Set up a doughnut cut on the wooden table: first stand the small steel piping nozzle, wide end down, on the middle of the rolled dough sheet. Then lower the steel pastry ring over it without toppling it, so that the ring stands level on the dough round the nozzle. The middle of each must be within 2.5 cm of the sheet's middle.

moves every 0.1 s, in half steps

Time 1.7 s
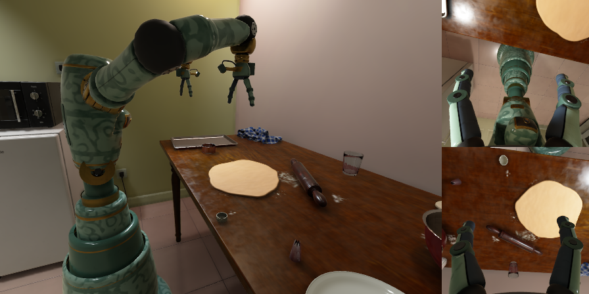C516 R514510397500600500445500584083t500451596i500549597e473484351 L465509478500600500555500416083t500550596i500451597e415477515

R496498501t500501500i500499500 L496498501
R500506492501502498500t500509500i500488500
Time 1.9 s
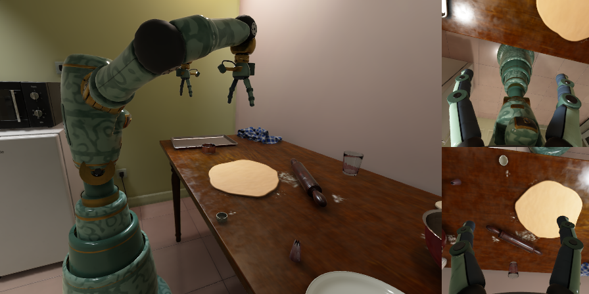C516 R514510397500600500445500584083t500451597i500548597e473484351 L464508478500600500555500416083t500550596i500451597e415477515

R508518479501506498500t500512500
R516536463501514496500t500511500i500489500e500544484 L498500499
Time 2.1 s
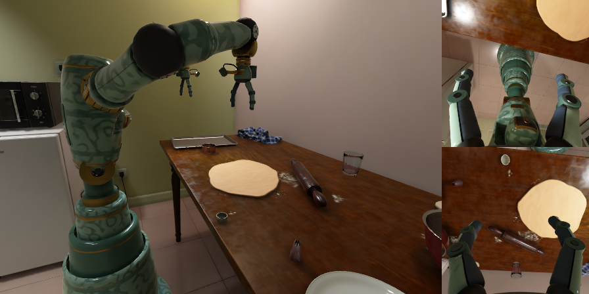C516 R516512394501600500448500585067t500460597i500538597e473486350 L464508478500600500555500416083t500550596i500451597e415477515

R523552446500522492500t500508499i500490499e498564477
R529562433501528490500t500507500i500496500
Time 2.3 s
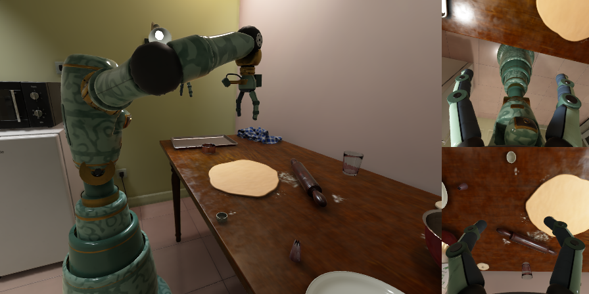C516 R519519387504600500456501590058t500465596i500534597e473493347 L465509477500600500555500416083t500550596i500451597e415477515

R530566429501532490500t500506500i500496500
R529568431501534490500t500501501i500491500
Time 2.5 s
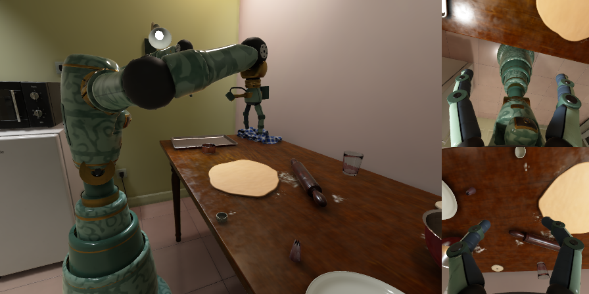C516 R522525381507600500465502594054t500468597i500533597e470499344 L465509477500600500555500416083t500550596i500451597e415477515

R529566433501534488500t500516499i500468492
R529562433501534488500t500500499i500499500
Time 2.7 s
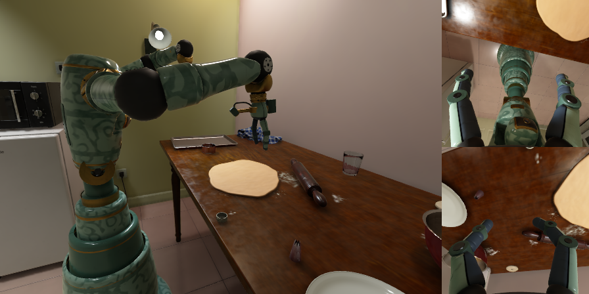C516 R526534372512599500480503598031t500475597i500516595e468503341 L465509477500600500555500416083t500550596i500451597e415477515

R529562433501534488500t500506499i500495499
R528564435501534488500t500493500i500516502
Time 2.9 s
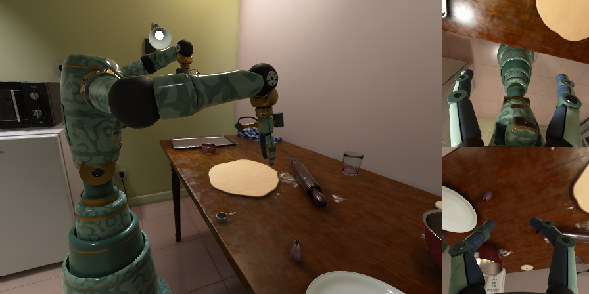C516 R530541365516599498493503600036t500474596i500520596e466507340 L465509477500600500555500416083t500550596i500451597e415477515

R528566435501534488500
R530570436501534490500
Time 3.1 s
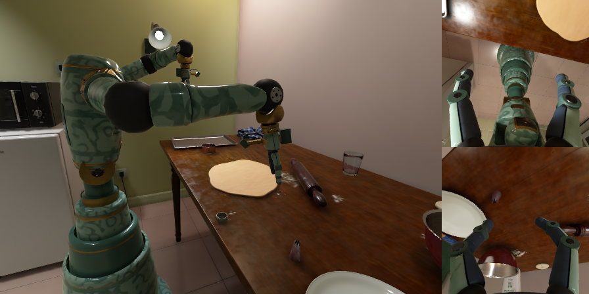C516 R533549358520598497506502600046t500470597i500527597e464508339 L465509477500600500555500416083t500550596i500451597e415477515

R532574436501532490500
R530576444503528490500
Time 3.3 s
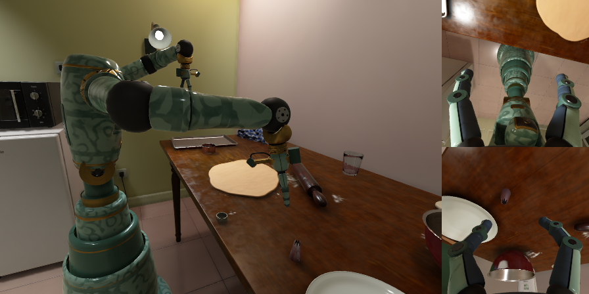C516 R537557351523597495518501598049t500469597i500530597e465508339 L465509477500600500555500416083t500550596i500451597e415477515

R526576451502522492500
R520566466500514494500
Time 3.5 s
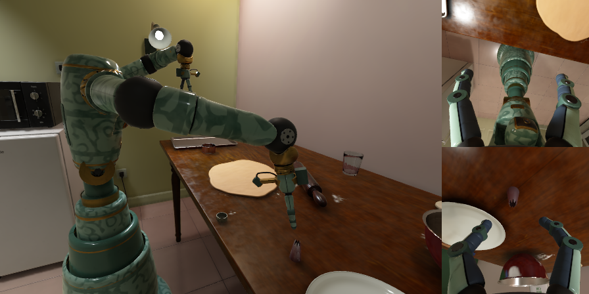C516 R540565346524597493525500597049t500469597i500530597e468507341 L465509477500600500555500416083t500550596i500451597e415477515

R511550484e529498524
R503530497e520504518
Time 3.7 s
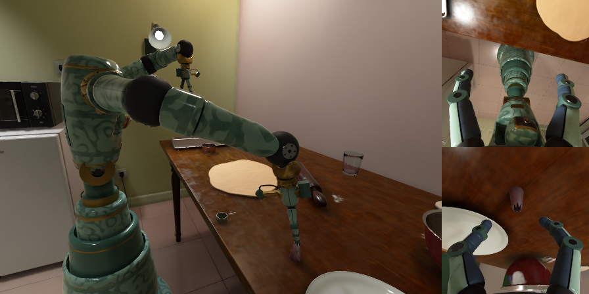C516 R541571344525597493526501596049t500469597i500530597e470506344 L465509478500600500555500416083t500550596i500451597e415477515

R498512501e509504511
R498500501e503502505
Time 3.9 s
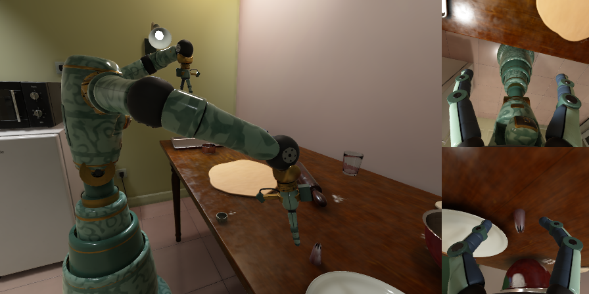C516 R541572345525596493526500596049t500469597i500530597e471507344 L465509478500600500555500416083t500550596i500451597e415477515

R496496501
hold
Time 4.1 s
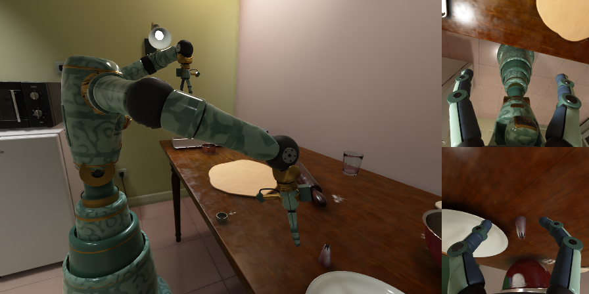C516 R541571344525596493526500596049t500469597i500530597e471507344 L465509478500600500555500416083t500550596i500451597e415478515

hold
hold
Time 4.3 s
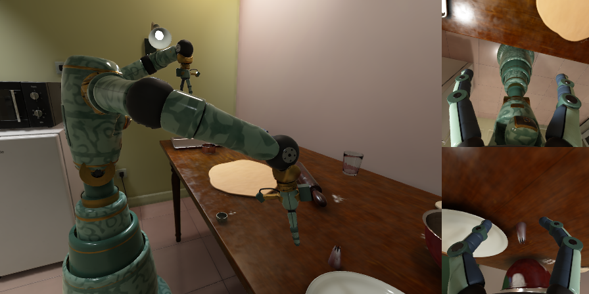C516 R541571345525596493526500596049t500469597i500530597e471507344 L465509478500600500555500416083t500550596i500451597e415477515

R500498500501500498500t500501500i500499500
R511496499499498489500t500505500i500493500
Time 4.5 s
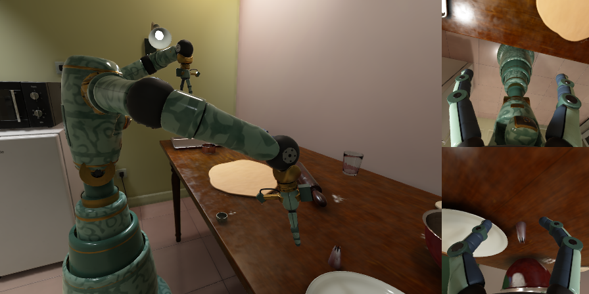C516 R542571344527596493526500597049t500470597i500530597e471507344 L465509478500600500555500416083t500550596i500451597e415477515

R523496498495498480500t500514498i500481497
R530498496493500473500t500505499i500493499
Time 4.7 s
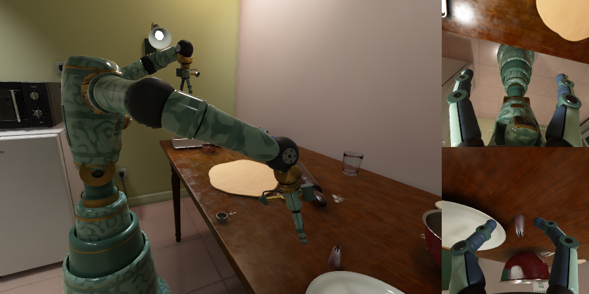C516 R546571344535593491525500597031t500478596i500520596e471507344 L465509477500600500555500416083t500550596i500451597e415477515

R531498494492500469500t500497500i500504500
R531498494491498466500
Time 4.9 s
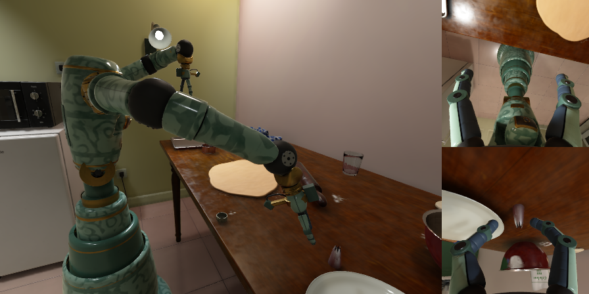C516 R549571343546588488525500597037t500475596i500523596e471508345 L465509478500600500555500416083t500550596i500451597e415477515

R530498496490498468500e504508507
R530496498493498471500e508508510
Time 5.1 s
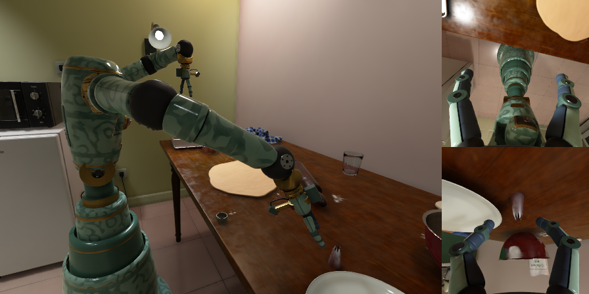C516 R553571343556582486524500597044t500472596i500527597e472508345 L465509478500600500555500416083t500550596i500451597e415478515

R526496497494498476500e509510513
R515496498
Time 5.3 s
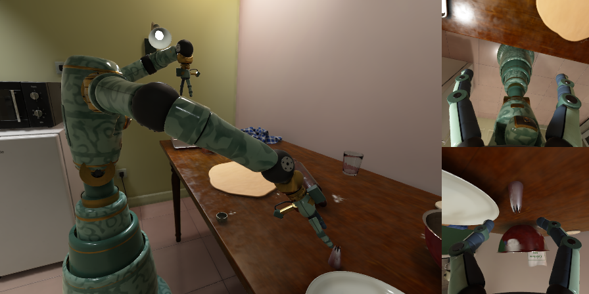C516 R556571342562577485524500597044t500472596i500527597e472509346 L465508477500600500555500416083t500550596i500451597e415477515

R502498499499500496500
hold
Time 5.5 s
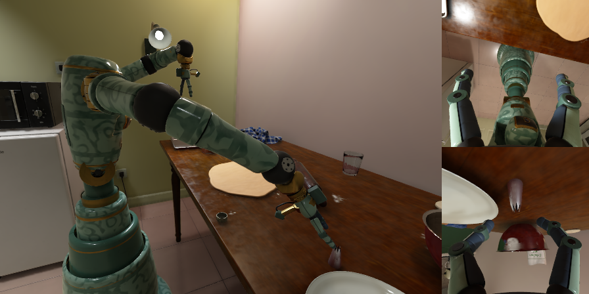C516 R557571342563577485524500597045t500472596i500527597e473509346 L465509478500600500555500416083t500550596i500451597e415477515

R496498501
hold
hold
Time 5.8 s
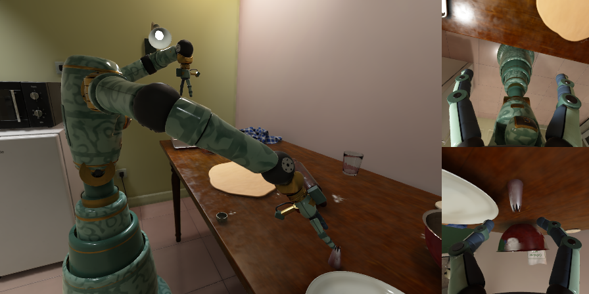C516 R557571342562577485524500597045t500472596i500527597e473509346 L465509478500600500555500416083t500550596i500451597e415477515

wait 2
R496494501
R494494500
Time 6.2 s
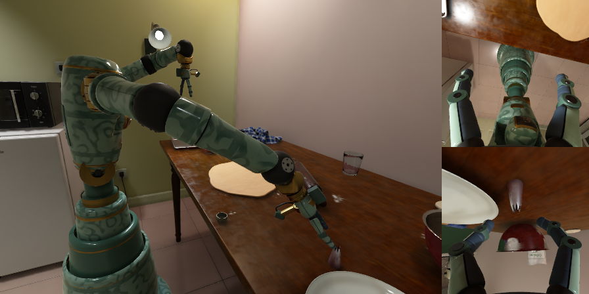C516 R557571342562577485524500597045t500472596i500527597e473509346 L465509478500600500555500416083t500550596i500451597e415477515

hold
hold
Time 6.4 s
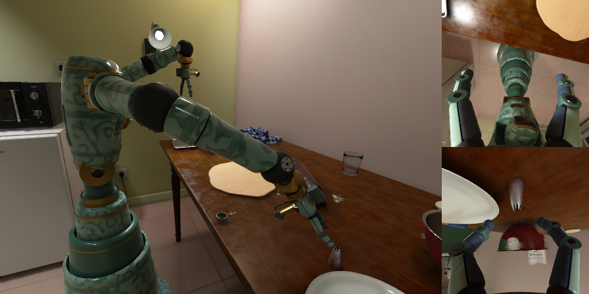C516 R556571342563577485524500597045t500472596i500527597e472509346 L465509477500600500555500416083t500550596i500451597e415477515

R497496503
hold
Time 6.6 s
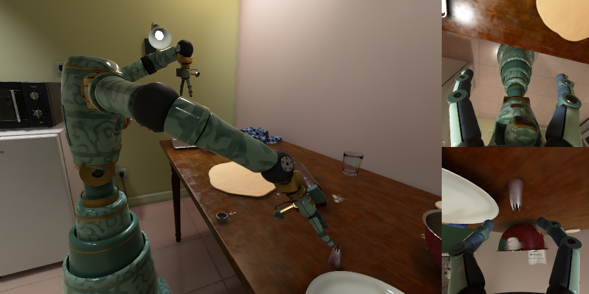C516 R556571342563577485524500597045t500472596i500527597e472509346 L465509478500600500555500416083t500550596i500451597e415477515

R500502500t500505500i500495500
R504518499
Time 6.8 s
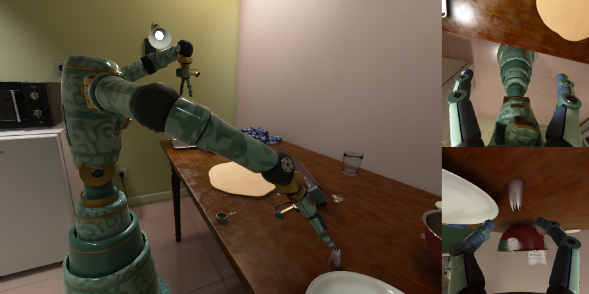C516 R556571342562577485524500597043t500472596i500527597e473509346 L465509477500600500555500416083t500550596i500451597e415477515

R511532497t500505500i500495500
R518544497
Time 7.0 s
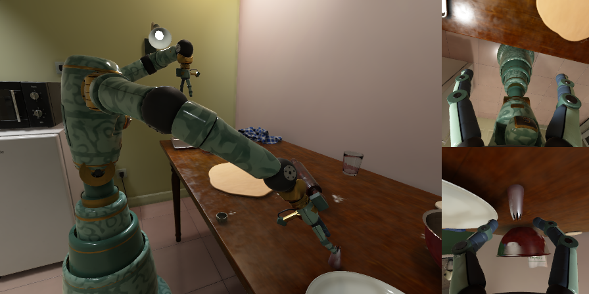C516 R559576342562577485524500597035t500477596i500523597e475511349 L465509478500600500555500416083t500550596i500451597e415477515

R518544497t500515496i500479494
R513536497t500504499i500494499
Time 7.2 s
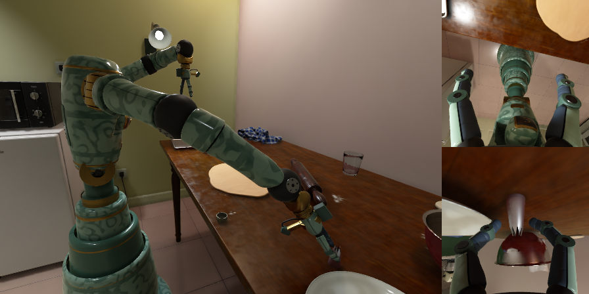C516 R561581341562577485524500597020t500483595i500514595e479514354 L465509478500600500555500416083t500550596i500451597e415477515

R506522500t500500501i500501501
R500508500t500494502
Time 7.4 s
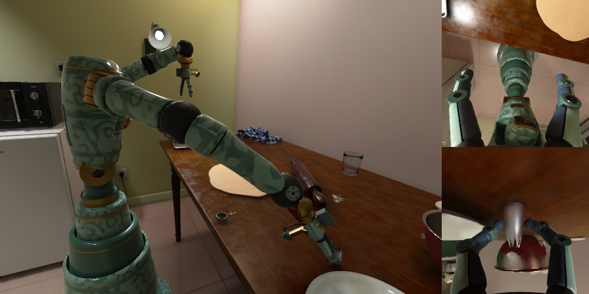C516 R562583341562577485524500597024t500481596i500516596e481518357 L465509478500600500555500416083t500550596i500451597e415477515

hold
hold
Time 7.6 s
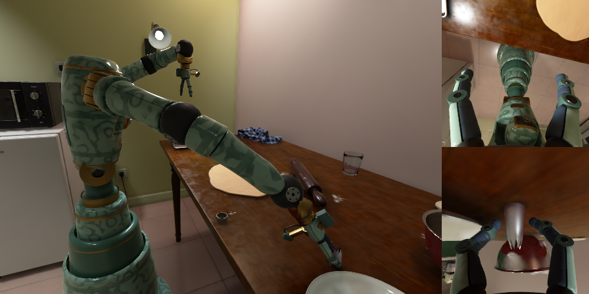C516 R562583341563577485524500597029t500479597i500520597e481518357 L465509478500600500555500416083t500550596i500451597e415477515

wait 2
R498496499t500504500i500496500
R501496496t500505500i500495500
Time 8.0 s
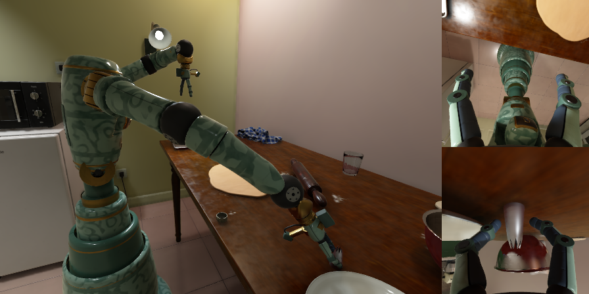C516 R562583341563576485524500597028t500480597i500520597e481518357 L465509478500600500555500416083t500550596i500451597e415477515

Rt500506500i500494500
Rt500506500i500494500
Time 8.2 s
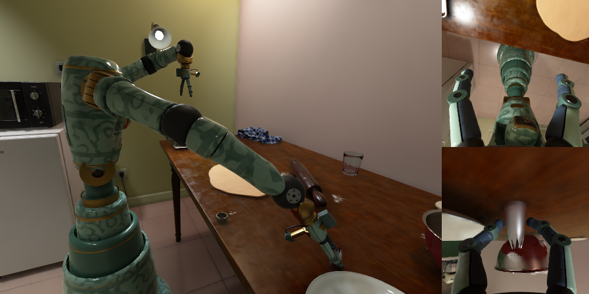C516 R563583340563577485524500597021t500484597i500516597e481519358 L465509478500600500555500416083t500550596i500451597e415477515

Rt500506500i500494500
Rt500506500i500494500
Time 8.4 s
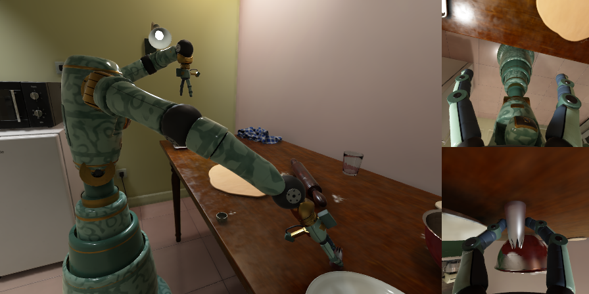C516 R563583340563577485524500597016t500487597i500514598e481519358 L465509478500600500555500416083t500550596i500451597e415477515

Rt500504498i500494497
Rt500507496i500487494
hold
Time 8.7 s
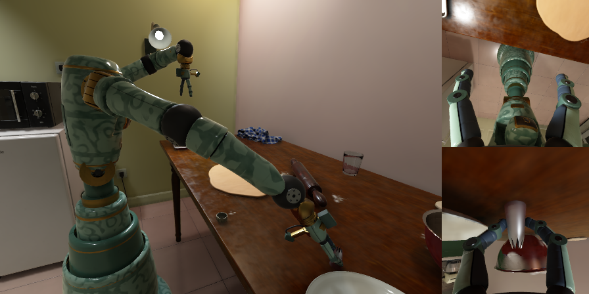C516 R563583340562577485524500597015t500487597i500513597e481519358 L465509478500600500555500416083t500550596i500451597e415477515

R498494501t500509497
R498476501i500489496
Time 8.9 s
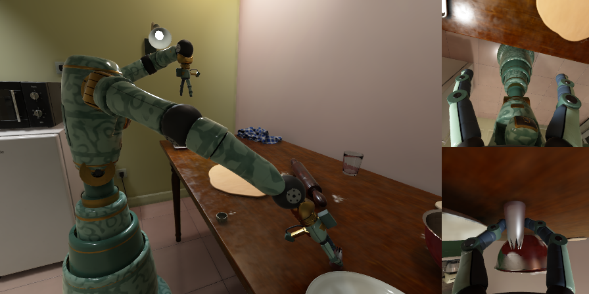C516 R563583340562577485524500597014t500487596i500512596e481519358 L465509477500600500555500416083t500550596i500451597e415477515

R495456505
R488434520500498500500
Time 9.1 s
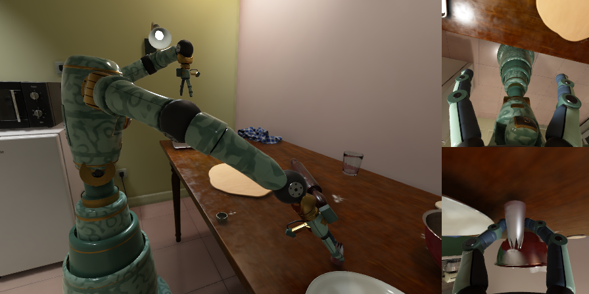C516 R563579340562577485524500597014t500487597i500513597e480516356 L465509478500600500555500416083t500550596i500451597e415477515

R481424540
R473438569500496500500
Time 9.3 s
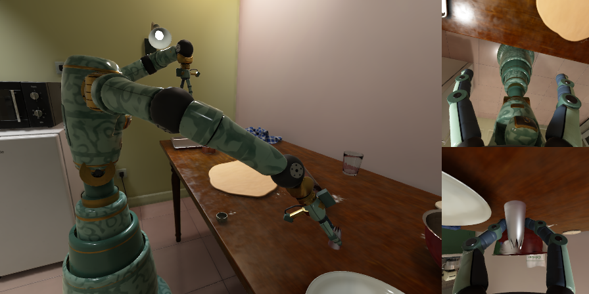C516 R561571344562577485523500597014t500487597i500513597e477510351 L465509477500600500555500416083t500550596i500451597e415477515

R467462590500492500500
R464480600498488499500
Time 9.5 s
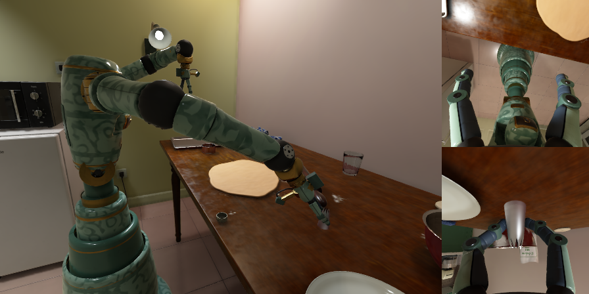C516 R558567354563577487521500598014t500487597i500513597e474508347 L464509477500600500555500416083t500550596i500451597e415477515

R464490602499488498500
R461496603501488498500
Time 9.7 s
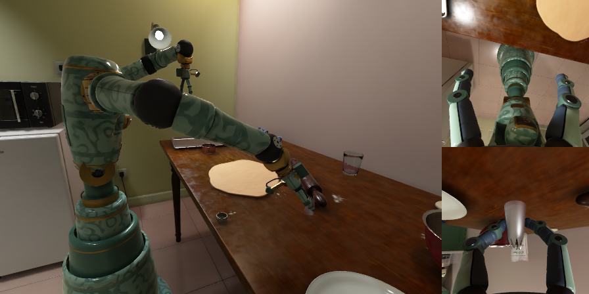C516 R554566365564576489516500599014t500487597i500513597e473508346 L465509478500600500555500416083t500550596i500451597e415477515

R461498603502486501500
R463500604500486500500
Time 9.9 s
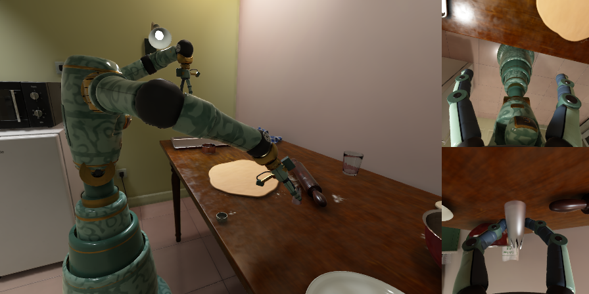C516 R550566376564576493511500599014t500487597i500513597e474508347 L465509478500600500555500416083t500550596i500451597e415477515

R463498604500486500500
R462498602500486500500
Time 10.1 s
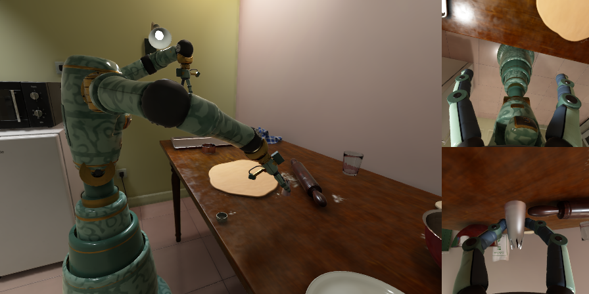C516 R547566387564576496506500600014t500487597i500513597e476508349 L465509478500600500555500416083t500550596i500451597e415477515

R464498602500486500500
R463498604500486500500e525524536
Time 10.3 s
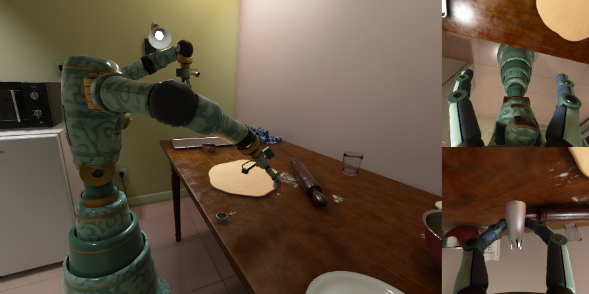C516 R543566398565576499501500600014t500487597i500513597e479508353 L465509478500600500555500416083t500550596i500451597e415477515

R463498604500486500500e525536538
R462500600500486500500e525540544
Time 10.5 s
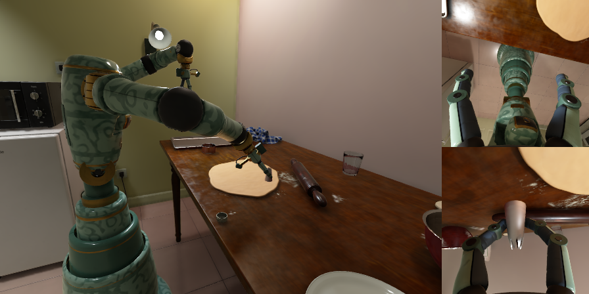C516 R539566410564576503496500600014t500487597i500513597e482512357 L465509478500600500555500416083t500550596i500451597e415477515

R464496602500486500500e524544550
R462498602500488500500e523542558
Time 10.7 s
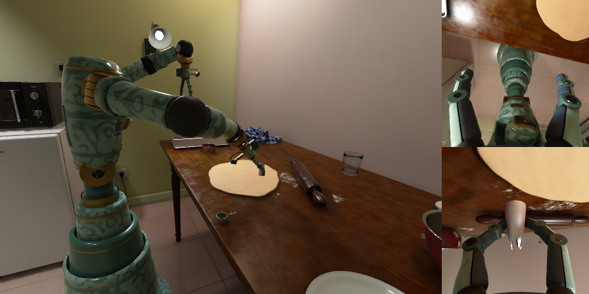C516 R536566421564576506490500600014t500487597i500513597e484516362 L465509478500600500555500416083t500550596i500451597e415477515

R462498602500488500500e523538567
R464500602500488500500e521536574
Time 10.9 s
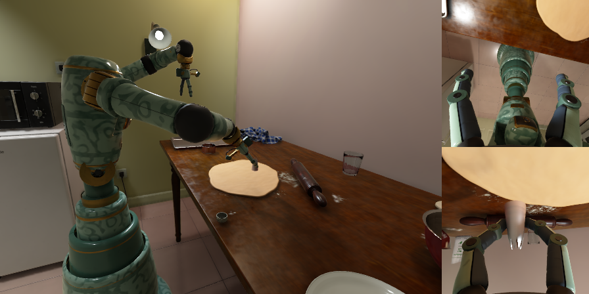C516 R532566432564577509486500599014t500487597i500513597e486520368 L465509478500600500555500416083t500550596i500451597e415477515

R464506602500490500500e518538579
R466522592e507548579
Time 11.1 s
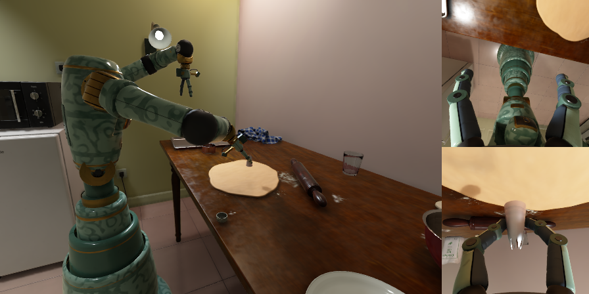C516 R529567440563577511483500599014t500487597i500513597e488524377 L465509478500600500555500416083t500550596i500451597e415477515

R473536576500498500500e497554572
R483542545e490544545
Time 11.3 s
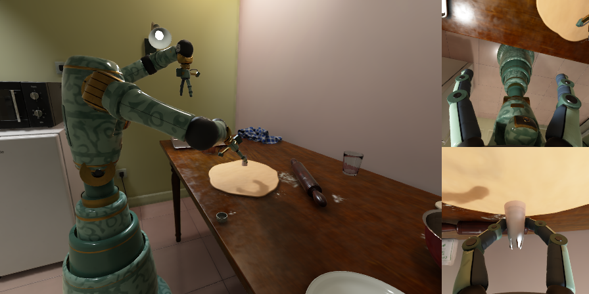C516 R525571451563577512482500598014t500487597i500513597e488530384 L465509478500600500555500416083t500550596i500451597e415477515

R491540516e490532522
R495524503
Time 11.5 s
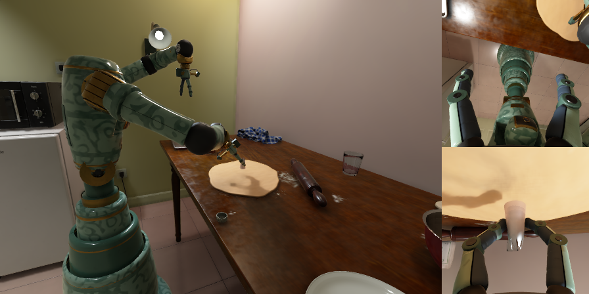C516 R524576454563577512481500598014t500487597i500513597e487534387 L464509478500600500555500416083t500550596i500451597e415477515

hold
hold
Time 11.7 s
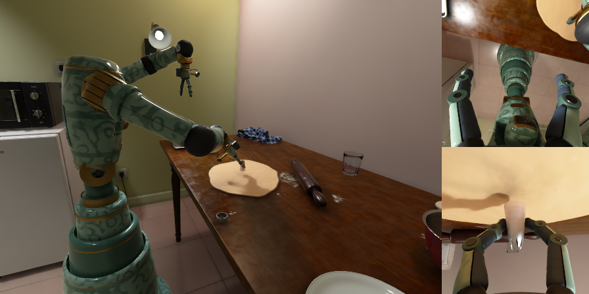C516 R524577454563577512481500598014t500487597i500513597e487534387 L464509478500600500555500416083t500550596i500451597e415477515

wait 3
R501498498
hold
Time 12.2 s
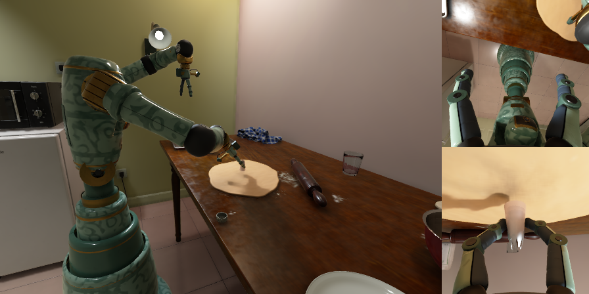C516 R524577454563577512481500598014t500487597i500513597e487534387 L464509478500600500555500416083t500550596i500451597e415477515

hold
hold
R498510499
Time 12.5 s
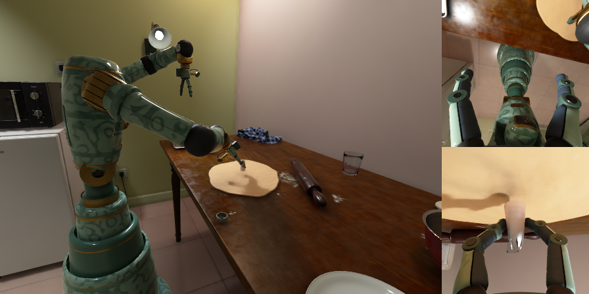C516 R525577454563577512481500598014t500487597i500513597e487534387 L464509478500600500555500416083t500550596i500451597e415477515

R498520499
R498520499
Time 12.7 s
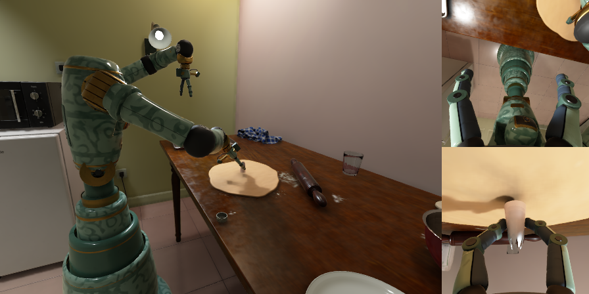C516 R525579453563577512481500598014t500487597i500513597e486535387 L464509478500600500555500416083t500550596i500451597e415477515

R496514499
hold
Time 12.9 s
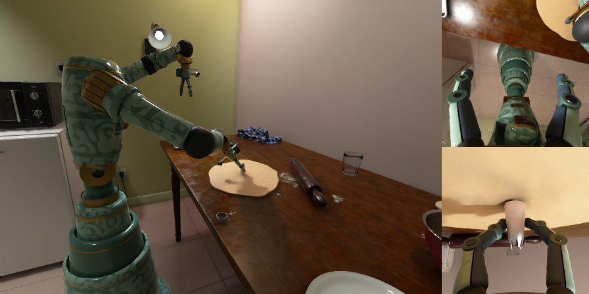C516 R525581453563577512481500598014t500487597i500513597e486536387 L464509478500600500555500416083t500550596i500451597e415477515

R498500499
hold
hold
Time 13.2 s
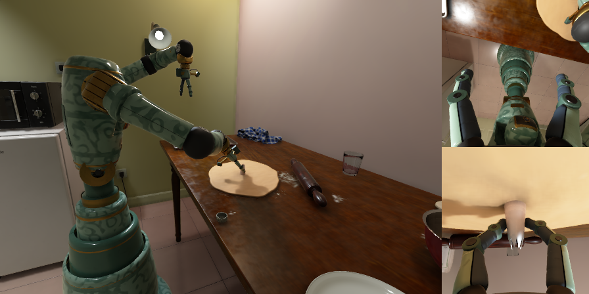C516 R525581453563577512481500598014t500487597i500513597e486536387 L464509478500600500555500416083t500550596i500451597e415477515

Rt500507498i500491498
Rt500502499i500497499
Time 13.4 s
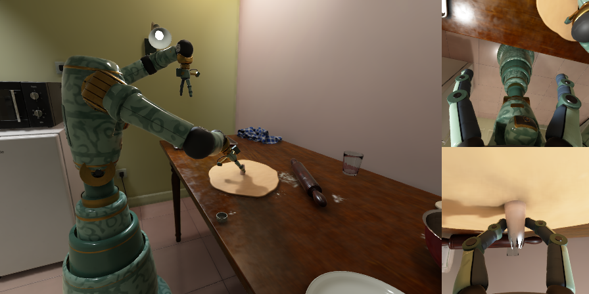C516 R525581453563577512481500598015t500487597i500513597e486536387 L464509478500600500555500416083t500550596i500451597e415477515

Rt500499500i500501500
Rt500496500i500503500
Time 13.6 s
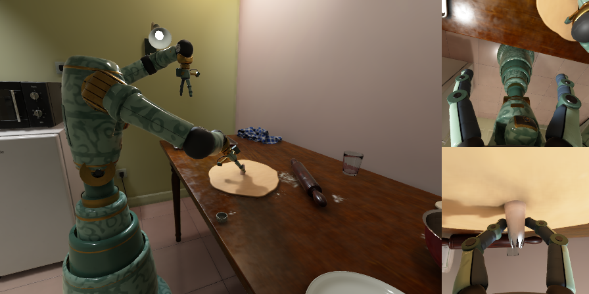C516 R525581453563577512481500598017t500486597i500514597e486536387 L464509478500600500555500416083t500550596i500451597e415477515

Rt500495500i500505500
Rt500491500i500509500
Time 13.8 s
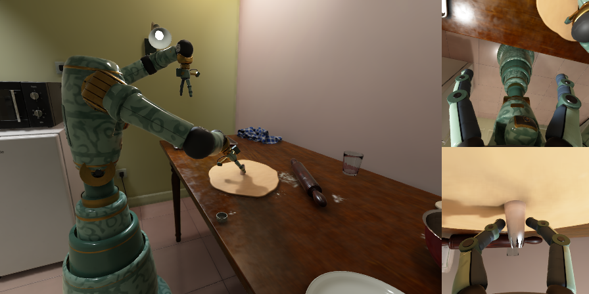C516 R525581453563577512481500598023t500483597i500517597e486536387 L464509478500600500555500416083t500550596i500451597e415477515

Ri500506500
Rt500496500
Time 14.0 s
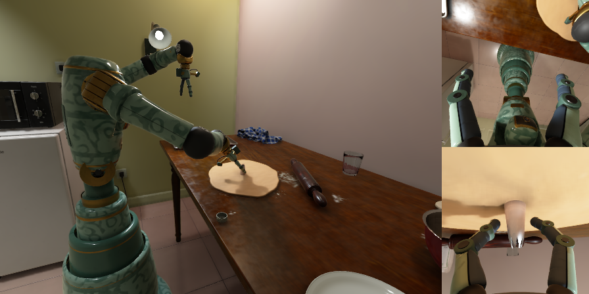C516 R525581453563577512481500598033t500478597i500521597e486536387 L464509478500600500555500416083t500550596i500451597e415477515

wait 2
R498496499
R498480499
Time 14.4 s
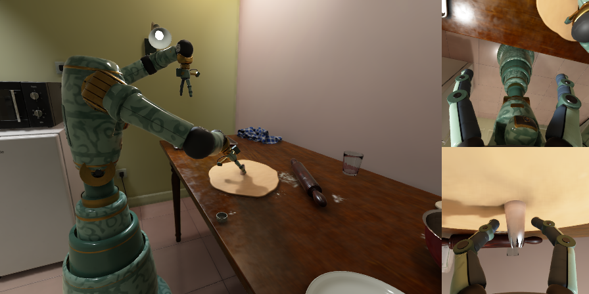C516 R525581453563577512481500598033t500477597i500522597e486536387 L464509478500600500555500416083t500550596i500451597e415477515

R498458499
R497432495
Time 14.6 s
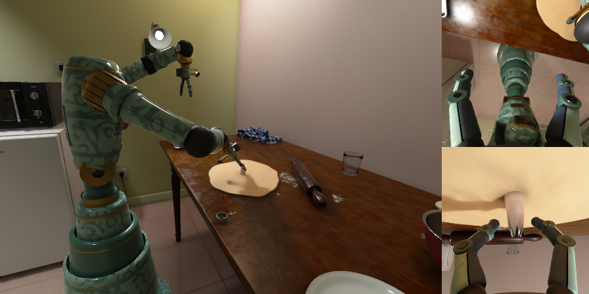C516 R525577453563577512481500598033t500477597i500522597e487535387 L464509478500600500555500416083t500550596i500451597e415477515

R500414485
R506412462
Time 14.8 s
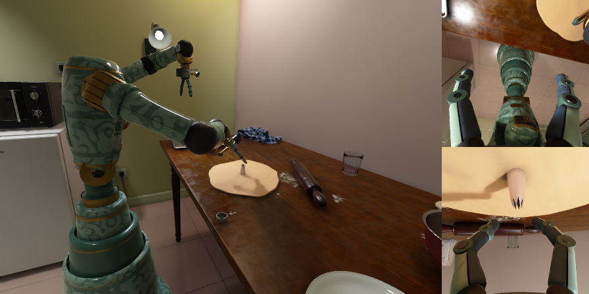C516 R525568452563577512481500598033t500477597i500522597e488531385 L464509478500600500555500416083t500550596i500451597e415477515

R513422439
R516446417
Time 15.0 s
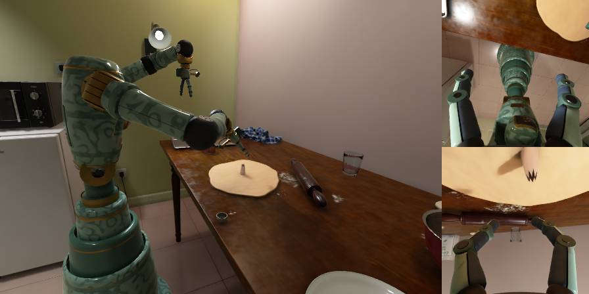C516 R526561448563577512481500598033t500477597i500522597e488527378 L464509478500600500555500416083t500550596i500451597e415477515

R518466403
R520478398
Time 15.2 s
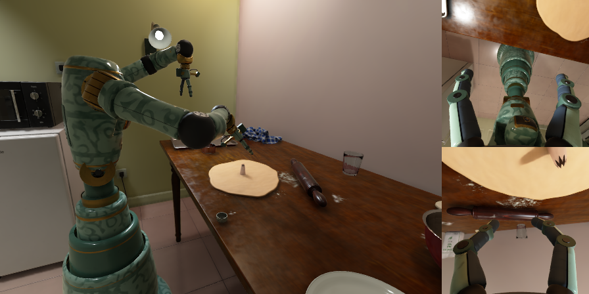C516 R528556436563577512481500598033t500477597i500522597e486524369 L464509478500600500555500416083t500550596i500451597e415477515

R519482400
R518484403
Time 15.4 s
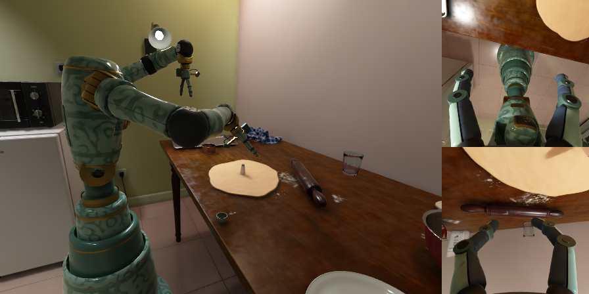C516 R531554424563577512481500598033t500477597i500522597e482520360 L465509477500600500555500416083t500550596i500451597e415477515

R516484411
R513486431
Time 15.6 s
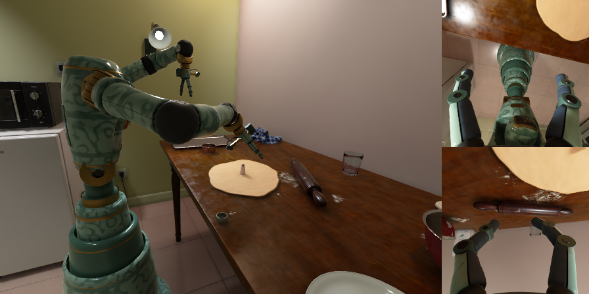C516 R533553415563577512481500598033t500477597i500522597e478516353 L465509477500600500555500416083t500550596i500451597e415478515

R508490455
R502494476
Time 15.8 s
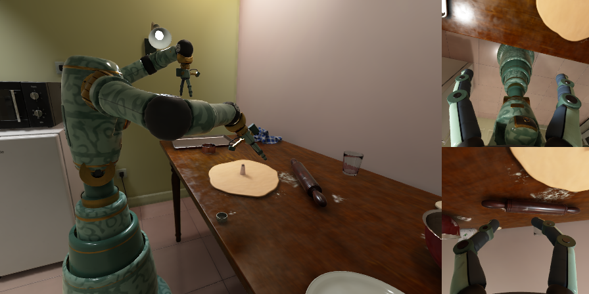C516 R534552409563577512481500598033t500477597i500522597e476514349 L465509477500600500555500416083t500550596i500451597e415478515

hold
hold
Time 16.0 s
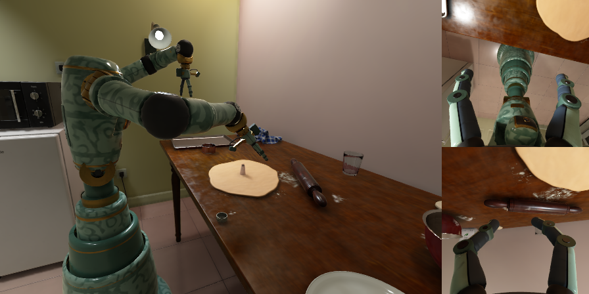C516 R534551408563577512481500598033t500477597i500522597e475513349 L465509478500600500555500416083t500550596i500451597e415478515

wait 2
R498498501
hold
R498500501
hold
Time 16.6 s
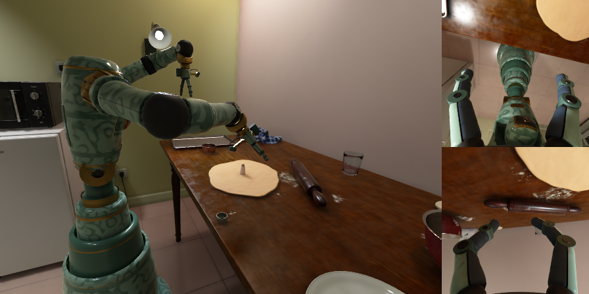C516 R534552408563577512481500598033t500477597i500522597e475513349 L465509478500600500555500416083t500550596i500451597e415478515

R496498501
hold
L497500503
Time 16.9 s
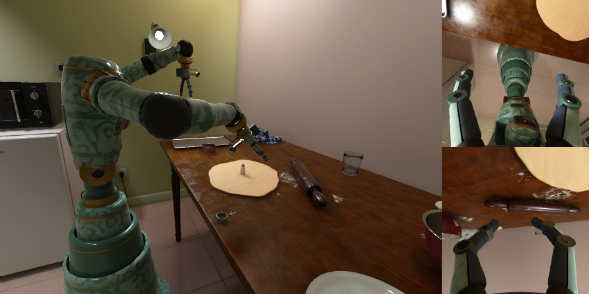C516 R534552408563577512481500598033t500477597i500522597e475513349 L465509478500600500555500416083t500550596i500451597e415478515

L498510514501500496500
L503526528504500495500
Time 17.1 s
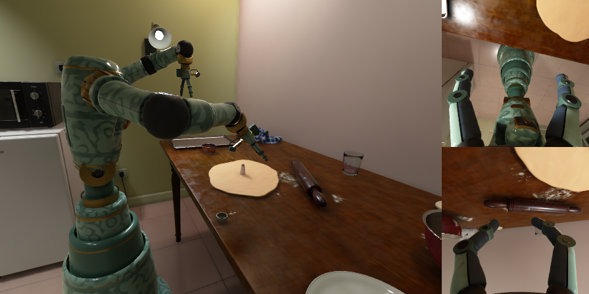C516 R534552408563577512481500598033t500477597i500522597e475513349 L465510479501600500555500416083t500550596i500451597e415478516

L508544546507500489500
L511558559510500486500
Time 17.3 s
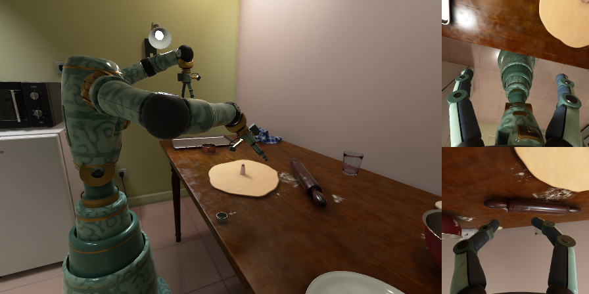C516 R534552408563577512481500598033t500477597i500522597e475513349 L466514483504600503555500416083t500550596i500451597e413481518

L513566568511500482500
L513570572512500480500
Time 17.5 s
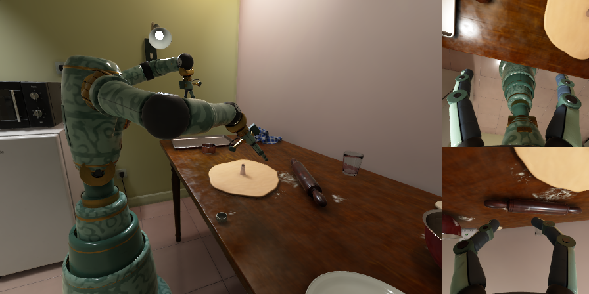C516 R534552408563577512481500598033t500477597i500522597e475513349 L468521491510599507555500416083t500550596i500451597e410485522

L513572572514500479500
L513570572515500477500
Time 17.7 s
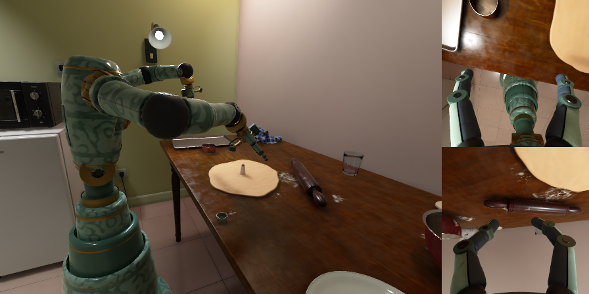C516 R534552408563577512481500598033t500477597i500522597e475513349 L470529499518598512555500416083t500550596i500451597e407490525

L513570572515500475500
L513572572515500477500e472534517
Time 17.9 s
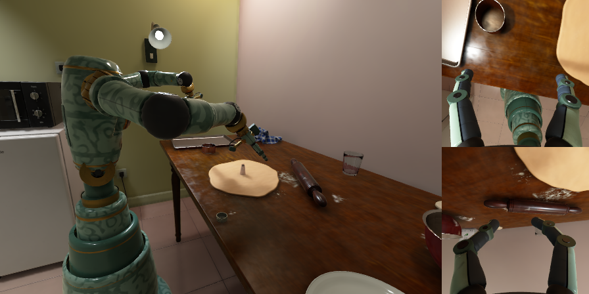C516 R534552408563577512481500598033t500477597i500522597e475513349 L472537506526595517555500416083t500550596i500451597e404494527

L514572570515500477500e477536515
Re503498503 L514572568515500477500
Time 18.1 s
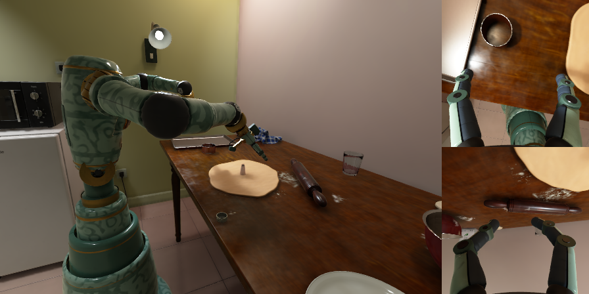C516 R534552408563577512481500598033t500477597i500522597e475513349 L474545514534591522555500416083t500550596i500451597e401498529

L517576567514500479500
L518576563512500480500
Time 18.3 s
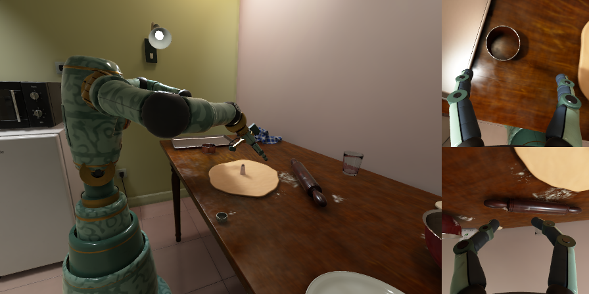C516 R534552408563577512481500598033t500477597i500522597e475513349 L476553522541587527555500416083t500550596i500451597e399503530

L520576555510500486500
L520572547507500489500
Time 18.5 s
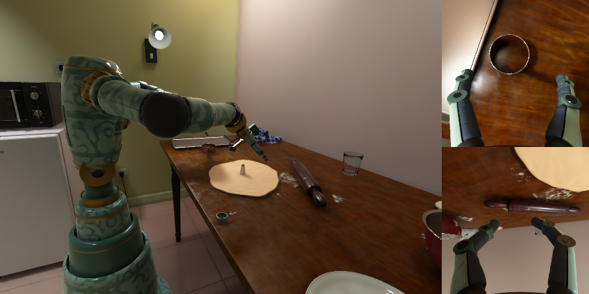C516 R534552408563577512481500598033t500477597i500522597e475513349 L478562528546584530555500416083t500550596i500451597e399508530

L517558529
L513540514
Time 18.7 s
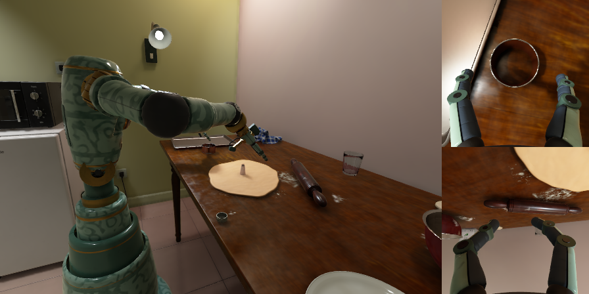C516 R534552409563577512481500598033t500477597i500522597e475513349 L480568532548582531555500416083t500550596i500451597e401511529

L505520505
hold
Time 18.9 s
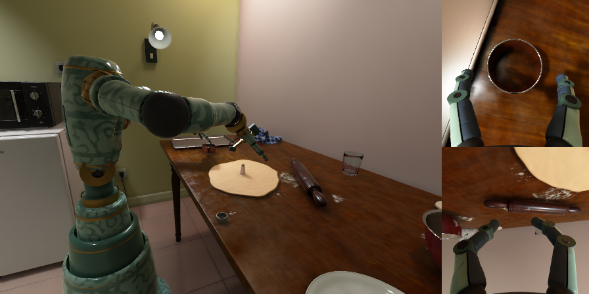C516 R534552408563577512481500598033t500477597i500522597e475513349 L481571532548582531555500416083t500550596i500451597e402513529

hold
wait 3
L496496499
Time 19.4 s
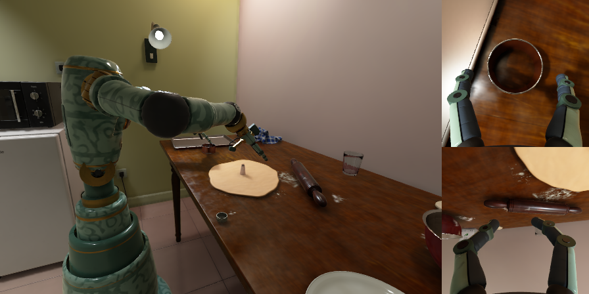C516 R534552408563577512481500598033t500477597i500522597e475513349 L481571532548582531555500416083t500550596i500451597e402513529

hold
hold
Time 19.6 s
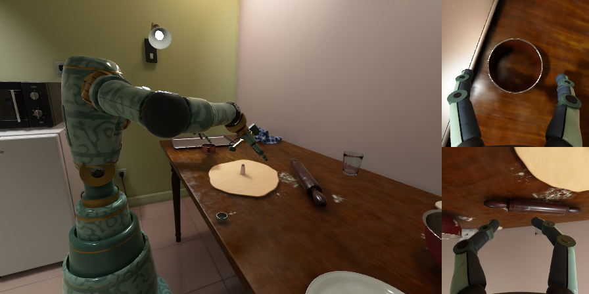C516 R534552408563577512481500598033t500477597i500522597e475513349 L481571532548582531555500416083t500550596i500451597e402513529

hold
L503510503
L507524506
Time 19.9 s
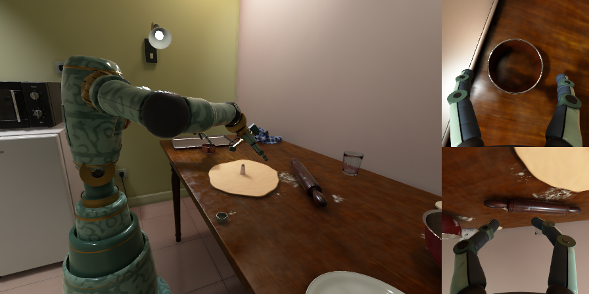C516 R534552408563577512481500598033t500477597i500522597e475513349 L482572533548582531555500416083t500550596i500451597e402513528

L510536509
L512540509501500498500
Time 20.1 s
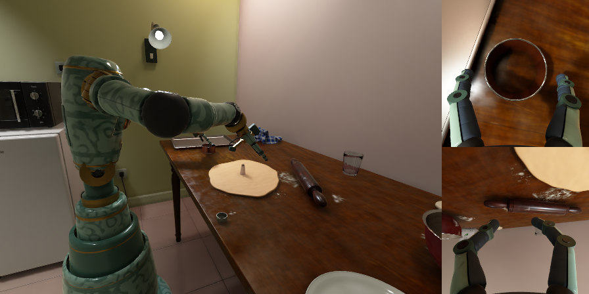C516 R534552408563577512481500598033t500477597i500522597e475513349 L483576534548582531555500416083t500550596i500451597e404515527

L511534507
L507522504
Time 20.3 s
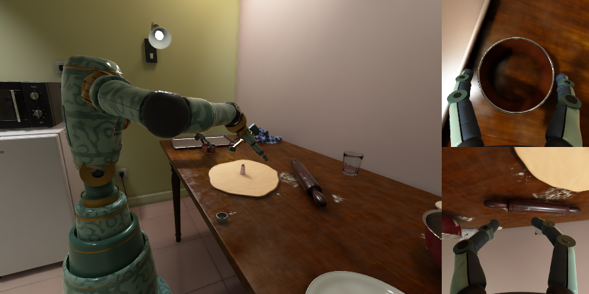C516 R534552408563577512481500598033t500477597i500522597e475513349 L484580534548582531555500416083t500550596i500451597e406518526

L501510502
hold
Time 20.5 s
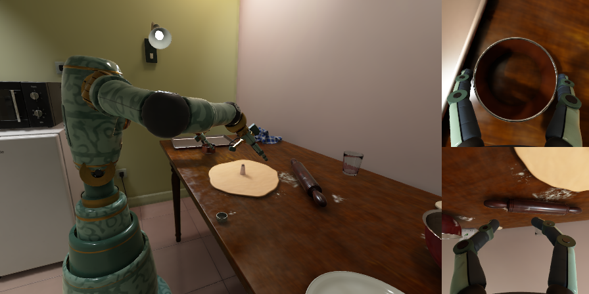C516 R534552408563577512481500598033t500477597i500522597e475513349 L485581535548582531555500416083t500550596i500451597e407519526

hold
L498498499
Lt500496500i500505500
Lt500495500
Lt500495500i500505500
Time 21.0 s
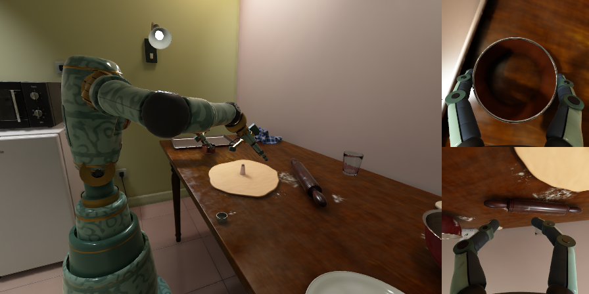C516 R534552408563577512481500598033t500477597i500522597e475513349 L485581535548582531555500416081t500547597i500455597e407519526

Lt500496500i500504500
Lt500496500i500505500
Lt500499500i500501500
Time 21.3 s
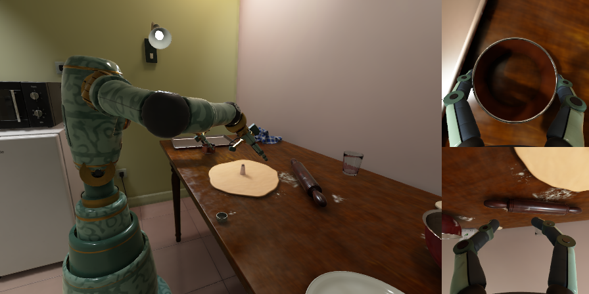C516 R534552408563577512481500598033t500477597i500522597e475513349 L485581535548582531555500416076t500544596i500457597e407519526

Lt500493502i500512502
Lt500486503i500523502
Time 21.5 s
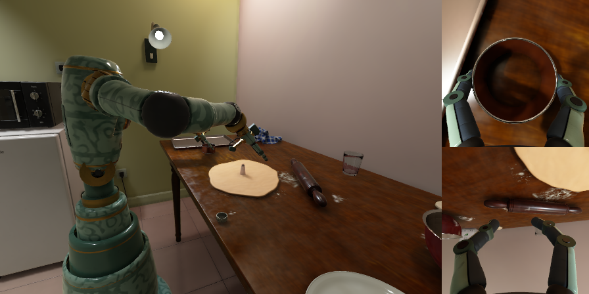C516 R534552408563577512481500598033t500477597i500522597e475513349 L485581535548582531555500416075t500543597i500457597e407519526

L498494499t500481502i500531500
L498478499
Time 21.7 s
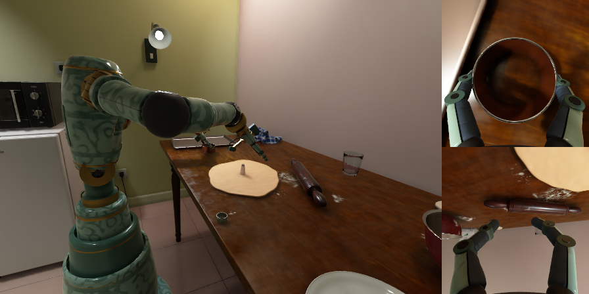C516 R534552408563577512481500598033t500477597i500522597e475513349 L485581535548582531555500416073t500542597i500458597e407519526

L499456498t500480501i500531499
L504432486500502500500t500481501
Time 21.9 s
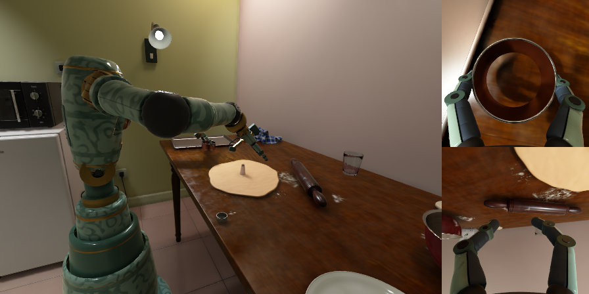C516 R534552408563577512481500598033t500477597i500522597e475513349 L485577535548582531555500416073t500542597i500458597e406517527

L512418470500506500500e508454502
L526428443500512500500
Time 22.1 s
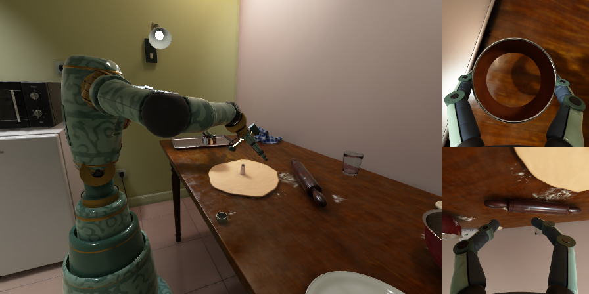C516 R534552408563577512481500598033t500477597i500522597e475513349 L487566530549582530552500415073t500542597i500458597e406512527

L537452419500518500500
L542476406500522500500
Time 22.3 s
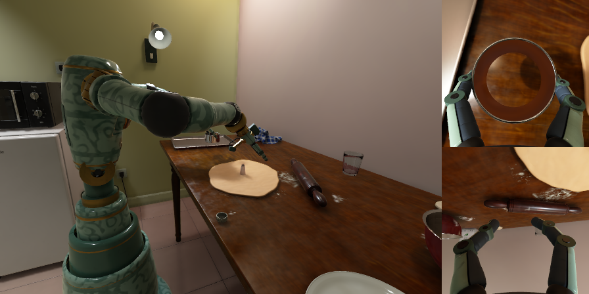C516 R534552408563577512481500598033t500477597i500522597e475513349 L492562521551582526546500411073t500542597i500458597e410509526

L546490401500524500500
L546496401500524500500
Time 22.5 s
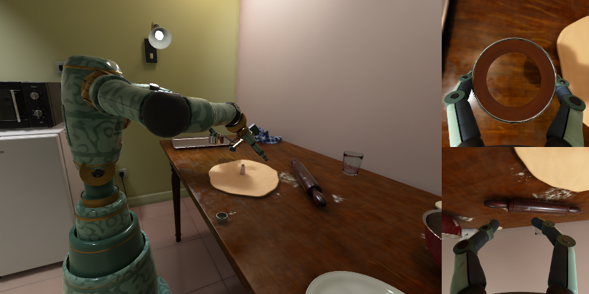C516 R534552408563577512481500598033t500477597i500522597e475513349 L497562510553582521537500407073t500542597i500458597e415509522

L545500403500524500500
L545500403500524500500
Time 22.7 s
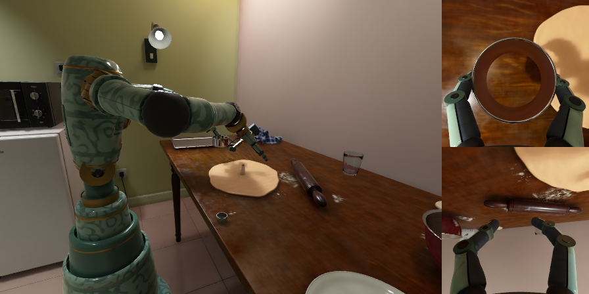C516 R534552408563577512481500598033t500477597i500522597e475513349 L503562499555582517529500404073t500542597i500458597e421510518

L545498403500526500500e558502447
L545496403500526500500e558500441
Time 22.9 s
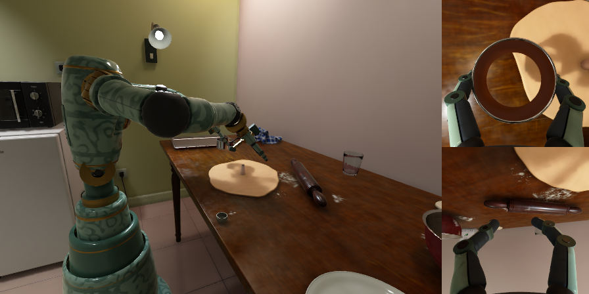C516 R534552408563577512481500598033t500477597i500522597e475513349 L507562491556582512522500402073t500542597i500458597e428510513

L545498403501522498500
L546500401499520498500
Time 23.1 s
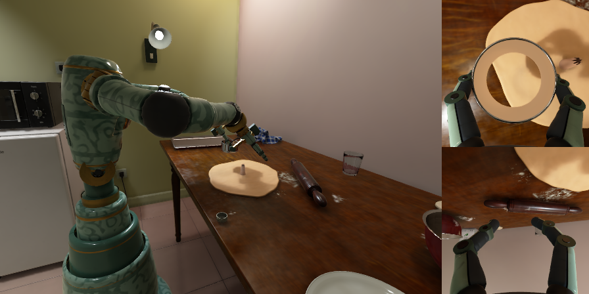C516 R534552408563577512481500598033t500477597i500522597e475512349 L513562477557582507511500401073t500542597i500458597e433511506

L545502403498520499500
L542508406500514500500
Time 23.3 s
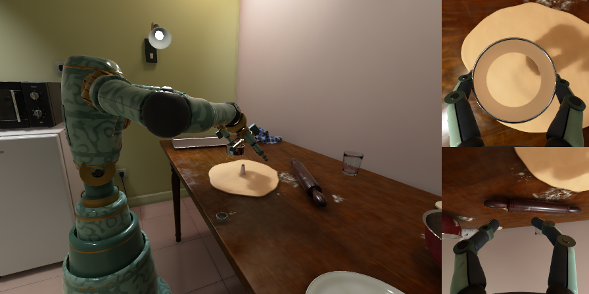C516 R534552408563577512481500598033t500477597i500522597e475513349 L519563467557582502504500400073t500542597i500458597e439512498

L538512413500508500500
L529510433500504500500
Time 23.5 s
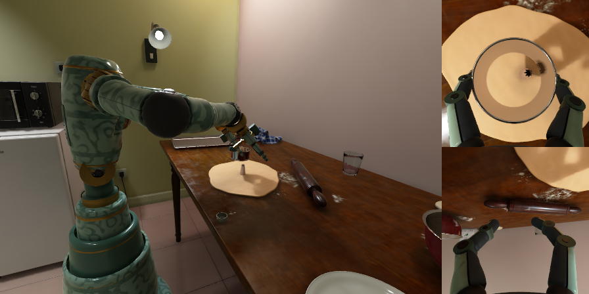C516 R534552408563577512481500598033t500477597i500522597e475513349 L523564458557582501502500400073t500542597i500458597e443514488

L518508455
L506504479
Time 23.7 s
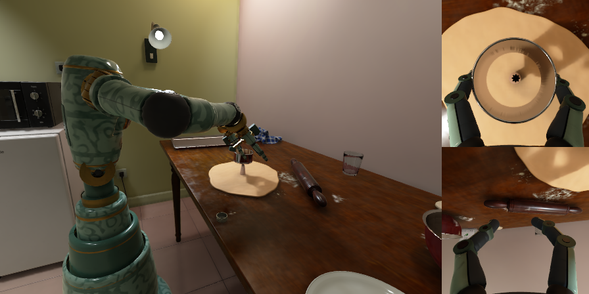C516 R534552408563577512481500598033t500477597i500522597e475513349 L525565454557582501502500400073t500542597i500458597e445515482

hold
L496498501
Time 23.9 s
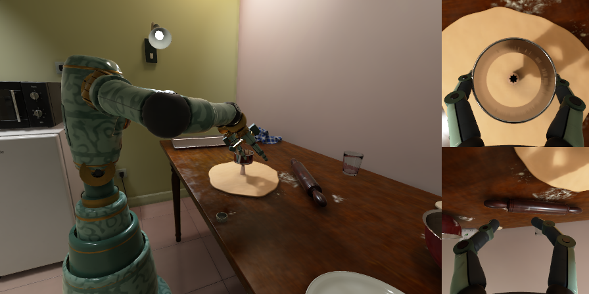C516 R534552408563577512481500598033t500477597i500522597e475513349 L525565453557582501502500400073t500542597i500458597e445516481

hold
L496500501
L498512501
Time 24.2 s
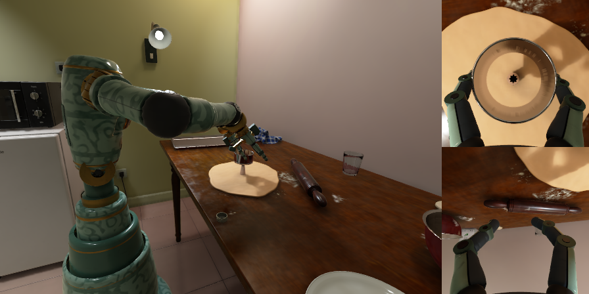C516 R534552408563577512481500598033t500477597i500522597e475513349 L525566453557582501502500400073t500542597i500458597e445516481

L498526501
L496540501
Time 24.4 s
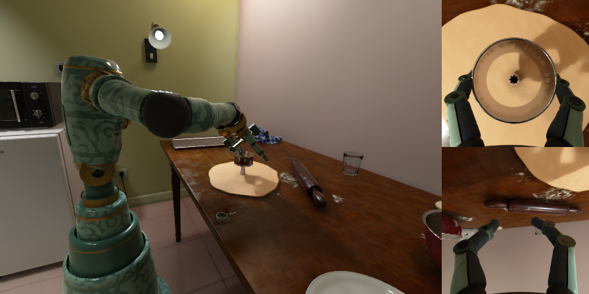C516 R534552408563577512481500598033t500477597i500522597e475513349 L525569453557582501502500400073t500542597i500458597e445518480

L494546500
L494540500
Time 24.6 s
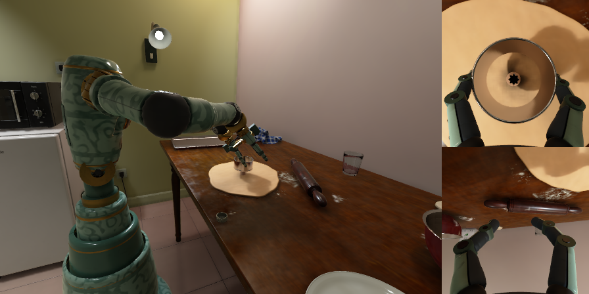C516 R534552408563577512481500598033t500477597i500522597e475513349 L525574453557582501502500400073t500542597i500458597e445521478

L496528501
L496518501
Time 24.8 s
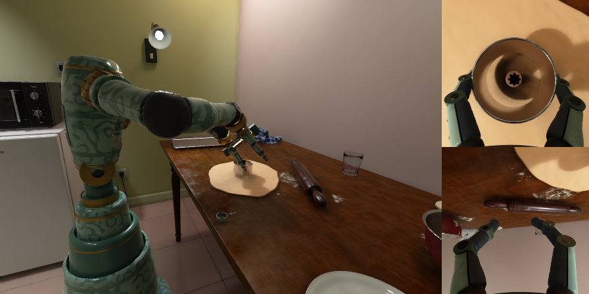C516 R534552408563577512481500598033t500477597i500522597e475513349 L525577453557582501502500400073t500542597i500458597e444523476

L496512501
L496506501
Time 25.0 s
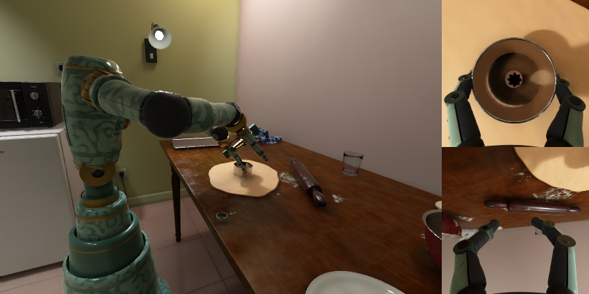C516 R534552408563577512481500598033t500477597i500522597e475513349 L525579454557582501502500400073t500542597i500458597e444524475

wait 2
Lt500491501i500516501
Lt500499500i500500501
Lt500502500i500498500
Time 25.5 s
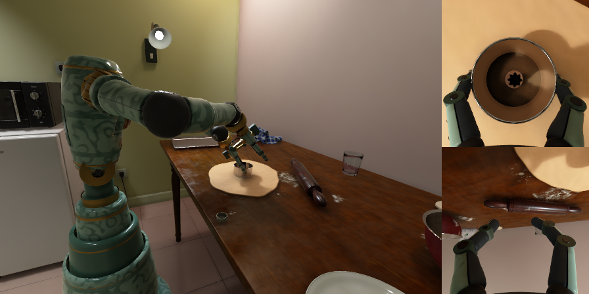C516 R534552408563577512481500598033t500477597i500522597e475513349 L525579453557582501502500400077t500543596i500455597e444524475

Lt500504500i500496500
Lt500506500i500496500
Lt500506500i500495500
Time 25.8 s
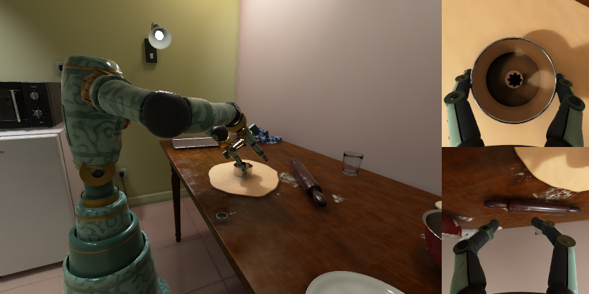C516 R534552408563577512481500598033t500477597i500522597e475513349 L525579453557582501502500400083t500549596i500451596e444524475

Lt500503500i500498500
hold
L496488501
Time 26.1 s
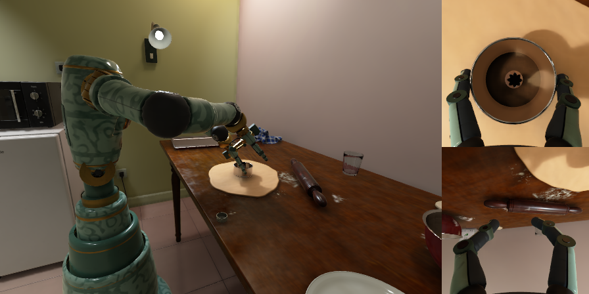C516 R534552408563577512481500598033t500477597i500522597e475513349 L525579453557582501502500400083t500550597i500450596e444524475

L496472501
L493452502
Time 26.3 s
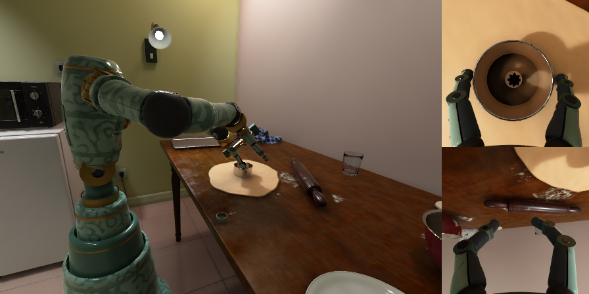C516 R534552408563577512481500598033t500477597i500522597e475513349 L525577453557582501502500400083t500549597i500451597e444523476

L489432503
L477418508
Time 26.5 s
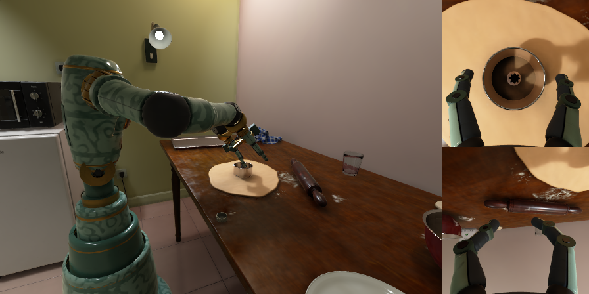C516 R534552408563577512481500598033t500477597i500522597e475513349 L525572454557582501502500400083t500549597i500451597e445518480

L463416515
L446424523
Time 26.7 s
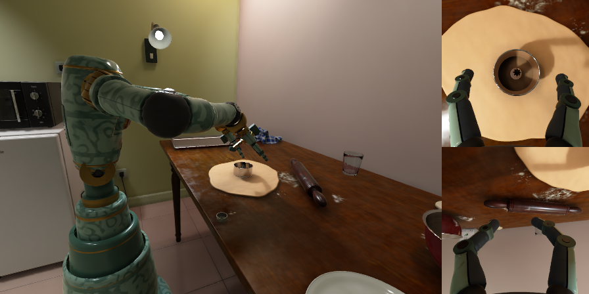C516 R534552408563577512481500598033t500477597i500522597e475513349 L521561455557582501502500400083t500549597i500451597e443512487

L437440526
L440456523
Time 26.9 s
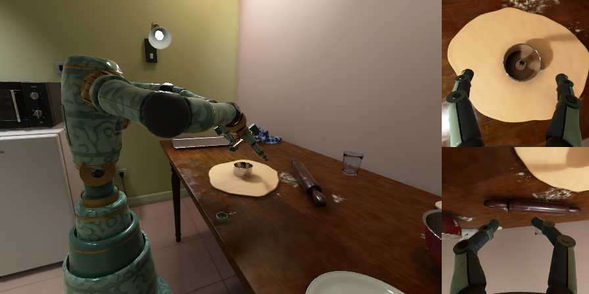C516 R534552408563577512481500598033t500477597i500522597e475513349 L515555458557582501502500400083t500549597i500451597e440507495

L454470516
L472482511
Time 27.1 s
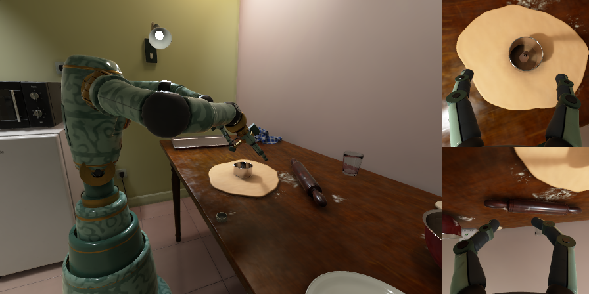C516 R534552408563577512481500598033t500477597i500522597e475513349 L510551460557582501502500400083t500549597i500451597e438505500

L486492505
hold
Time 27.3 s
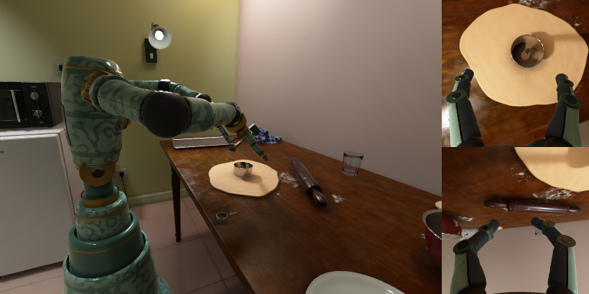C516 R534552408563577512481500598033t500477597i500522597e475513349 L508550461557582501502500400083t500549597i500451597e437504502

hold
hold
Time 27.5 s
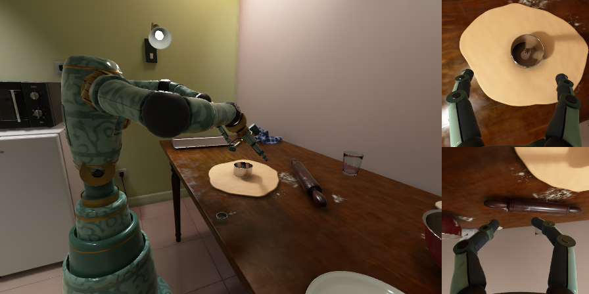C516 R534552408563577512481500598033t500477597i500522597e475513349 L508550461557582501502500400083t500549597i500451597e437504502

hold
hold
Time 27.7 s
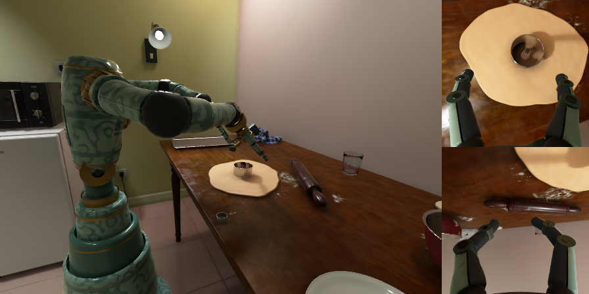C516 R534552408563577512481500598033t500477597i500522597e475513349 L508550461557582501502500400083t500549597i500451597e437504502

hold
hold
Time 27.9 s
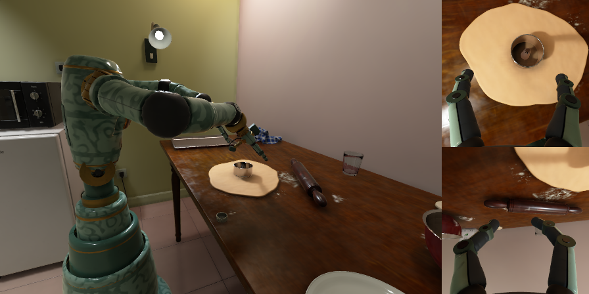C516 R534552408563577512481500598033t500477597i500522597e475513349 L508551461557582501502500400083t500549597i500451597e437504501

hold
hold
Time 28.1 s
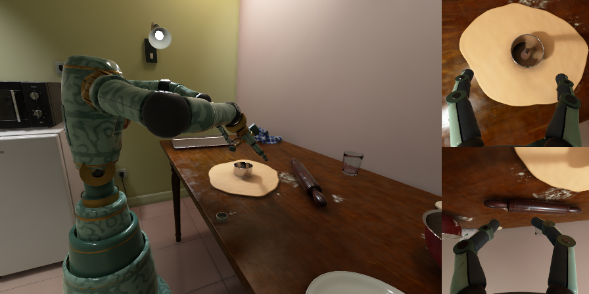C516 R534552408563577512481500598033t500477597i500522597e475513349 L508551461557582501502500400083t500549597i500451597e437504501

done
